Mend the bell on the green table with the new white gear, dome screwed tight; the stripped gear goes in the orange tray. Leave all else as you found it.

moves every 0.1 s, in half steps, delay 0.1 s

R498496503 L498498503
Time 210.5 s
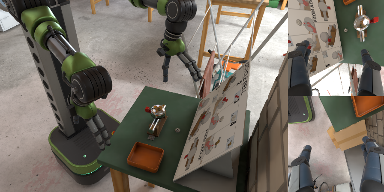C540 R453635370500600500574500433126t500425646i512574647m488574647e412549420 L529619420526588460433546557126t500575645i512426647m488426647e477556503

hold
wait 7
R498498503498498499500t500501500i500499500m500499500 L497500505501504498500t500499500i500501500m500501500
R504504498493488496500t500509500i500491500m500491500 L485504517507520492500t500491500i500509500m500509500
R509508496489474491500t500512500i500488500m500488500 L467512531515544483500t500488500i500512500m500512500
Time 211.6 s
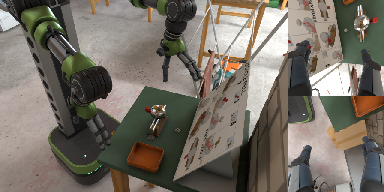C540 R453635370500600500574500433126t500425646i512573647m488573647e413549420 L529619420526588460433546558126t500575645i512426647m488426647e477556504

R503512507487444490500t500511500i500489500m500489500 L440524553524576475500t500489500i500511500m500511500
R489510526490414494500t500510499i500490499m500490499 L415534570530604469500t500489500i500511500m500511500
R467506550496388502500t500511500i500489500m500489500 L399538591534626471500t500489500i500511500m500511500
R453498567501372510500t500511500i500489500m500489500 L392538610534640474500t500489500i500511500m500511500
R447492576503364514500t500512500i500488500m500488500 L391534623537644478500t500489500i500511500m500511500
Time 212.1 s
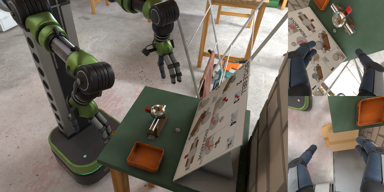C540 R453637372506600496594493467098t500442646i512556647m488556647e408559430 L518624429520590461478543588098t500558646i512443647m488443647e466565511

R451490578502360513500t500511498i500489497m500489497 L389530629537646481500t500500499i500500499m500500499
R462488578501360510500t500511493i500489492m500489492 L390526632540642484500t500491500i500507500m500507500
R470488577500360504500t500512487i500488486m500488486 L394524633542640485500t500497500i500503500m500503500
R478486583500360504500t500512486i500488487m500488487 L405518630542632485500t500495500i500505500m500505500
R483484590499358502500t500511490i500489491m500489491 L418512624540622484500t500491499i500507500m500507500
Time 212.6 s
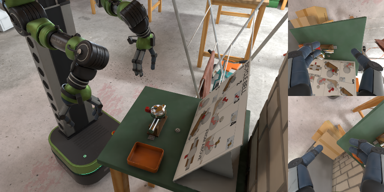C540 R445636386501600500583499556061t500460640i512538640m488538640e392574451 L496630454499597476567519572077t500547646i512453647m488453647e450578534

R487482602497358501500t500511495i500489496m500489496 L441504605534600486500t500479497i500516499m500516499
R490482613498360499500t500510498i500490499m500490499 L459500583526576488500t500495500i500504500m500504500
R493484617498368499500t500506499i500494499m500494499 L478498552516548493500t500507501i500496500m500496500
R492486614498378499500t500506500i500495500m500495500 L489498526
R494488599500400500500t500503499i500498499m500498499 Lt500508500
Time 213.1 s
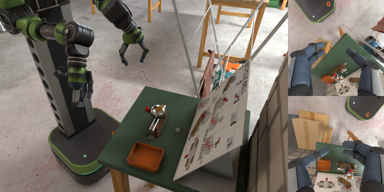C540 R442633406500600500503500600030t500476630i512523631m488523631e371581470 L484631474500600499598501517059t500537645i512461647m488461647e441581553

R493492578501424498500t500507497i500495498m500495498 Li500498500m500498500
R495496551501454498500t500503499i500498499m500498499
R495498527t500506498i500495499m500495499
Rt500498502i500501501m500501501
hold
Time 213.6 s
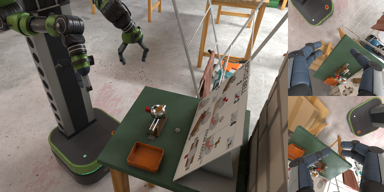C540 R441631420500600500454500589019t500482628i512518629m488518629e358580478 L484631475500600500599500513072t500545645i512456647m488456647e441581554

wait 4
L498498503
R498498503
hold
hold
hold
B500499501
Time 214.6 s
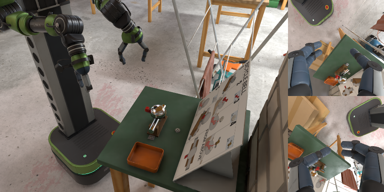C540 R441631421500600500454500589023t500480630i512519630m488519630e357580478 L484631475500600500599500513072t500545645i512456647m488456647e440581555

B504495507
B512486520
B521475535
B530466548
B537459558
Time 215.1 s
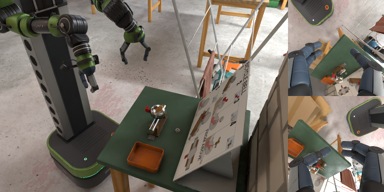C540 R448630417500600499448501585023t500480630i512519630m488519630e360580470 L487631474500600499598501520072t500545645i512456647m488456647e439581551

L499502490 B542454566
B544451571
B545451573
B544453570
L500498507500500500500 B540457564
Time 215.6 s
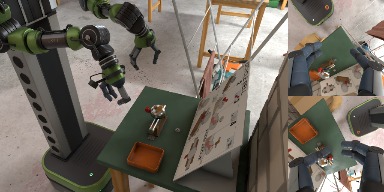C540 R475631400500600500429500570023t500480630i512519630m488519630e376580434 L499631465500600500590500543072t500545645i512456647m488456647e434581531

B533463554
B526470543
B517479529
L494498506 B508490515
hold
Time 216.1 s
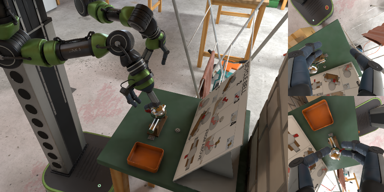C540 R495631394500600501419499558023t500480630i512519630m488519630e393580409 L508631462499600500582500557072t500545645i512456647m488456647e433581515

hold
hold
hold
hold
hold
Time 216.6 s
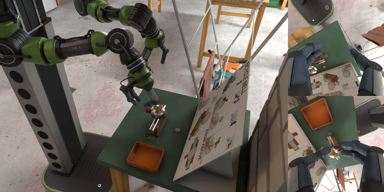C540 R494631396500600500419500558023t500480630i512519630m488519630e394580409 L508631464500600500582500557072t500545645i512456647m488456647e433581515

hold
hold
hold
hold
hold
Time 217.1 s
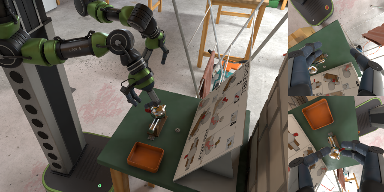C540 R494631395500600500419500558023t500480630i512519630m488519630e394580409 L508631463500600500582500557072t500545645i512456647m488456647e433581515

hold
hold
R478500489500502500500 L498500480
R457500479500504500500 L497500458500502500500
R423500461500508500500 L499500425500506500500
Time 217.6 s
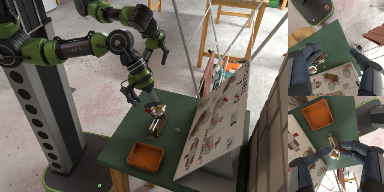C540 R494631395500600500419500558023t500480630i512519630m488519630e394580409 L508631462500600500582500557072t500545645i512456647m488456647e433581514

R401500447500512500500 L499500397500508500500
R387500439500514500500 L501502374500508500500
R386502438500514500500 L500502360500508500500
R401502447500512500500 L501504351498510499500
R423500461498510499500 L501502351498510499500
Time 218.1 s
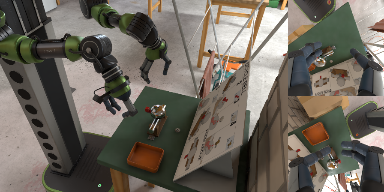C540 R475631384500600501424500564023t500480630i512519630m488519630e378577413 L508632440500600501585500553072t500545645i512456647m488456647e442580503

R453500477 L500502360498510499500
L499502373498508499500
L499502397500506500500
R497498501499500502500 L500500423
L499498455500504500500
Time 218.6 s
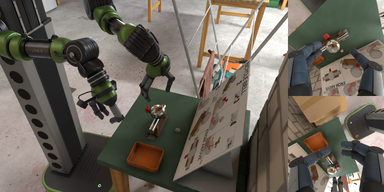C540 R467632380501600500426500567023t500480630i512519630m488519630e372574419 L509633415500600501588499548072t500545645i512456647m488456647e451573483

R498498503 L499498478
hold
L499498502497500501500
hold
hold
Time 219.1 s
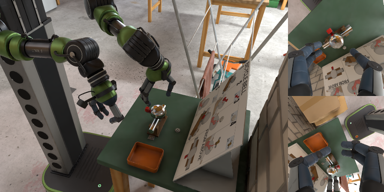C540 R467632380500600500426500567023t500480630i512519630m488519630e372575419 L509633410500600500588500547072t500545645i512456647m488456647e453571478

hold
hold
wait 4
L501516503
L502532504499498502500
L502550504498498503500
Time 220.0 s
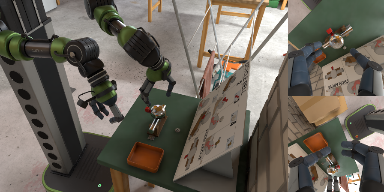C540 R467632380500600500426500567023t500480630i512519630m488519630e372575419 L509634410500600500588500547072t500545645i512456647m488456647e453571478

L502556504
L500558504
L500554504
L498546503
L498536503
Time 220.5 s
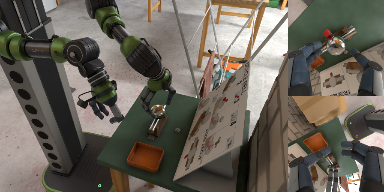C540 R467632380500600500426500567023t500480630i512519630m488519630e372575419 L510645411498600499588502548072t500545645i512456647m488456647e454570477

L499522502
hold
hold
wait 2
Lt500495500i500505500m500505500
hold
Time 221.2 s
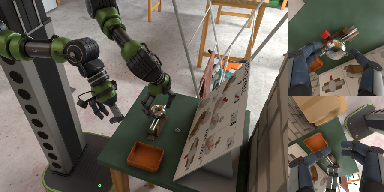C540 R467632380500600500426500567023t500480630i512519630m488519630e372575419 L510649411498600499588502548072t500545645i512456647m488456647e455569475

Lt500495500i500505500m500505500
Lt500495500i500505500m500505500
Lt500495500i500505500m500505500
Lt500495500i500505500m500505500
Lt500495500i500505500m500505500
Lt500495500i500505500m500505500
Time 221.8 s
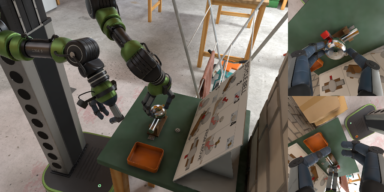C540 R467632380500600500426500567023t500480630i512519630m488519630e372575419 L510649411498600499588502548055t500536645i512465647m488465647e455569475

Lt500501500i500501500m500500499
Lt500487497i500510498m500510498
Lt500474492i500520495m500520495
Lt500464486i500528492m500528492
L499498502499488502500
L497498501497470501500t500466487i500528492m500529492
L497498501497442501500
L497498501498410499500
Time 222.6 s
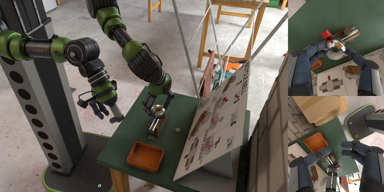C540 R467632380500600500426500567023t500480630i512519630m488519630e372575419 L510649411498600498584503555049t500533644i512467646m488467646e455569475

L497498501500386500500
L497498501500374500500
L497498501502368501500
L497498501502368501500
L497498501502366501500
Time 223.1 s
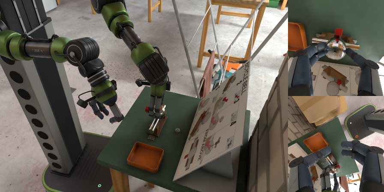C540 R467632380500600500426500567023t500480630i512519630m488519630e372575419 L509649411500600496523504597049t500533644i512468646m488467646e463560465

L497498501500366500500
L499498502500376500500
L499498502500396500500
L499498502501426503500
L499498502499456502500
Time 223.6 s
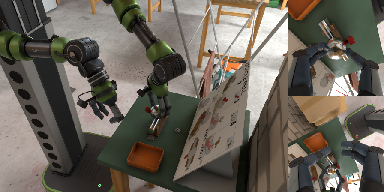C540 R467632380500600500426500567023t500480630i512519630m488519630e372575419 L509649411503600498445503584049t500533644i512468646m488467646e473550458

hold
hold
L499498502500498500500
hold
hold
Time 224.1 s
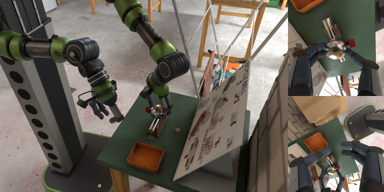C540 R467632380500600500426500567023t500480630i512519630m488519630e372575419 L509649410502600498435503576049t500533644i512468646m488467646e475549458

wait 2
Lt500482496i500515497m500515497
Lt500501500i500501500m500501500
L501496503500512500500t500501500i500499500m500499500
L500494504500532500500m500499500
L498488503500564500500t500499500i500499500m500499500
L498484503498598499500
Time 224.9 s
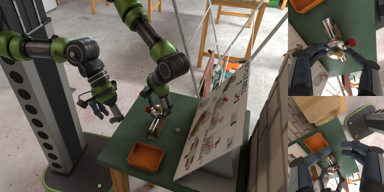C540 R467632380500600500426500567023t500480630i512519630m488519630e372575419 L509649410502600498439503579053t500536645i512466647m488466646e475548458

L499480502498622499500
L498482503501636498500t500498500
L498486503501642498500t500497499
L498490503501644498500
L498494503501644498500t500499500
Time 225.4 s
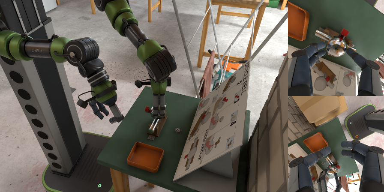C540 R467632380500600500426500567023t500480630i512519630m488519630e372575419 L509646410500600496511504599053t500535645i512466647m488465646e465559463

L500498504501644498500
L497498505501644498500
L498498503501644498500t500501500i500499500
L498500503499644497500t500501500
L498502503499644497500t500501501
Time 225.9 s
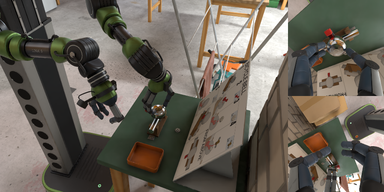C540 R467632380500600500426500567023t500480630i512519630m488519630e372575419 L509645410496600498588504546052t500534644i512466647m488465646e455570476

L500504504499632497500t500501501
L501504503498612496500
L502502501497580498500
L502500501497546498500
hold
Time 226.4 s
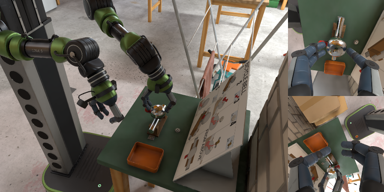C540 R467632380500600500426500567023t500480630i512519630m488519630e372575419 L509646410497600501594503465054t500536645i512465646m488465646e450575488

hold
hold
hold
L496500502t500496500i500504500m500504500
L495502504502500501500t500495500i500505500m500505500
Lt500495500
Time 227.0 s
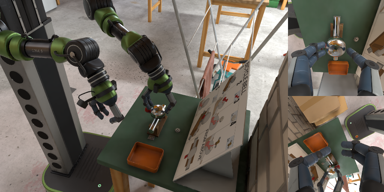C540 R467632380500600500426500567023t500480630i512519630m488519630e372575419 L510646410497600501590503456053t500535645i512466647m488466646e449576489

L496500502502496501500t500501500i500505500m500505500
L496500502500478500500i500505500m500505500
L498500503500452500500t500497500i500501500m500501500
L498500503500414500500t500492499i500502500m500502500
L499500502500384500500t500488498i500504499m500504499
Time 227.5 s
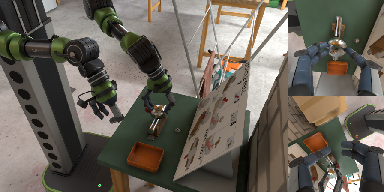C540 R467632380500600500426500567023t500480630i512519630m488519630e372575419 L509646410497600501594503465047t500535646i512471647m488471647e449575488

L498500503500362500500
L498500503501352498500i500505499m500505499
L495500504501348498500
L495500504503348499500
L497500505502348501500t500491498
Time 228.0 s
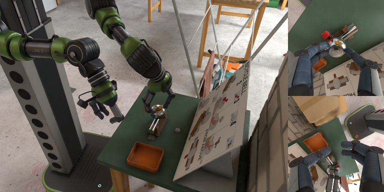C540 R467632380500600500426500567023t500480630i512519630m488519630e372575419 L509646410497600497587504549045t500533645i512471647m488471647e454570477

L497500505502348501500
L497500505502348501500
L495500504503348502500
L495498504502348504500
L495498504501348503500
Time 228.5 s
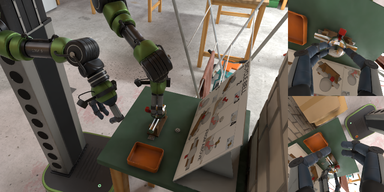C540 R467632380500600500426500567023t500480630i512519630m488519630e372575419 L509646410501600496504504600045t500533645i512470647m488470647e465558463

L495500504501348503500
L495500504499348502500
L496500502498348503500
L496500502498346503500
L496500502498346503500
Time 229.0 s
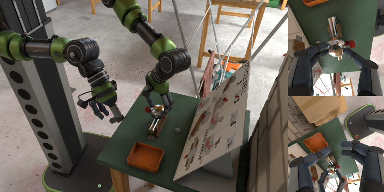C540 R467632380500600500426500567023t500480630i512519630m488519630e372575419 L509646410504600499417504555045t500532645i512470647m488470647e473555464

L496500502498346503500
L496500502496348502500
L496500502497348501500
L496500502497348501500
L496500502497346501500
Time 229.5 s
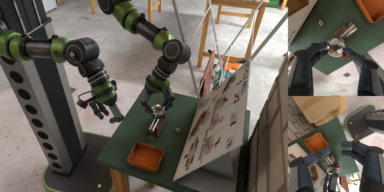C540 R467632380500600500426500567023t500480630i512519630m488519630e372575419 L509646410504600503409505458045t500532645i512470647m488470647e467566478

L498500503496346500500
L498500503496350500500
L496500502496370500500
L496500502496396500500
L496500502497434498500
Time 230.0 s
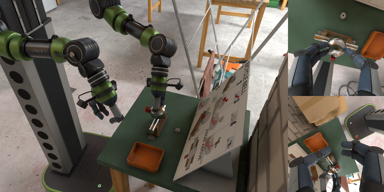C540 R467632380500600500426500567023t500480630i512519630m488519630e372575419 L509646410500600505487505401045t500532645i512470647m488471647e455574489

hold
hold
hold
L496500502498498499500
hold
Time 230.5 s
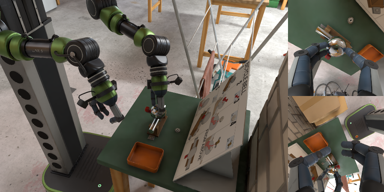C540 R467632380500600500426500567023t500480630i512519630m488519630e372575419 L509646410499600503516503401045t500532645i512470647m488471647e452576491

hold
L496498502t500494499i500505499m500504499
L496494502500504500500t500498500i500502500m500501500
L496494502500524500500t500501500i500499500m500499500
L496494502500550500500t500502500i500497500m500498500
L498498503500586500500t500503500i500496500m500496500
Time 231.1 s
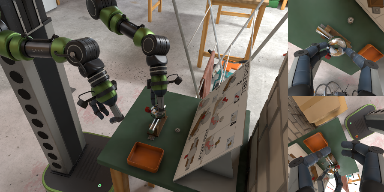C540 R467632380500600500426500567023t500480630i512519630m488519630e372575419 L509646410499600503514503401046t500533645i512470647m488471647e452576492

L499498502500616500500
L500498500500638500500
L500498500499648502500
L500496500499650502500i500498500m500498500
L497496501498650503500
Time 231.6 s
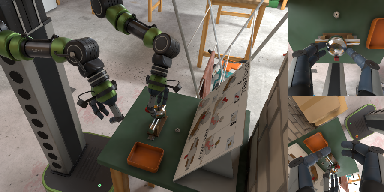C540 R467632380500600500426500567023t500480630i512519630m488519630e372575419 L509646411503600504444505418052t500536645i512466647m488467647e460572485

L497496501499650502500i500499500
L496496502501652503500
L496496502502652501500
L496496502503652502500
L496496502503652502500
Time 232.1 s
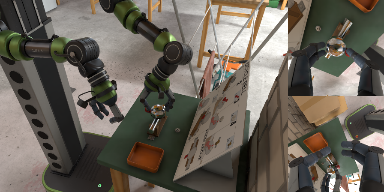C540 R467632380500600500426500567023t500480630i512519630m488519630e372575419 L509646411504600499400504505054t500536645i512465647m488466646e470561472

L498496503502652501500
L498496503502652501500
L498496503503652499500
L498498503503652499500
L499498502501652498500
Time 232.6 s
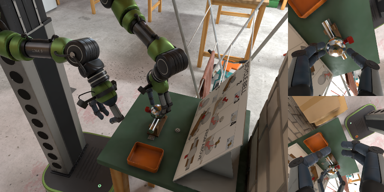C540 R467632380500600500426500567023t500480630i512519630m488519630e372574419 L509646410501600496453504588054t500536645i512465647m488466646e471555462

L501498503501652498500
L501498503501652498500
L500498504502652497500
L500498504499652497500
L498498503499652497500
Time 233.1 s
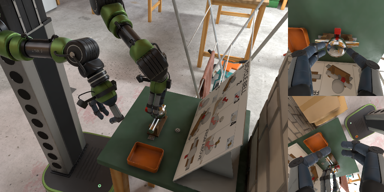C540 R467632380500600500426500567023t500480630i512519630m488519630e372575419 L509646410497600497551504586054t500536645i512465647m488466646e460564468

L499498502499652497500
L499500502499652497500
L499502502498648496500
L501502503497628498500t500500501
L502502501495602497500
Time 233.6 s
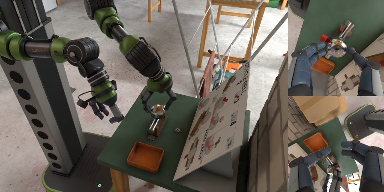C540 R467632380500600500426500567023t500480630i512519630m488519630e372575419 L509646411495600501600505501054t500536645i512465647m488466646e451573483

L500500500497564498500
L500500500497534498500t500499500
hold
hold
hold
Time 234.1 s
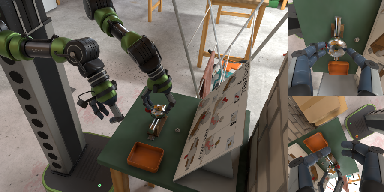C540 R467632380500600500426500567023t500480630i512519630m488519630e372575419 L509646410497600501590503457054t500536646i512465647m488466646e449576489

hold
L498500503500500500500t500496500i500504500m500504500
Lt500495500i500505500m500505500
Lt500495500i500505500
L499498502500496500500t500501500i500505500m500505500
L498498503500478500500i500505500m500501500
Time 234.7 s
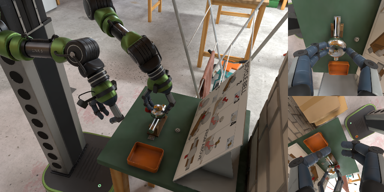C540 R467632380500600500426500567023t500480630i512519630m488519630e372575419 L509646410497600501590503456048t500534646i512469647m488469647e449576489

L498498503500452500500t500496499i500502500m500502500
L499498502500414500500t500491498i500503499m500504499
L499498502500382500500t500487498i500504499m500506499
L499498502501362498500t500489498
L499498502501352498500i500505499m500506499
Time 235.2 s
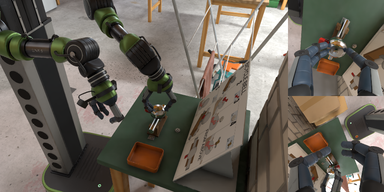C540 R467632380500600500426500567023t500480630i512519630m488519630e372575419 L509646411496600499600504501046t500533645i512471647m488470646e450574485

L499498502501350498500
L499498502503348499500
L498498503503348499500
L498498503502348501500
L498498503502348501500
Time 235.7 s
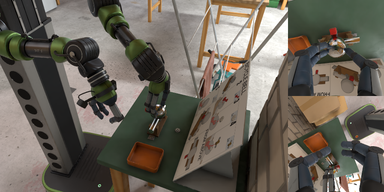C540 R467632380500600500426500567023t500480630i512519630m488519630e372575419 L509646410499600496552504585045t500533645i512471647m488470647e458565470

L498498503502348501500
L498498503502348501500
L498498503501348503500
L498498503501346503500
L498498503500346504500
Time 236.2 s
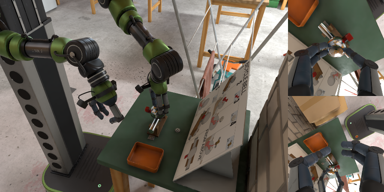C540 R467632380500600500426500567023t500480630i512519630m488519630e372575419 L509646410503600497455504589045t500533645i512471647m488470647e470554461

L498498503500346504500
L497500505498348503500
L497500505499348502500
L497500505497348501500
L498500503497346501500
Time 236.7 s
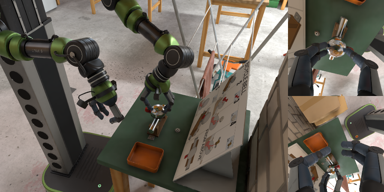C540 R467632380500600500426500567023t500480630i512519630m488519630e372575419 L509646410504600501400504508045t500533645i512471647m488470647e472559469

L498500503497346501500
L498500503496346502500
L498500503496346502500
L498500503496348500500
L496500502496352500500
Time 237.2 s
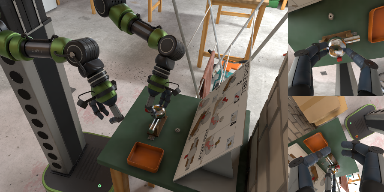C540 R467632380500600500426500567023t500480630i512519630m488519630e372575419 L510646410502600504442504419045t500533645i512471647m488470647e463570483

L496500502497370498500
L496500502497396498500
L496500502497434498500
L496500502497464498500
hold
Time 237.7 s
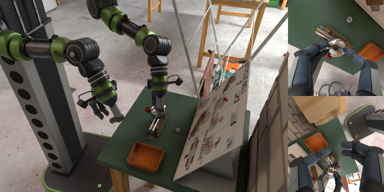C540 R467632380500600500426500567023t500480630i512519630m488519630e372575419 L509646410499600503512503401045t500533645i512471647m488470647e453575491

hold
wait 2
L496496502t500493499i500505499m500505499
L496494502500504500500t500498500i500502500m500502500
L496494502500524500500t500501500i500499500m500499500
L496494502500550500500t500502500i500498500m500498500
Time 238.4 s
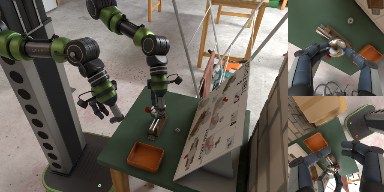C540 R467632380500600500426500567023t500480630i512519630m488519630e372575419 L509646410500600503516503401046t500533645i512471647m488470647e452576492

L498496503500586500500t500503500i500496500m500496500
L499498502500616500500
L500498500499638502500
L500498500499648502500
L500498500499650502500i500499500m500498500
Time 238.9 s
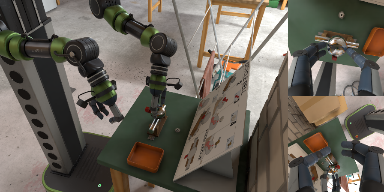C540 R467632380500600500426500567023t500480630i512519630m488519630e372575419 L509646411502600504461504408053t500537645i512467647m488467647e458573488

L497496501499652502500t500499500i500498500
L497496501499652502500
L496496502501652503500
L496496502501652503500
L496496502503650502500
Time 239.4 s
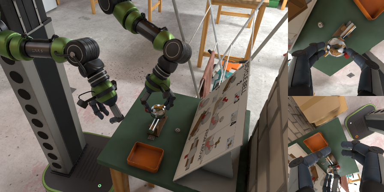C540 R467632380500600500426500567023t500480630i512519630m488519630e372575419 L509646411504600500401504485054t500536645i512465647m488465647e469564475

L496496502502650501500
L496496502502650501500
L498496503502652501500
L498496503503652499500
L498496503503652499500
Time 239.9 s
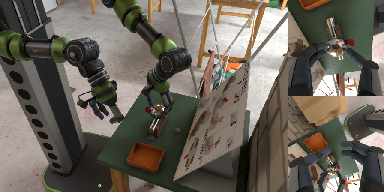C540 R467632380500600500426500567023t500480630i512519630m488519630e372574419 L509646410502600497435504576054t500536645i512465647m488465647e472554462

L499498502501652498500
L499498502501652498500
L499498502501652498500
L498498503501652498500
L500498504499652497500
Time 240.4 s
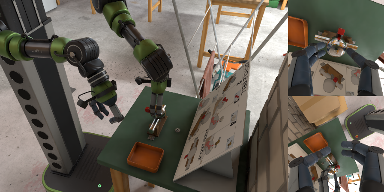C540 R467632380500600500426500567023t500480630i512519630m488519630e372575419 L509646410498600497532504595054t500536645i512465647m488465647e463561466

L500498504499652497500
L501498503498652496500
L501500503498652496500
L499502502498648496500
L499502502498628496500
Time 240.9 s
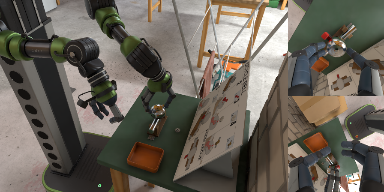C540 R467632380500600500426500567023t500480630i512519630m488519630e372575419 L509646410495600500597504522054t500536645i512465647m488465647e453572480

L500502500498602496500
L500500500497566498500
hold
hold
hold
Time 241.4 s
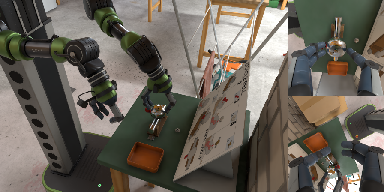C540 R467632380500600500426500567023t500480630i512519630m488519630e372575419 L509646410497600502591503458054t500536645i512465647m488465647e449576489

hold
hold
Lt500496500i500504500m500504500
Lt500495500i500505500m500505500
Lt500495500i500505500m500505500
L498500503500496500500t500501500i500505500m500505500
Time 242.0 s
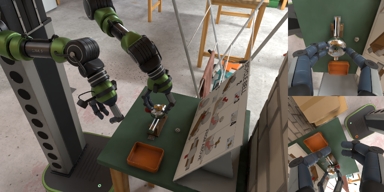C540 R467632380500600500426500567023t500480630i512519630m488519630e372575419 L509646410497600501590503456049t500534646i512468647m488468647e449576489

L498500503500478500500t500499500i500501500m500501500
L498500503500452500500t500496499i500503499m500502499
L499500502500414500500t500491498i500504499m500504499
L499500502500384500500t500489498i500506499m500506499
L499498502501362498500
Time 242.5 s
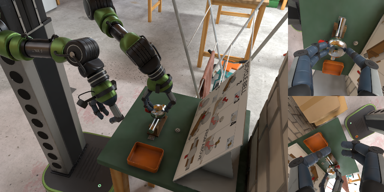C540 R467632380500600500426500567023t500480630i512519630m488519630e372575419 L509646410497600500598503483047t500534645i512470647m488470646e450575487

L498498503501352498500
L498498503501348498500i500506499
L498498503501348498500
L498498503503348499500
L498498503502348501500
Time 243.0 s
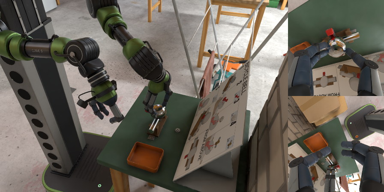C540 R467632380500600500426500567023t500480630i512519630m488519630e372575419 L509646410498600497569504573046t500533645i512470647m488470646e456568474

L498498503503348502500
L498498503502348501500
L498498503501348503500
L497498505501348503500
L498498503501348503500
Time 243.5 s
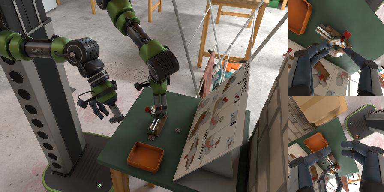C540 R467632380500600500426500567023t500480630i512519630m488519630e372575419 L509646410502600497474504596046t500533645i512470647m488470646e468556461

L496500502501346503500
L496500502499346502500
L498500503498346503500
L498500503496348502500
L498500503496348502500
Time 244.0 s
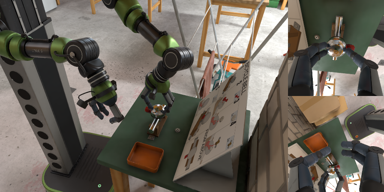C540 R467632380500600500426500567023t500480630i512519630m488519630e372575419 L509646410504600500404504527046t500533645i512470647m488470646e473556466

L496500502497348501500
L496500502497346501500
L498500503497346501500
L498500503497346501500
L498500503496346500500
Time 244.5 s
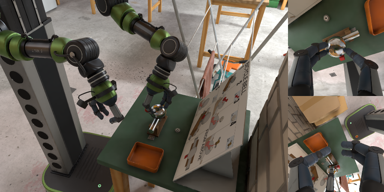C540 R467632380500600500426500567023t500480630i512519630m488519630e372575419 L509646410503600504427504432046t500533645i512470647m488470647e465568480

L499500502496350500500
L499500502496370500500
L497500501496396500500
L497500501497434498500
hold
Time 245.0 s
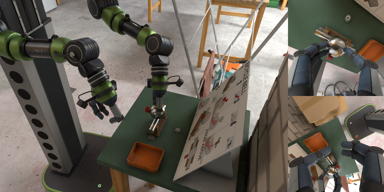C540 R467632380500600500426500567023t500480630i512519630m488519630e372575419 L509646410499600503506503400046t500533645i512470647m488470646e454575490

hold
hold
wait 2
L498498503t500496499i500503499m500503499
L498494503500504500500t500501500i500501500m500501500
L498494503500522500500t500502500i500499500m500499500
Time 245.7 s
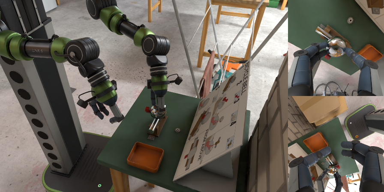C540 R467632380500600500426500567023t500480630i512519630m488519630e372575419 L509646410499600503516503401046t500533645i512470647m488470647e452576492

L499496502500548500500t500502500i500497500m500497500
L499496502500584500500t500503500i500495500m500495500
L499498502500614500500t500506500i500492500m500492500
L499500502499634502500t500506500m500493500
L498504499499644502500t500503500
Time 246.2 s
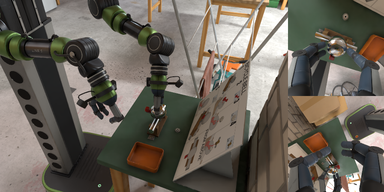C540 R467632380500600500426500567023t500480630i512519630m488519630e372575419 L509646411501600504480504402055t500537645i512465647m488466646e456574489

L498508499499648502500
L498510499499646502500
L497510501498628503500
L496508502500602504500
L496504502501564503500
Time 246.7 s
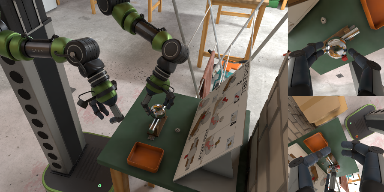C540 R467632380500600500426500567023t500480630i512519630m488519630e372575419 L509648410503600501408504461063t500541645i512461647m488461646e468566477

hold
L499498502500512500500
L498498503
L499498502
hold
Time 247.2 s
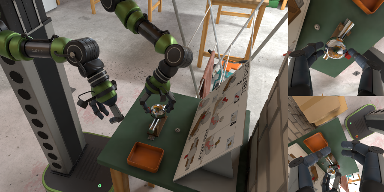C540 R467632380500600500426500567023t500480630i512519630m488519630e372574419 L509648411502600501401502488063t500541645i512461647m488461646e471561472

Lt500496500i500504500m500504500
Lt500495500i500505500m500505500
Lt500495500i500505500
Lt500495500i500505500m500505500
Lt500495500i500501500m500505500
Lt500500501m500501500
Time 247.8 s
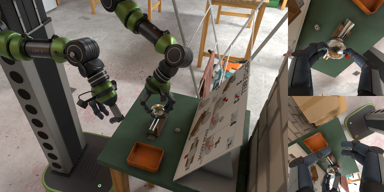C540 R467632380500600500426500567023t500480630i512519630m488519630e372575419 L509648410502600501401502488053t500535645i512465647m488466647e471561472

Lt500496499i500504499m500503499
Lt500492498i500507499m500506499
L498500503500498500500t500488497i500510498m500508498
L499498502500480500500m500508499
L501498503498458499500m500509499
L501498503498426499500
L501498503498400499500
L499498502500380500500t500489498i500509499
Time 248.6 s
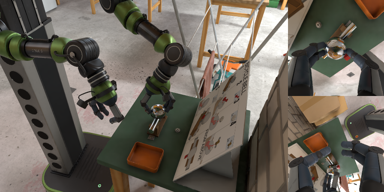C540 R467632380500600500426500567023t500480630i512519630m488519630e372575419 L509649410503600501404503471051t500534645i512466646m488467646e469564475

L499498502500372500500
L499496502498368499500
L501496503498368499500
L501496503498368499500
L501496503498372499500
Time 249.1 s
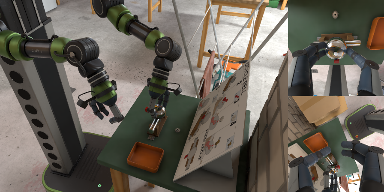C540 R467632380500600500426500567023t500480630i512519630m488519630e372575419 L509648410501600504458504410051t500535645i512467646m488468646e459572486

L500496500497388498500
L500496500498410496500
L500494500498442496500
L499490502
L499492502
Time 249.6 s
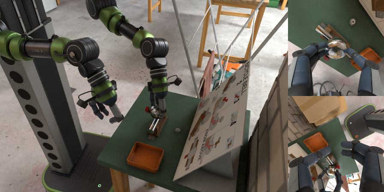C540 R467632380500600500426500567023t500480630i512519630m488519630e372575419 L509648410499600503527503404051t500535645i512467647m488468647e452576492

hold
hold
hold
L499476502
L501458505
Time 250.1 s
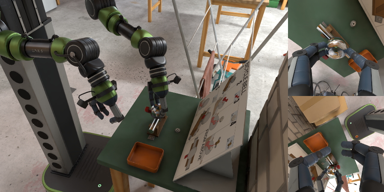C540 R467632380500600500426500567023t500480630i512519630m488519630e372575419 L510647410499600503532503405051t500535645i512467647m488468647e451576492

L515452525500496500500
L534462553500492500500
L558484589500486500500
L579506617500482500500
L590526634500478500500
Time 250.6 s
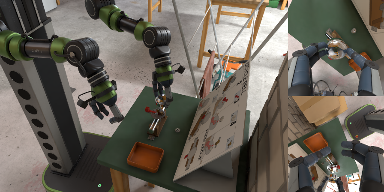C540 R467632380500600500426500567023t500480630i512519630m488519630e372575419 L515641419499600502536502407051t500535645i512467647m488468647e450577496

L590540634500478500500
L570568608502482501500
L549592574
L525608541
L510608518501498498500
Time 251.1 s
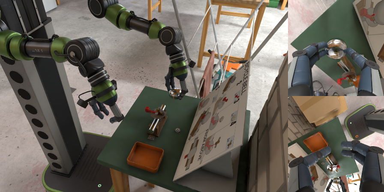C540 R467632380500600500426500567023t500480630i512519630m488519630e372575419 L530652440498600502547503412051t500535645i512467647m488468647e452578501

L500588507
L499562502
L498534503
hold
hold
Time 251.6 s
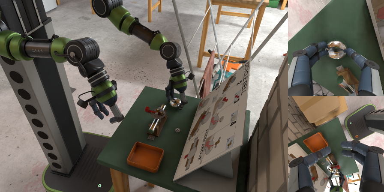C540 R467632380500600500426500567023t500480630i512519630m488519630e372575419 L531667441499600503548503412051t500535645i512467647m488468647e457576499

hold
L497500501
hold
Lt500491499i500506499m500505499
Lt500497500i500502500m500502500
Lt500501500i500499500m500499500
Lt500502500i500498500m500498500
Lt500503500i500498500m500497500
Li500498500m500498500
L499496502
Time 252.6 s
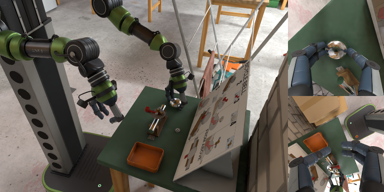C540 R467632380500600500426500567023t500480630i512519630m488519630e372575419 L531667441499600503548503412056t500538645i512465647m488465647e457576499

L499478502t500499500m500498500
L499452502t500499500
L500418500
L498390499500502500500
L491374492502520501500t500501500
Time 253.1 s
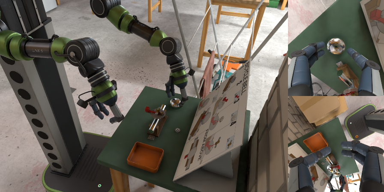C540 R467632380500600500426500567023t500480630i512519630m488519630e372575419 L531660441499600503548503412057t500538645i512464647m488463647e455577500

L482372480503542502500
L471402464506578501500
L461438448508608502500
L454472437511630502500
L451490431511640502500
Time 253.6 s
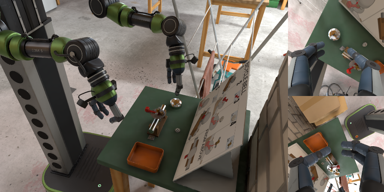C540 R467632380500600500426500567023t500480630i512519630m488519630e372575419 L527640436500600506508506401058t500538645i512464647m488463647e454577500

L447498429510642499500
L447500429508644498500
L445502429508644495500
L445502432506642494500
L448502436504634493500
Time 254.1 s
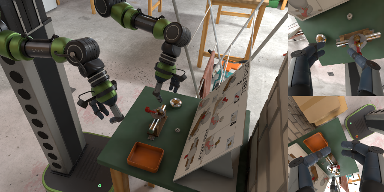C540 R467632380500600500426500567023t500480630i512519630m488519630e372575419 L517640422511599509424514437058t500538645i512464647m488463647e462572489

L453500442503622495500
L461498453501600494500
L470498465500576496500
L479500480499548497500
hold
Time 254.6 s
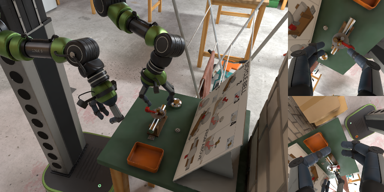C540 R467632380500600500426500567023t500480630i512519630m488519630e372575419 L510641411519598499402519504058t500538645i512464647m488463647e463568478

L497498498
hold
hold
hold
hold
L499510502502510501500t500492500i500508500m500508500
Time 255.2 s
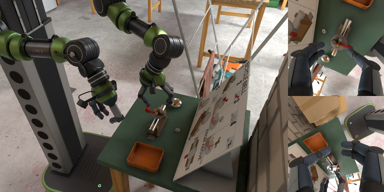C540 R467632380500600500426500567023t500480630i512519630m488519630e372575419 L509640410519598497402519511058t500538645i512464647m488463647e463567477

L499520502502520501500t500488500i500512500m500512500
L499528502502528501500t500488500i500512500m500512500
L499528502500528500500t500488500i500512500m500512500
L499526502500526500500t500498500i500503500m500502500
L498526503500522500500t500494499i500505499m500505499
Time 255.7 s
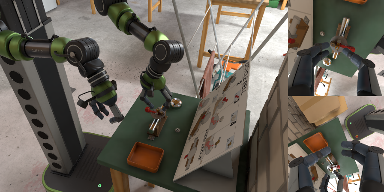C540 R467632380500600500426500567023t500480630i512519630m488519630e372575419 L509645410518598496405519524030t500524645i512477647m488477647e464566475

L498526503500520500500t500499500i500501500m500501500
L498524503500518500500t500495499i500504499m500505499
L499516502498514499500t500499500i500502500m500502500
Lt500498500
Lt500495499i500505499m500504499
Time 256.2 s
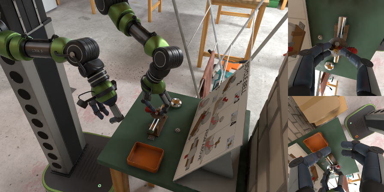C540 R467632380500600500426500567023t500480630i512519630m488519630e372575419 L509649410517598493408519536023t500520644i512481646m488480646e465564473

Lt500491498i500508498m500507498
Lm500507498
Lt500505502i500497501m500497501
Lt500506503i500500502m500500502
Lt500505502i500501502m500501502
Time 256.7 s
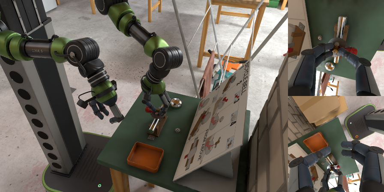C540 R467632380500600500426500567023t500480630i512519630m488519630e372575419 L509650410518598493409519536014t500516644i512485645m488485645e465564473

Li500504501
Li500506500m500505500
Li500506500m500505500
Li500507499m500506500
Li500507499m500506500
Li500508499m500506500
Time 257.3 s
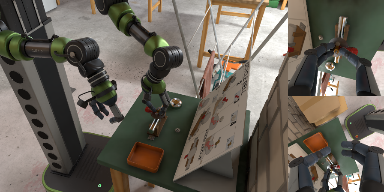C540 R467632380500600500426500567023t500480630i512519630m488519630e372575419 L510649410518598493409519536013t500518645i512488648m488488647e465564473

Li500506499m500506499
Lt500497500i500502499m500503499
L495502504502498501500t500495498i500503497m500504497
L495490504502490501500i500503498
L495476504502482501500t500495499i500505498m500506498
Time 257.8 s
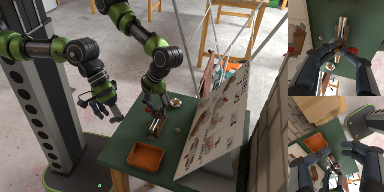C540 R467632380500600500426500567023t500480630i512519630m488519630e372575419 L510649410518598493409519536008t500517645i512493647m488492647e465564473

L496460502500474500500t500496499i500506498
R500498504 L495452504500468500500
R515502514500496500500 L493450515499452502500t500497499
R534508525500492500500 L491452534500434504500
R566518542500484500500 L486466566499404509500t500496499m500505498
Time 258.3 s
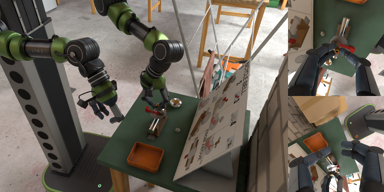C540 R467632380500600500426500567023t500480630i512519630m488519630e372575418 L509643411519598497404519520007t500516645i512493646m488492647e464566476

R590524556500480500500 L481482601497380512500i500504498m500504498
R611530572500474500500 L476496625494362517500
R622532580501472498500 L472500640490352517500
R626532585501472498500 L469500640486354515500
R627532584501472498500 L469500633486360512500
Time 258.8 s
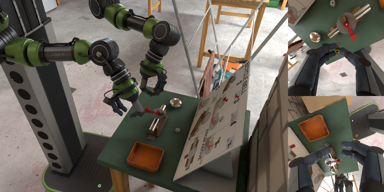C540 R485637390499600500417500556023t500480630i512519630m488519630e384579411 L506639429509599506416511446007t500517645i512494646m488493646e453576495

R620530579501472498500 L473500610486384508500
R611528572501474498500 L478500583490410505500
R591524557501478498500 L486500550493446503500
R570518542501484498500 L493500524497472501500
R540510526 L498500508
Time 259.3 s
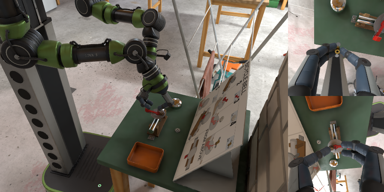C540 R508643406500600500408500540023t500479630i512519630m488519630e406581408 L501639449499600501476500403007t500517645i512494646m488493646e434581514

R518504513
R504500505
hold
hold
hold
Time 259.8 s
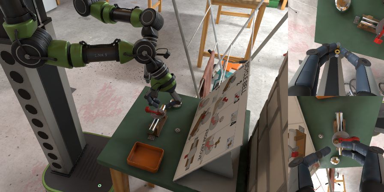C540 R513644409500600500407500537023t500479630i512519630m488519630e411580409 L501639450500600500480500402007t500517645i512494646m488493646e433581515

hold
Lt500494498i500503499m500503499
hold
hold
hold
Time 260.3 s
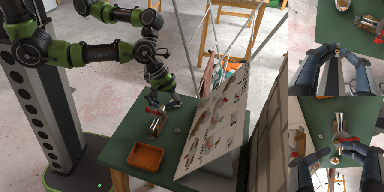C540 R513644409500600500407500537023t500479630i512519630m488519630e411580409 L501639450500600500480500402007t500517645i512493646m488493647e433581515

hold
hold
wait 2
R499510502
R499520502499498502500
R497528501
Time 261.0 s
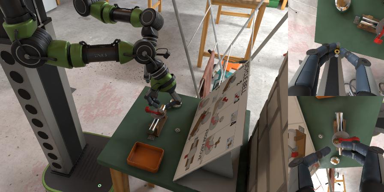C540 R513645409500600500407500537023t500479630i512519630m488519630e411580409 L501639450500600500480500402007t500517645i512493646m488493647e433581515

R497532501
R497532501
R499532502
R499528502
R500522500
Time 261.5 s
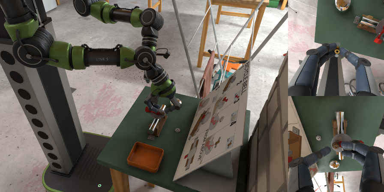C540 R513651409499600500407499536023t500479630i512519630m488519630e412580409 L501639450500600500480500402007t500517645i512493646m488493647e433581515

R498514499
hold
hold
R497500501
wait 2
Rt500505500i500495500m500495500
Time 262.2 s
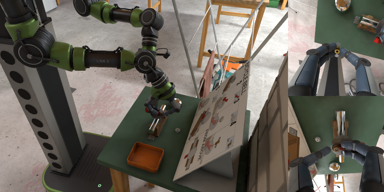C540 R513654409499600500407500536023t500479630i512519630m488519630e413580409 L501639450500600500480500402007t500517645i512493646m488493647e433581515

hold
Rt500505500
Rt500505500i500495500m500495500
Rt500505500i500495500m500495500
Rt500505500
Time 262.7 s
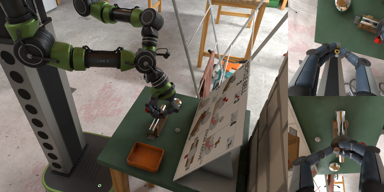C540 R513654409499600500407500536011t500486630i512514630m488514630e413580409 L501639450500600500480500402007t500517645i512493646m488493647e433581515

Rt500501499i500499500m500499500
Rt500506495i500495497m500496497
Rt500512491i500490494m500491494
Rt500516488i500487492m500487492
Rm500488493
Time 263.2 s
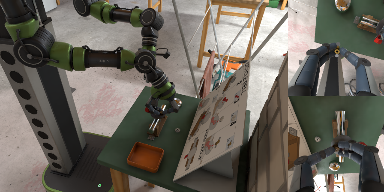C540 R513654409499600500407500536007t500489628i512513631m488512630e413580409 L501639450500600500480500402007t500517645i512493646m488493647e433581515

Rt500515490
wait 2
R497490501
R497480501
R499462502
R497452498
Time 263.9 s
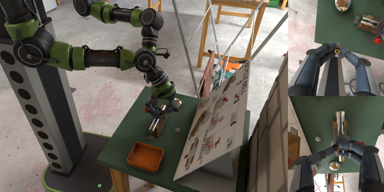C540 R513652409499600500407499536007t500489628i512513631m488512630e412580409 L501639450500600500480500402007t500517645i512493646m488493647e433581515

R491446483498504499500
R482450461495510501500
R465470423491520504500
R450492388486528508500
R438510362482534510500 L498500499
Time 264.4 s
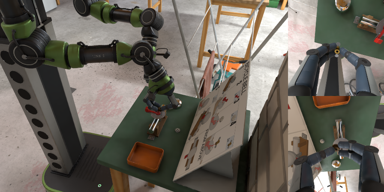C540 R510644402499600497409500541007t500489628i512513631m488512630e409581409 L501639450500600500480500402007t500517645i512493646m488493647e433581515

R434522353481536512500 Li500502500m500503499
R440546368482532510500
R450570393486526508500
R467582431490518505500 Li500505498
R482576464
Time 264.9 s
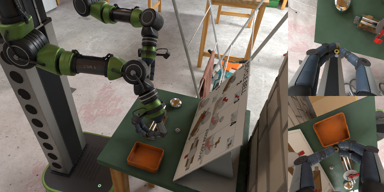C540 R499652376490599488420499560007t500489628i512513631m488512630e406581408 L501639450500600500480500402007t500516645i512492648m488493647e433581515

R491552488
R495528497
hold
hold
hold
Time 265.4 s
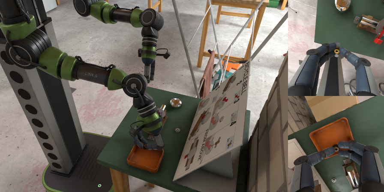C540 R498660373489598487422500562007t500489628i512513631m488512630e408581408 L501639450500600500480500402007t500516645i512493647m488493647e433581515

hold
R504510493
R507522488500502500500
R508538486
R506546490
R502544497
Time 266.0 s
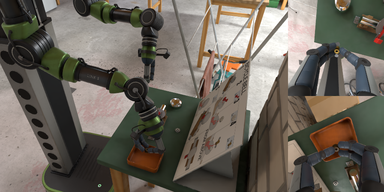C540 R499664371489598487422500563007t500489628i512513631m488512630e411580407 L501639450500600500480500402007t500516645i512493647m488493647e433581515

R501536498
R499524502
hold
hold
hold
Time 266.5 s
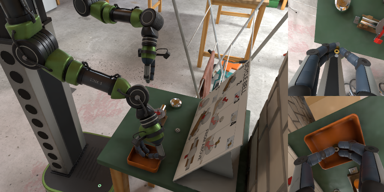C540 R499670371489598487422500563007t500489628i512513631m488512630e414580406 L501639450500600500480500402007t500516645i512493647m488493647e433581515

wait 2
Rt500508495i500493496m500493496
R497498501t500499500i500499500m500499500
Rt500498500i500501500m500502500
Rt500497500i500503500m500503500
hold
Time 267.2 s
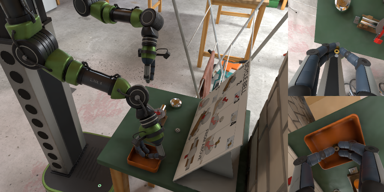C540 R499670371489598487422500563008t500488628i512513631m488513630e414580406 L501639450500600500480500402007t500516645i512493647m488493647e433581515

Ri500502500
R499486502
R499466502m500501500
R505438508501504498500
R516412519501510498500t500498501
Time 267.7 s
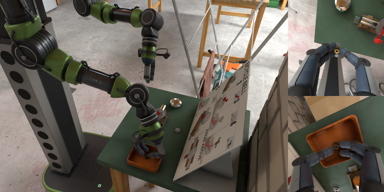C540 R499667371489598487422500563013t500486628i512516631m488515630e413580406 L501639450500600500480500402007t500516645i512493647m488493647e433581515

R534398541505520496500
R559396566507532492500
R578406587508542491500t500499501
R592424602509550489500t500499501
R597454610510554487500
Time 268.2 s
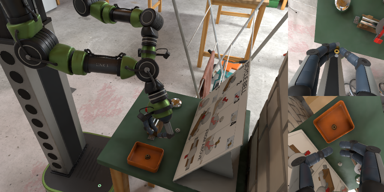C540 R508649381491599492435501576015t500484629i512516631m488516630e415580407 L501639450500600500480500402007t500516645i512493647m488493647e433581515

R598494613510554487500
R586536601508550486500
R570574582506540490500
R548588557505528491500
R528584535503518495500
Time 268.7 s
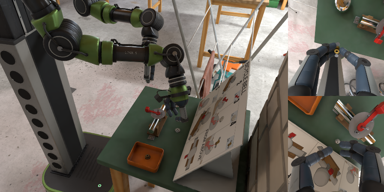C540 R526653401498600499463500593015t500484629i512516631m488516630e435575411 L501639450500600500480500402007t500516645i512493647m488493647e433581515

R514562520
hold
hold
hold
L497498501
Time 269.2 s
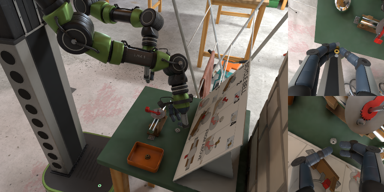C540 R529662405499600500468500595015t500484629i512516631m488516630e445571413 L501639450500600500480500402007t500516645i512493647m488493647e433581515

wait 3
R500514493t500496500i500504499m500504500
R499528486
R499540486
R500544488
R497540493
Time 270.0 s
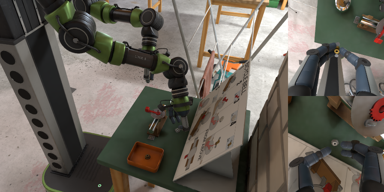C540 R529666403500600500468500595022t500480629i512519630m488519631e448570413 L501639450500600500480500402007t500516645i512493647m488493647e433581515

R498530496499500497500
R496518500
R497508501
hold
hold
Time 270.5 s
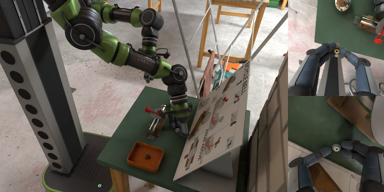C540 R529672402501600500468500595023t500480629i512520630m488519631e452567413 L501639450500600500480500402007t500516645i512493647m488493647e432581515

Rt500499501
hold
Rt500503501i500496500m500496500
Rt500504501i500495500m500495500
Rm500495500
Rt500504500i500495500m500495500
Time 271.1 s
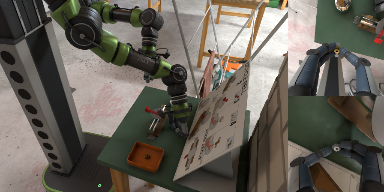C540 R530672402501600499468501595017t500483629i512516630m488516631e452567413 L501639450500600500480500402007t500516645i512493647m488493647e433581515

Rt500504500i500495500m500495500
Rt500504500m500495500
Rt500504501i500495500m500495500
Rt500502499i500498499m500498499
Rt500508494i500493496m500493495
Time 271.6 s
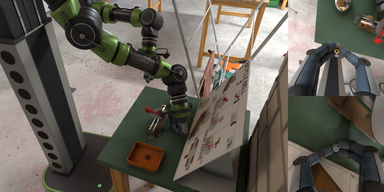C540 R530672402501600500468501595009t500486629i512512631m488512632e452567413 L501639450500600500480500402007t500516645i512493647m488493647e433581515

Rt500514490i500489493m500488492
Rt500515489i500488492
Rt500514491i500487493m500487492
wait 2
R496496500
R496488500 Li500506498m500503499
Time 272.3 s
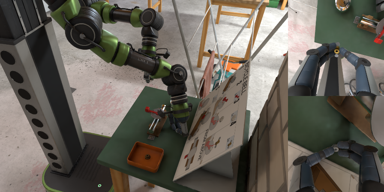C540 R530672402501600500468501595007t500488627i512512631m488512631e452567413 L501639450500600500480500402007t500516645i512493647m488493647e433581515

R496470500
R496446500
R493412503500492500500
R482388506500478500500
R463382515500448500500
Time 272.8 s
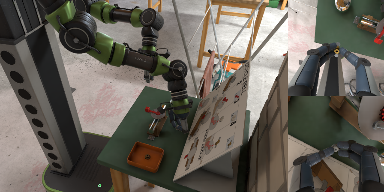C540 R529665402501600500468501595007t500488627i512511631m488512631e446571412 L501639450500600500480500402006t500516645i512493647m488492647e432581515

R443396522502418501500
R428426527500394500500
R425452527500386500500
R434472524498400499500
R449482518499422497500
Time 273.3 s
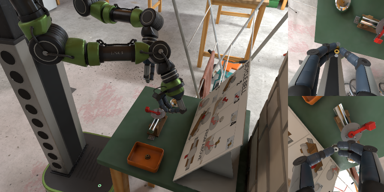C540 R519647406500600500426500567007t500488627i512511631m488512631e421579410 L501639450500600500480500402006t500516645i512493647m488492647e433581515

R469490512501452498500
R484496507501474498500t500513492i500489492
Rt500510495i500491494m500490494
hold
R497498501
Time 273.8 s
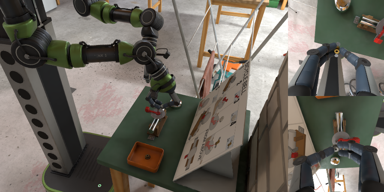C540 R513645409501600500407500536007t500488627i512511631m488512631e411581409 L501639450500600500480500402006t500516645i512493647m488492647e433581515

hold
hold
hold
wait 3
R497510501499500502500
R497520501498500503500
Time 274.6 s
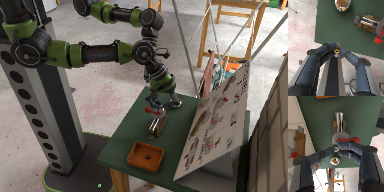C540 R513645409501600500407500536007t500488628i512511631m488512631e410581409 L501639450500600500480500402006t500516645i512493647m488492647e433581515

R497528501
R497530501
R499528502
R497524501
R499520502
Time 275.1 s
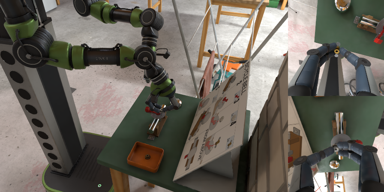C540 R513651409499600499407499536007t500488628i512511631m488512631e412580409 L501639450500600500480500402006t500516645i512493647m488492647e433581515

R497518501
R497514501
hold
hold
hold
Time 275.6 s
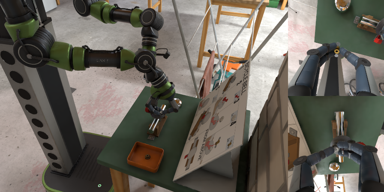C540 R513654409499600499407499536007t500488628i512511631m488512631e412580409 L501639450500600500480500402006t500516645i512493647m488492647e433581515

hold
Rt500505498i500495497m500495497
Rt500501500i500499500m500499500
Rt500498500i500502500m500502500
Rt500497500i500503500m500503500
Rt500496500i500505500m500504500
Rt500497500
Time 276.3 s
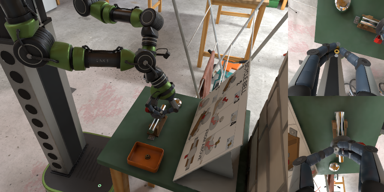C540 R513654409499600499407499536009t500486628i512512631m488513631e412580409 L501639450500600500480500402006t500516645i512493647m488492647e433581515

Ri500504500m500504500
Rt500499501m500502500
R500488500t500499501m500501499
R500468500
R497446498t500499501
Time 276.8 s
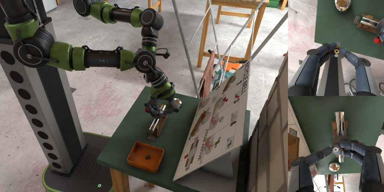C540 R513654409499600499407499536017t500483628i512517631m488517631e412580409 L501639450500600500480500402006t500516645i512493647m488492647e433581515

R492432498499502502500
R471432482499508502500 L499500490500510500500
R437442462500514500500 L503500472503530499500
R402456438500522500500 L510502441507562497500
R379464422500528500500 L516502412510594495500
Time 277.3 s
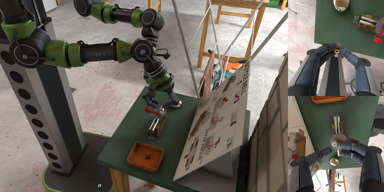C540 R510642407499600499408499539018t500482629i512517631m488517631e408581409 L501640449500600500476500403006t500516645i512493647m488492647e434581514

R367466415500530500500 L520502386512620491500
R364468411500532500500 L523502369513636487500
R365468414500530500500 L523502365511642486500
R371470420500530500500 L523502369509640485500
R387474432500526500500 L517500386506624487500
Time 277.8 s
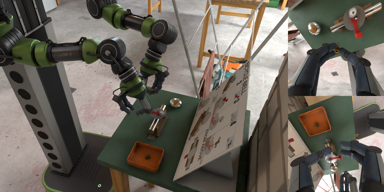C540 R485636390499600500417499556018t500482629i512517631m488517631e385579411 L506641428510599506416511447006t500516645i512493647m488492647e454576495

R409478445498520499500 L513498409502600489500
R437486465497514501500 L507498441500568493500
L505498468499538497500
R485496493499504502500 Lt500496499m500505498
hold
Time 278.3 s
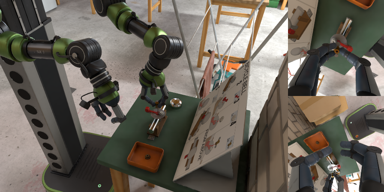C540 R468632380500600500426500567018t500482629i512517631m488517631e373575418 L509641410519598499402519508006t500516645i512493647m488492647e463567477

L499498502498502499500
R499498502
hold
hold
hold
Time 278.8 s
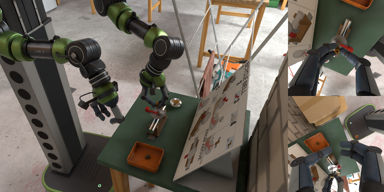C540 R468632379499600500426499567018t500482629i512517631m488517631e373575419 L509641410519598498402519511007t500517645i512494647m488493647e463567476

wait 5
L501498503
hold
hold
hold
L498498503
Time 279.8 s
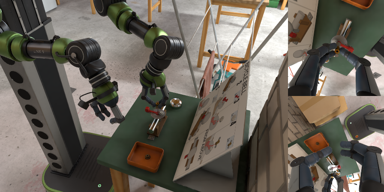C540 R468632379499600500426499567018t500482629i512517631m488517631e373575419 L509641410519598498402519511007t500517645i512494647m488493647e463567476

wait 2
L501502503503500507500
L505506503504504512500
L506510501504510512500
L503514502504516509500
L501518503501520505500
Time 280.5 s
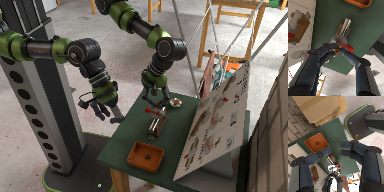C540 R468632379499600500426499567018t500482629i512517631m488517631e373575419 L510642410514599499402514513007t500517645i512494647m488493647e466565474

L498520503501522503500
L498520503500522500500
L496520502500522500500
L498522503500522500500
L499520502500522500500
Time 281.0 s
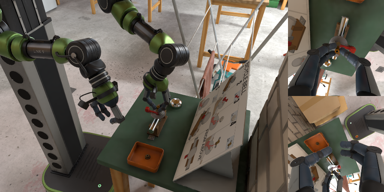C540 R468632379499600500426499567018t500482629i512517631m488517631e373575419 L510646410512599498404512527007t500517645i512494647m488493647e468562471

L498514503
L498508503
Lt500495498i500504498m500503498
hold
hold
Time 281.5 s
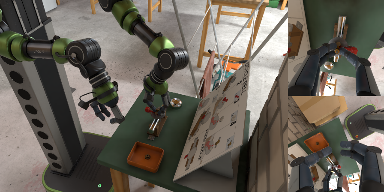C540 R468632379499600500426499567018t500482629i512517631m488517631e373575419 L510649410512599497407512536007t500517645i512494647m488492647e469560469

hold
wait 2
L499498502t500497499i500503499m500503499
Lt500499500i500501500m500501500
L499496502t500501500i500499500m500499500
L499492502498498499500t500502500i500498500m500498500
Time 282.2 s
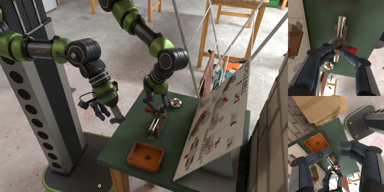C540 R468632379499600500426499567018t500482629i512517631m488517631e373575419 L510649410512599497407512536007t500517645i512494647m488492647e470560469

L498478503498486496500t500503500i500496500m500496500
L495460504495472492500t500504500i500495500m500495500
L495446509496454491500t500512500i500483500m500485500
L499440513496438491500t500519500i500476500m500478500
L511456528498414496500t500525500i500471500m500472500
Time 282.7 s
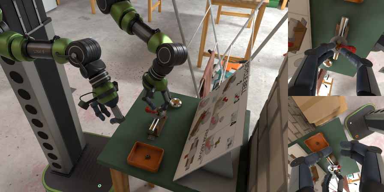C540 R468632379499600500426499567018t500482629i512517631m488517631e373575419 L510644410515599497404515524019t500522645i512487647m488485647e466564473

L527476544497394501500i500478499
L539494559497376505500t500509500
L546502567495364509500t500501500
L548506571494358510500
L547506573492356509500i500499500
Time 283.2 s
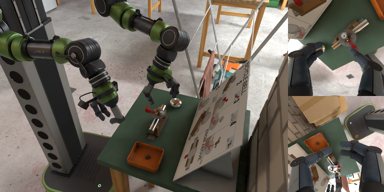C540 R468632379499600500426499567018t500482629i512517631m488517631e373575419 L515639418514599507411515457070t500545645i512458646m488458647e463570484

L547506573491358507500
L547506573489358503500
L548508571488358500500
L547516570488360500500
L542542563489378498500
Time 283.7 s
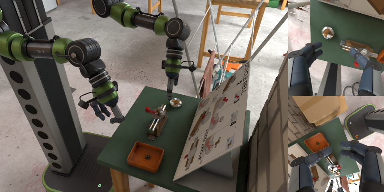C540 R468632379499600500426499567018t500482629i512517631m488517631e373575419 L525641432501600508486508401070t500544646i512457646m488458647e458576497

L533570550492402498500
L520582533495438497500
L510574518498466496500
L502550508
L499526502
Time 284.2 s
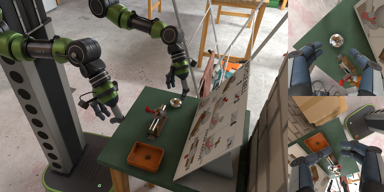C540 R468632379499600500426499567018t500482629i512517631m488517631e373575419 L531652441497600502547503412070t500544646i512457646m488458647e453578502

hold
L497502501
hold
hold
L497516501
L497534501
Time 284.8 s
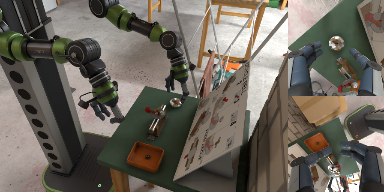C540 R468632379499600500426499567018t500482629i512517631m488517631e373575419 L531656441498600502548503413070t500544646i512457646m488458647e453578501

L498548499
L497554501
L500546500
L499538502501500498500
L499524502
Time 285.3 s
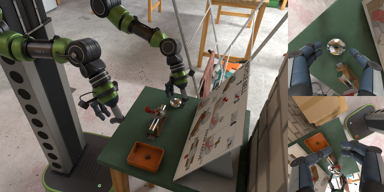C540 R468632379499600500426499567018t500482629i512517631m488517631e373575419 L531664441498600502548503412070t500544646i512457646m488458647e456577500

hold
hold
hold
hold
Lt500495500i500505501m500505500
hold
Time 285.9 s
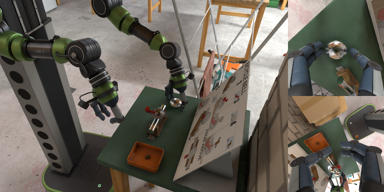C540 R468632379499600500426499567018t500482629i512517631m488517631e373575419 L531667441499600503548503412070t500544646i512457646m488458647e457576499

Lt500495500i500505500
Lt500495500i500505500m500505500
Lt500495500i500505500m500505500
Lt500495500i500505500m500505500
Lt500495500i500505500m500506500
Lt500500499i500501500m500506500
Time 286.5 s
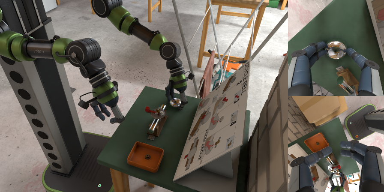C540 R468632379499600500426499567018t500482629i512517631m488517631e373575419 L531667441499600503548503412053t500536646i512466647m488466647e457576499

Lt500497499i500502499m500502499
Lt500492499i500505499m500505499
Lt500487498i500508498m500507498
Li500508499m500508498
L497484501t500488498i500509499m500509498
L497460501t500489498
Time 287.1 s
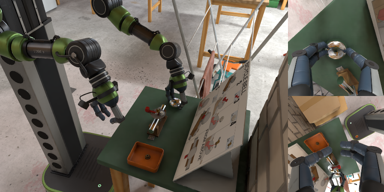C540 R468632379499600500426499567018t500482629i512517631m488517631e373575419 L531667441499600503548503412051t500534645i512466646m488467647e457576499

L497428501
L500396500
L492378490500502500500
L479372473500506500500
L455394443500510500500
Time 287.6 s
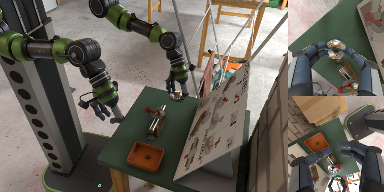C540 R468632379499600500426499567018t500482629i512517631m488517631e373575419 L531653441499600502548502412051t500534645i512466647m488467647e453578502

L433430406500516500500
L413466380499520502500
L406488369499522502500
L413498380499520502500
L430500404499516502500
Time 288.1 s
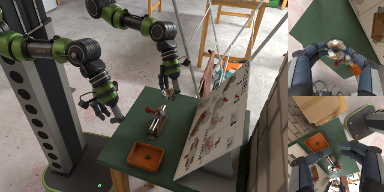C540 R468632379499600500426499567018t500482629i512517631m488517631e373575419 L519640424499600503539503408051t500534645i512466647m488467647e450578498

L450502435
L472500465
hold
L495498497498502499500
hold
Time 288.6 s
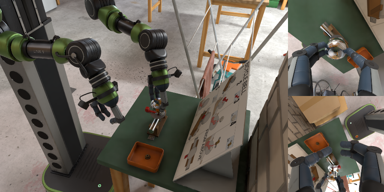C540 R468632379499600500426499567018t500482629i512517631m488517631e373575419 L509640410499600503532503405051t500534645i512466647m488467647e451576493

hold
hold
hold
L499512502
L501524503
L501534503
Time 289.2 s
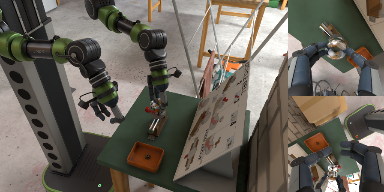C540 R468632379499600500426499567018t500482629i512517631m488517631e373575419 L509641410499600502532502405051t500534645i512466647m488467647e450576493

L499536502
L499532502
L497528501
hold
L499508502500500500500
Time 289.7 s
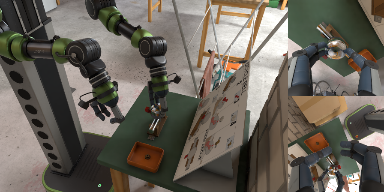C540 R468632379499600500426499567018t500482629i512517631m488517631e373575419 L510647410499600502532502405051t500534645i512466647m488467647e451576492

hold
hold
hold
L499500502500518500500
L499500502500542500500
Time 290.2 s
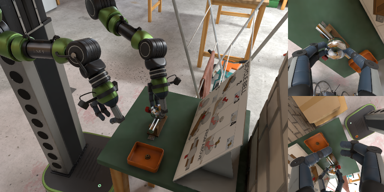C540 R468632379499600500426499567018t500482629i512517631m488517631e373575419 L510649410499600503532503405051t500534645i512466647m488467647e451576492

L499500502500576500500
L498500503500602500500
L498500503499620502500
L498500503499628502500
L499498502499632502500
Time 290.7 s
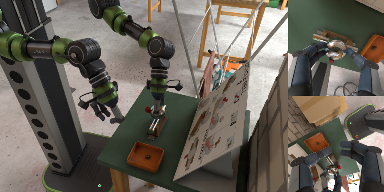C540 R468632379499600500426499567018t500482629i512517631m488517631e373575419 L509649410501600504476504403051t500535645i512467647m488467646e456574489

L499498502499634502500
L499498502499634502500
L498498503499630502500
L498498503501612503500
L498498503501590503500
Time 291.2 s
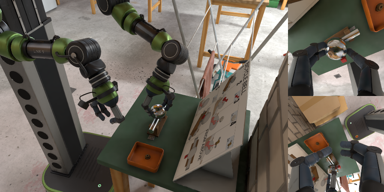C540 R468632379499600500426499567018t500482629i512517631m488517631e373575419 L509649410503600501410503457051t500535645i512467647m488468646e467567479

L499498502501558503500
hold
hold
hold
hold
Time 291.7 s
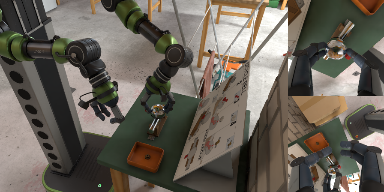C540 R468632379499600500426499567018t500482629i512517631m488517631e373575419 L509649410502600500401502488051t500535645i512467647m488468646e471561472

hold
Lt500494499i500504499m500504499
Lt500500501i500501500m500501500
L499498502500490500500t500502500i500499500m500499500
L499494502500474500500t500501500i500499500m500499500
L498492503500446500500
L498486503501416498500
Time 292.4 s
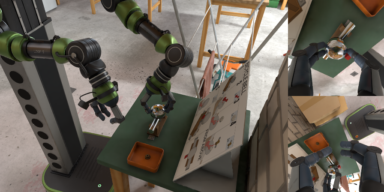C540 R468632379499600500426499567018t500482629i512517631m488517631e373575419 L509648410502600501402502481055t500537646i512466647m488466646e471562473

L498484503500394500500
L496484502500382500500
L497486501498378499500t500499500
L497490501498378499500i500499500m500499500
L497496501498376499500t500499500
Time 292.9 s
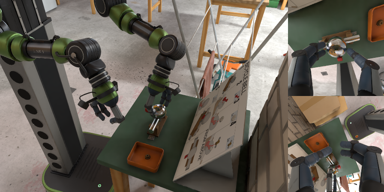C540 R468632379499600500426499567018t500482629i512517631m488517631e373575419 L510646410502600503439504421054t500537645i512466647m488466646e463570483

L497500501498376499500
L497502501497386501500
L498502499497404498500
L498500499497432498500
hold
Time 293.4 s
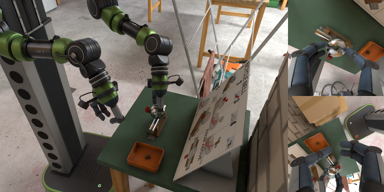C540 R468632379499600500426499567018t500482629i512517631m488517631e373575419 L510646410499600503511503401054t500536645i512465647m488465646e454575491

L499500502498482499500
hold
hold
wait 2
L496498502t500495500i500505500m500505500
hold
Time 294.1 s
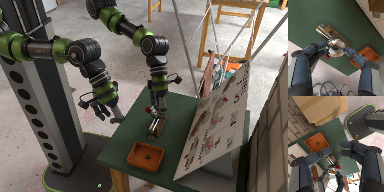C540 R468632379499600500426499567018t500482629i512517631m488517631e373575419 L510646410499600502523502403054t500536645i512465647m488465646e452576492

Lt500495500i500505500
L496498502502504501500t500501500i500501500m500501500
L497498501500522500500t500496499i500502499m500502499
L497498501500546500500t500493498i500505499m500505499
L499498502500582500500t500489498i500507499m500507499
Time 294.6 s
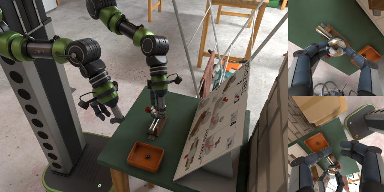C540 R468632379499600500426499567018t500482629i512517631m488517631e373575419 L509646410499600503517503402048t500534645i512468647m488469646e452576492

L498498503500612500500t500491498m500506499
L499498502500632500500i500507499
L499500502500640500500t500491499
L499498502499644502500
L499498502499644502500
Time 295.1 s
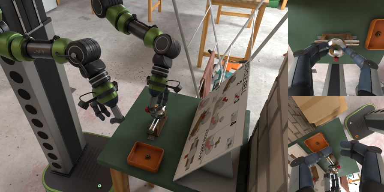C540 R468632379499600500426499567018t500482629i512517631m488517631e373575419 L509646410503600503444504417046t500533645i512469647m488470646e459572486

L499498502501644503500
L499498502501644503500
L499498502502644501500
L499498502502644501500
L499498502502644501500
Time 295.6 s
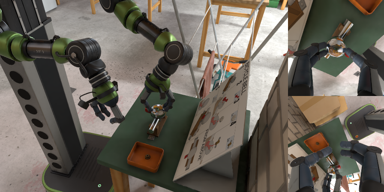C540 R468632379499600500426499567018t500482629i512517631m488517631e373575419 L509646410504600499400504500046t500533645i512469647m488470646e470562473

L499498502502646501500
L499498502503646499500
L499498502503646499500
L499498502503644499500
L499498502501644498500
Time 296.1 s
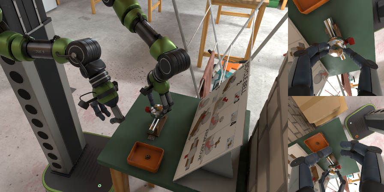C540 R468632379499600500426499567018t500482629i512517631m488517631e373575419 L509646410501600497444504583046t500533645i512470647m488470646e473553461

L497498501501646498500
L499498502502646497500
L497498501500646496500
L499500502500646496500
L499498502499646497500
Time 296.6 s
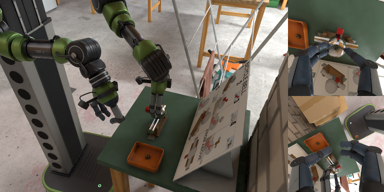C540 R468632379499600500426499567018t500482629i512517631m488517631e373575419 L509646410498600497536504593045t500533645i512470646m488471646e463560465

L499500502499646497500
L497500501499646497500
L497500501499646497500
L497500501498646496500
L497500501498642496500
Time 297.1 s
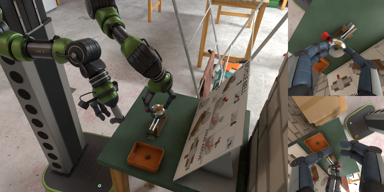C540 R468632379499600500426499567018t500482629i512517631m488517631e373575419 L509646410495600500598505522045t500533645i512471646m488471646e453571479

L497498501498622496500
L497498501498598496500
L499498502497562498500
L499500502497534498500t500490498i500504499
hold
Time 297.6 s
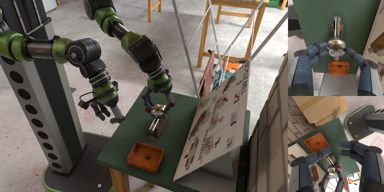C540 R468632379499600500426499567018t500482629i512517631m488517631e373575419 L509646410497600502588504453045t500533646i512471646m488471646e449576489

hold
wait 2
L497496501t500493499i500504500m500503500
L497494501500496500500t500498500i500501500m500501500
L497494501500478500500t500501500i500499500m500499500
L499494502500454500500t500502500i500498500m500498500
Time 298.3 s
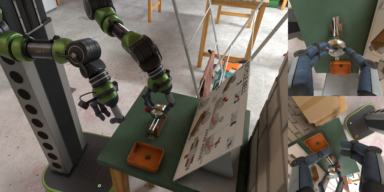C540 R468632379499600500426499567018t500482629i512517631m488517631e373575419 L509646410498600502587503450046t500533645i512470647m488470646e449576490

L498496503500418500500t500503500i500496500m500496500
L499498502500390500500i500497500m500497500
L499498502500370500500t500502500
L500498500499360497500
L500498500501356498500
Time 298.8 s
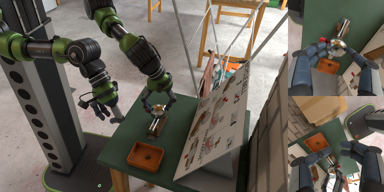C540 R468632379499600500426499567018t500482629i512517631m488517631e373575419 L509646411496600500600504501052t500536646i512467646m488467646e451574484

L502496501501356498500i500499500m500499500
L501496503503356499500t500499500
L500496504503356499500m500498500
L500496504503356499500i500499500
L498496503502356501500
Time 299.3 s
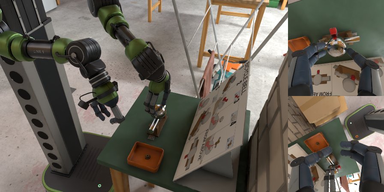C540 R468632379499600500426499567018t500482629i512517631m488517631e373575419 L509646410498600497556504583053t500536646i512466646m488466646e459565469

L498496503502356501500
L500496504502356501500
L498496503502356501500
L500496504500356500500
L497498505499356502500m500500501
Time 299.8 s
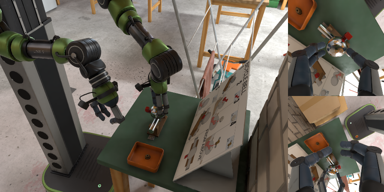C540 R468632379499600500426499567018t500482629i512517631m488517631e373575419 L509646410502600497463503593054t500536646i512466646m488465646e470554461

L498498503499356502500
L498498503499356502500
L498498503499356502500
L498498503499356502500
L498498503497356501500
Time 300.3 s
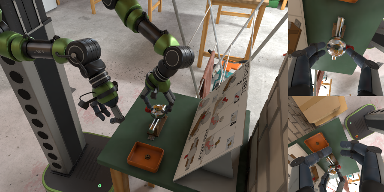C540 R468632379499600500426499567018t500482629i512517631m488517631e373575419 L509645410504600500402504521054t500536646i512466646m488465647e472558468

L496498502497356501500
L496498502497356501500
L496498502497356501500
L499498502498356499500
L499500502498356499500
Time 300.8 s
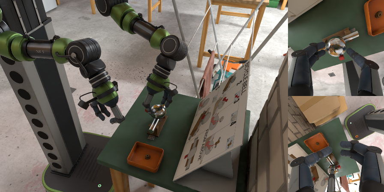C540 R468632379499600500426499567018t500482629i512517631m488517631e373575419 L509645410502600503428504431054t500536646i512466646m488465647e463570482

L497502501498360499500
L498502499497378498500
L498502499497402498500
L498500499497438498500
hold
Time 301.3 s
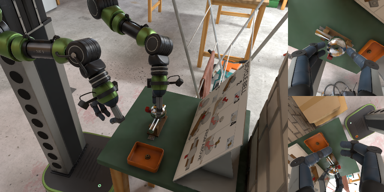C540 R468632379499600500426499567018t500482629i512517631m488517631e373575419 L509646410499600504508504400054t500536646i512466646m488465647e453575491

hold
L499500502
hold
hold
L499500502501500498500t500495500i500505500m500505500
L501500503
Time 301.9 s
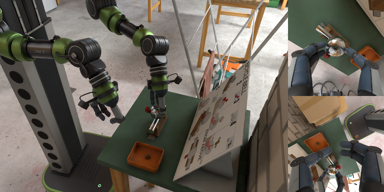C540 R468632379499600500426499567018t500482629i512517631m488517631e373575419 L509646410499600503522503402054t500536646i512466646m488465647e452576492

Lt500495500i500505500m500506500
L498500503501504498500t500501500i500501500m500506500
L498500503500522500500t500497499i500502500m500503499
L498500503500546500500t500493498i500504499m500504498
L499500502500580500500t500489498i500507499m500505499
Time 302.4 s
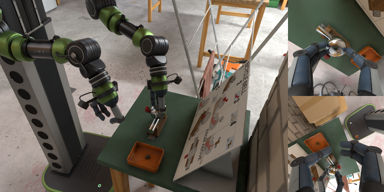C540 R468632379499600500426499567018t500482629i512517631m488517631e373575419 L509646410500600503519503402048t500534646i512469647m488470647e452576492

L499500502500610500500m500506499
L498500503500632500500
L498500503499642502500
L500500504499644502500
L501498503499644502500
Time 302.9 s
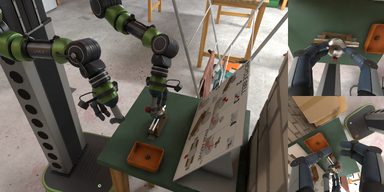C540 R468632379499600500426499567018t500482629i512517631m488517631e373575419 L509646410503600503452504412046t500532645i512470646m488470647e459572486

L499498502499644502500
L499498502501644503500
L499498502501646503500
L499498502502646501500
L501498503502644501500
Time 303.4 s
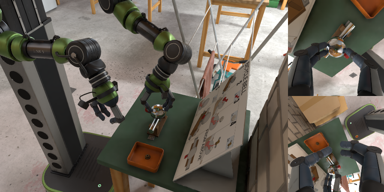C540 R468632379499600500426499567018t500482629i512517631m488517631e373575419 L509646410504600499401504490046t500533645i512470646m488470647e470563474

L499498502502644501500
L499498502503644499500
L499498502503646499500
L499498502503646499500
L499498502503646499500
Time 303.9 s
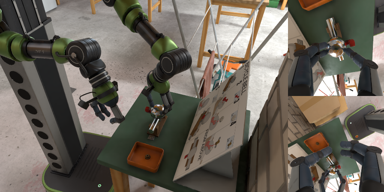C540 R468632379499600500426499567018t500482629i512517631m488517631e373575419 L509646410501600496436504576046t500533645i512470646m488470647e473553461

L499498502501644498500
L499498502501644498500
L499498502501646498500
L499498502500646496500
L499498502500646496500
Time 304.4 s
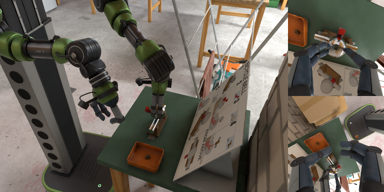C540 R468632379499600500426499567018t500482629i512517631m488517631e373575419 L509646410497600497527504596046t500533645i512470647m488470647e464560464

L499498502499646497500
L499498502499646497500
L499498502499646497500
L499500502498644496500
L499500502498640496500
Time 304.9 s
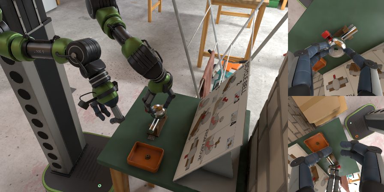C540 R468632379499600500426499567018t500482629i512517631m488517631e373575419 L510646410495600500595504531045t500533645i512470647m488470647e454571478

L499498502498622496500
L499498502498598496500
L499498502497564498500
hold
L499498502498514499500
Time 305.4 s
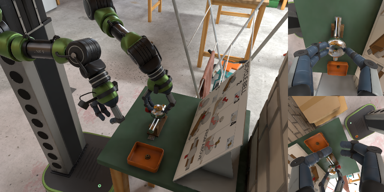C540 R468632379499600500426499567018t500482629i512517631m488517631e373575419 L509646410497600503590503456045t500532645i512470647m488470647e449575489

hold
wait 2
L499496502t500495499i500503499m500503499
L498494503500496500500t500501500i500501500m500501500
L498492503500478500500t500502500i500499500m500499500
L498494503500454500500t500503500i500497500m500497500
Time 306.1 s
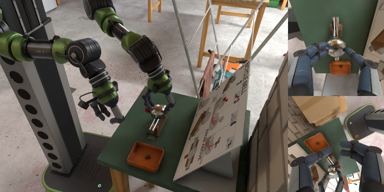C540 R468632379499600500426499567018t500482629i512517631m488517631e373575419 L510646410498600502587503451046t500533645i512469647m488470647e449576489

L499496502500420500500t500503500i500496500m500496500
L499498502500390500500
L500498500500370500500
L502498501501360498500m500498500
L502498501501356498500i500499500m500499500
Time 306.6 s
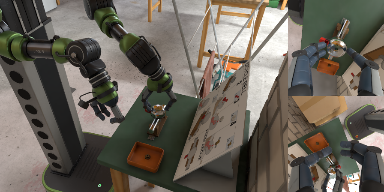C540 R468632379499600500426499567018t500482629i512517631m488517631e373575419 L509646411496600500600504501053t500536645i512466647m488466647e451573483

L501496503501356498500
L500496504501356498500
L500496504503356499500
L500496504503356499500
L498496503502356501500
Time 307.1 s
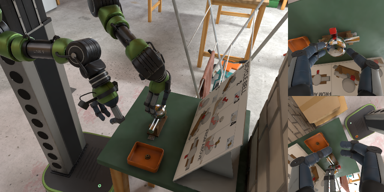C540 R468632379499600500426499567018t500482629i512517631m488517631e373575419 L509646410498600497555504583054t500536645i512465647m488465647e459565469

L498496503502356501500
L498496503501356503500
L498496503501356503500
L499498506501356503500
L499498506501356503500
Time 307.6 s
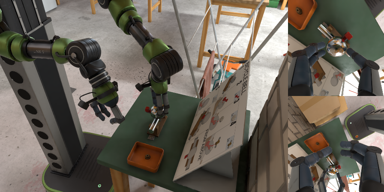C540 R468632379499600500426499567018t500482629i512517631m488517631e373575419 L509646410501600497462504592054t500536645i512465647m488465647e470554461

L498498503499356502500
L498498503499356502500
L496498502499356502500
L496498502499356502500
L498498503499356502500
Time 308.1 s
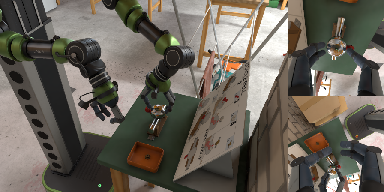C540 R468632379499600500426499567018t500482629i512517631m488517631e373575419 L509646410503600499402503521054t500536645i512465647m488465647e472559469

L498498503497356501500
L498498503498356499500
L496498502498356499500
L497498501498356499500
L497500501498356499500
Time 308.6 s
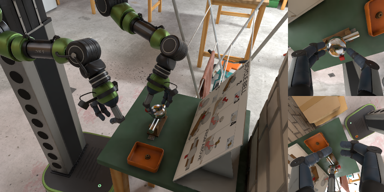C540 R468632379499600500426499567018t500482629i512517631m488517631e373575419 L510646410503600503428504431054t500536645i512465647m488465647e463570483

L498502499497360498500
L498504499497378498500
L500504500497402498500
L498502499497438498500
hold
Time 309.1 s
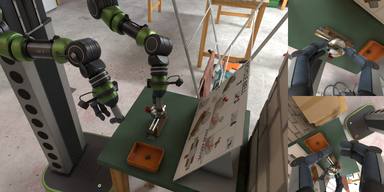C540 R468632379499600500426499567018t500482629i512517631m488517631e373575419 L509646410500600504508504400054t500536645i512465647m488465647e453575491

hold
L499498502
hold
hold
Lt500495500i500505500m500505500
hold
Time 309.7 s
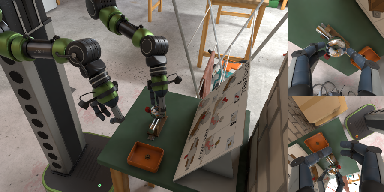C540 R468632379499600500426499567018t500482629i512517631m488517631e373575419 L510646410500600503522503403054t500536645i512465647m488465647e452576492

Lt500495500i500505500m500505500
L498498503500504500500t500501500i500505500m500505500
L498498503500522500500t500498500i500502500m500502500
L498498503500546500500t500494499i500504499m500504499
L499498502500580500500t500489498i500505499m500505499
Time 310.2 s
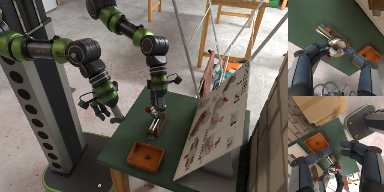C540 R468632379499600500426499567018t500482629i512517631m488517631e373575419 L509646410500600503517503401048t500534646i512470647m488470647e452576492

L499500502500610500500m500506499
L499500502500630500500t500489498i500506499m500506499
L498500503499640502500
L498498503499644502500t500490498
L498498503501646503500
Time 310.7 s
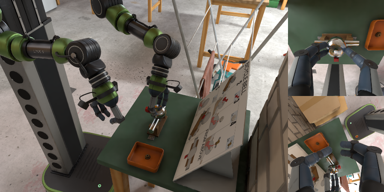C540 R468632379499600500426499567018t500482629i512517631m488517631e373575419 L509646410503600503445504417045t500532645i512470647m488470647e459573487

L498498503501646503500
L498498503501644503500
L498498503502644501500
L498498503502644501500
L500498504502644501500
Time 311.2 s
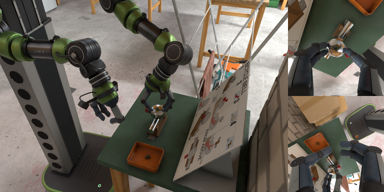C540 R468632379499600500426499567018t500482629i512517631m488517631e373575419 L509646410504600499400504499045t500532645i512470647m488470647e470563474

L500498504502644501500
L500498504503646499500
L499498502503646499500
L499498502503646499500
L499498502503644499500
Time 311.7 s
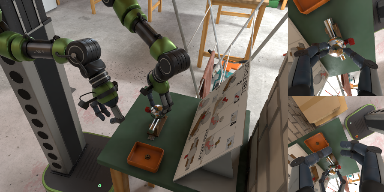C540 R468632379499600500426499567018t500482629i512517631m488517631e373575419 L509646410501600496443504582045t500532645i512470647m488470647e473553462

L499498502502644497500
L499498502502646497500
L499498502502646497500
L499498502502646497500
L499498502499646497500
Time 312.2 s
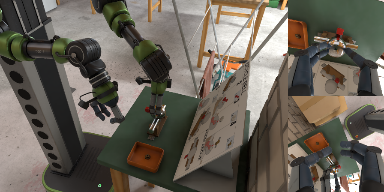C540 R468632379499600500426499567018t500482629i512517631m488517631e373575419 L509646410497600497536504593045t500532645i512470647m488470647e464560465

L499498502499646497500
L499498502499646497500
L499498502499646497500
L499498502498646496500
L497498501498642496500
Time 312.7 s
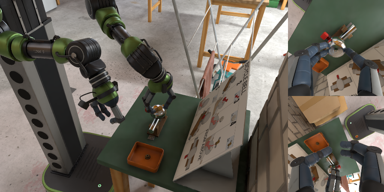C540 R468632379499600500426499567018t500482629i512517631m488517631e373575419 L509646410495600500597505522045t500532645i512471647m488470647e454571478

L499498502498622496500
L499498502498598496500
L499498502497562498500
L499498502497534498500
hold
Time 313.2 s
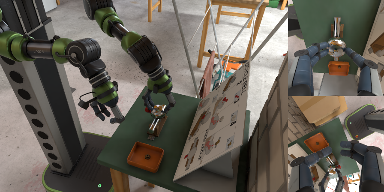C540 R468632379499600500426499567018t500482629i512517631m488517631e373575419 L509646410497600503588504454045t500532645i512471647m488471647e449576489

hold
hold
hold
L499496502t500493499i500504499m500505499
L499492502500496500500t500498500i500501500m500502500
L499492502500478500500t500501500i500499500m500499500
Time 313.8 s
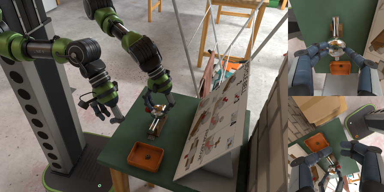C540 R468632379499600500426499567018t500482629i512517631m488517631e373575419 L510646410498600502587503451045t500532645i512470647m488470647e449576490

L499494502500452500500t500502500i500498500m500498500
L496498502500416500500t500504500i500496500m500496500
L499498502500386500500t500505500i500495500m500495500
L499498502501366498500t500508500i500492500m500492500
L502498501501356498500t500506500
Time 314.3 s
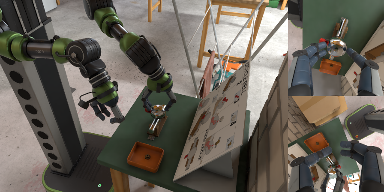C540 R468632379499600500426499567018t500482629i512517631m488517631e373575419 L509646411496600500600504493052t500536645i512467647m488467647e450575486

L500498500501354498500t500503500
L499496502501352498500
L501496503503352499500
L500496504503352499500
L500500504502352501500
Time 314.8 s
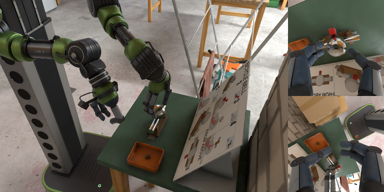C540 R468632379499600500426499567018t500482629i512517631m488517631e373575419 L509646410498600497560504580062t500540645i512461647m488461647e457567472

L498504503502352501500
L498508503502352501500
L499512506502356501500
L499512506502374501500
L499510506501400503500
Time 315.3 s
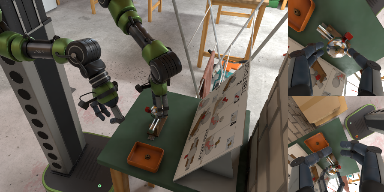C540 R468632379499600500426499567018t500482629i512517631m488517631e373575419 L509648410501600497466503594062t500540645i512461647m488461647e470554460

L497506505501436503500
hold
hold
L498498503
hold
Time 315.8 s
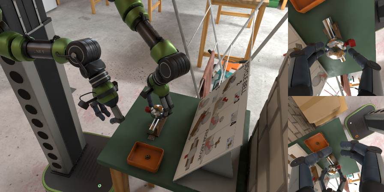C540 R468632379499600500426499567018t500482629i512517631m488517631e373575419 L509649410501600498435502576062t500540645i512461647m488461647e476548457

hold
Lt500496500i500504500m500504500
Lt500495500i500505500m500505500
Lt500495500i500505500
Lt500495500i500505500m500505500
Lt500499500i500505500m500505500
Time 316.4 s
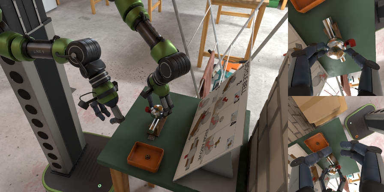C540 R468632379499600500426499567018t500482629i512517631m488517631e373575419 L509649410501600498435502576054t500536645i512465647m488465647e476547457

Lt500501500i500501500m500505500
Lt500487497i500509498m500510498
Lt500473492i500519495m500519495
L498498503500502500500t500463486i500528492m500527491
L498496503498516499500t500465487
L501496503499538497500t500465487i500528492m500528491
L501496503498568499500
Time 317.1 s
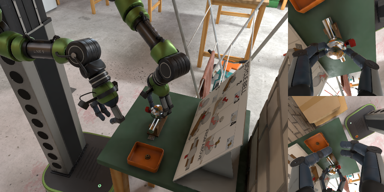C540 R468632379499600500426499567018t500482629i512517631m488517631e373575419 L509649410501600498436502577048t500533644i512468646m488468647e476547457

L501496503500592500500
L501496503500608500500
L501496503501616498500
L501496503499618497500
L499496502499616497500
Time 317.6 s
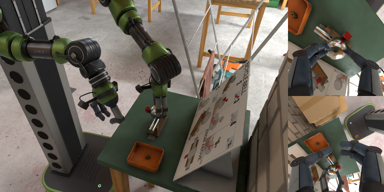C540 R468632379499600500426499567018t500482629i512517631m488517631e373575419 L509649411499600497489503599048t500533644i512468646m488468647e469553459

L499496502501602498500
L499496502501582498500
L496496502502554501500
Li500531490m500525492
hold
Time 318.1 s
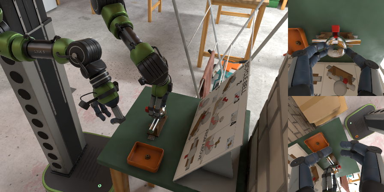C540 R468632379499600500426499567018t500482629i512517631m488517631e373575419 L511649410499600497549503587047t500532644i512466647m488471647e461562466

hold
hold
L485498510499506502500
Li500530491m500524491
hold
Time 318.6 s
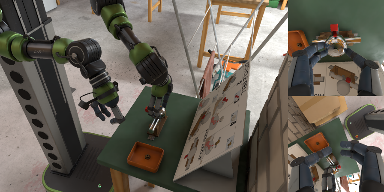C540 R468632379499600500426499567018t500482629i512517631m488517631e373575419 L511649410499600498553503585047t500532644i512465647m488472647e461562467

hold
Lt500474492i500524494m500519494
Lt500491498i500508499m500506499
L485498510501504503500t500501500i500499500m500499500
Lt500502500i500498500m500498500
Lt500503500i500497500m500498499
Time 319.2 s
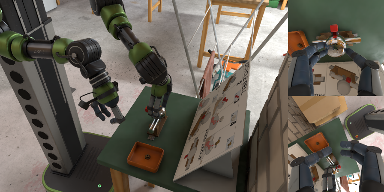C540 R468632379499600500426499567018t500482629i512517631m488517631e373575419 L511649410499600498554503584051t500534644i512464647m488468647e460563467

Lt500503500i500496500m500498499
Lt500510500i500492499m500489499
Lt500510501i500495500m500487500
Lt500506501m500490500
Lm500497500
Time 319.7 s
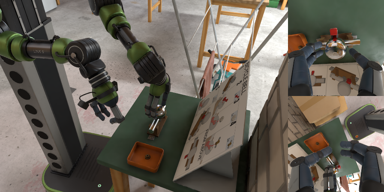C540 R468632379499600500426499567018t500482629i512517631m488517631e373575419 L510649411498600498555503584070t500544645i512457647m488457647e460563468

L498494503m500501500
L496476502
L497454505
L497432510m500501500
L494420522
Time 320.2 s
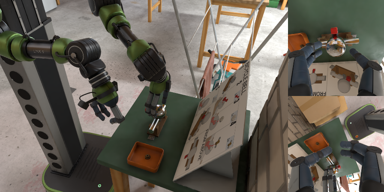C540 R468632379499600500426499567018t500482629i512517631m488517631e373575419 L510645411498600497555503584071t500544645i512457647m488456647e460564469

L484428561501500498500
L473448603
L466466634504500498500
L465476640
L471482622
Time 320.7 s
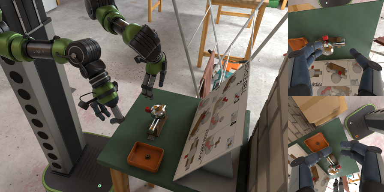C540 R468632379499600500426499567018t500482629i512517631m488517631e373575419 L506633425499600498555502584071t500544645i512457647m488457647e452573483

L475488595503500499500
L485494559
L491498530
hold
hold
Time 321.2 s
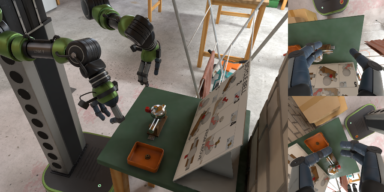C540 R468632379499600500426499567018t500482629i512517631m488517631e373575419 L502632440500600499555501584071t500544645i512457647m488457647e445578497

hold
hold
hold
hold
hold
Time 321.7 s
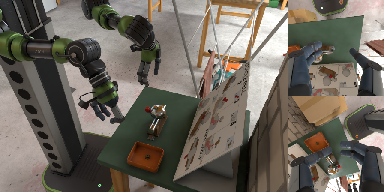C540 R468632379499600500426499567018t500482629i512517631m488517631e373575419 L502632440500600499555501584071t500544645i512457647m488457647e445578497

hold
hold
hold
hold
hold
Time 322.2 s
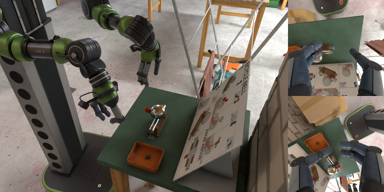C540 R468632379499600500426499567018t500482629i512517631m488517631e373575419 L502632440500600499555501584071t500544645i512457647m488457647e445578497

done
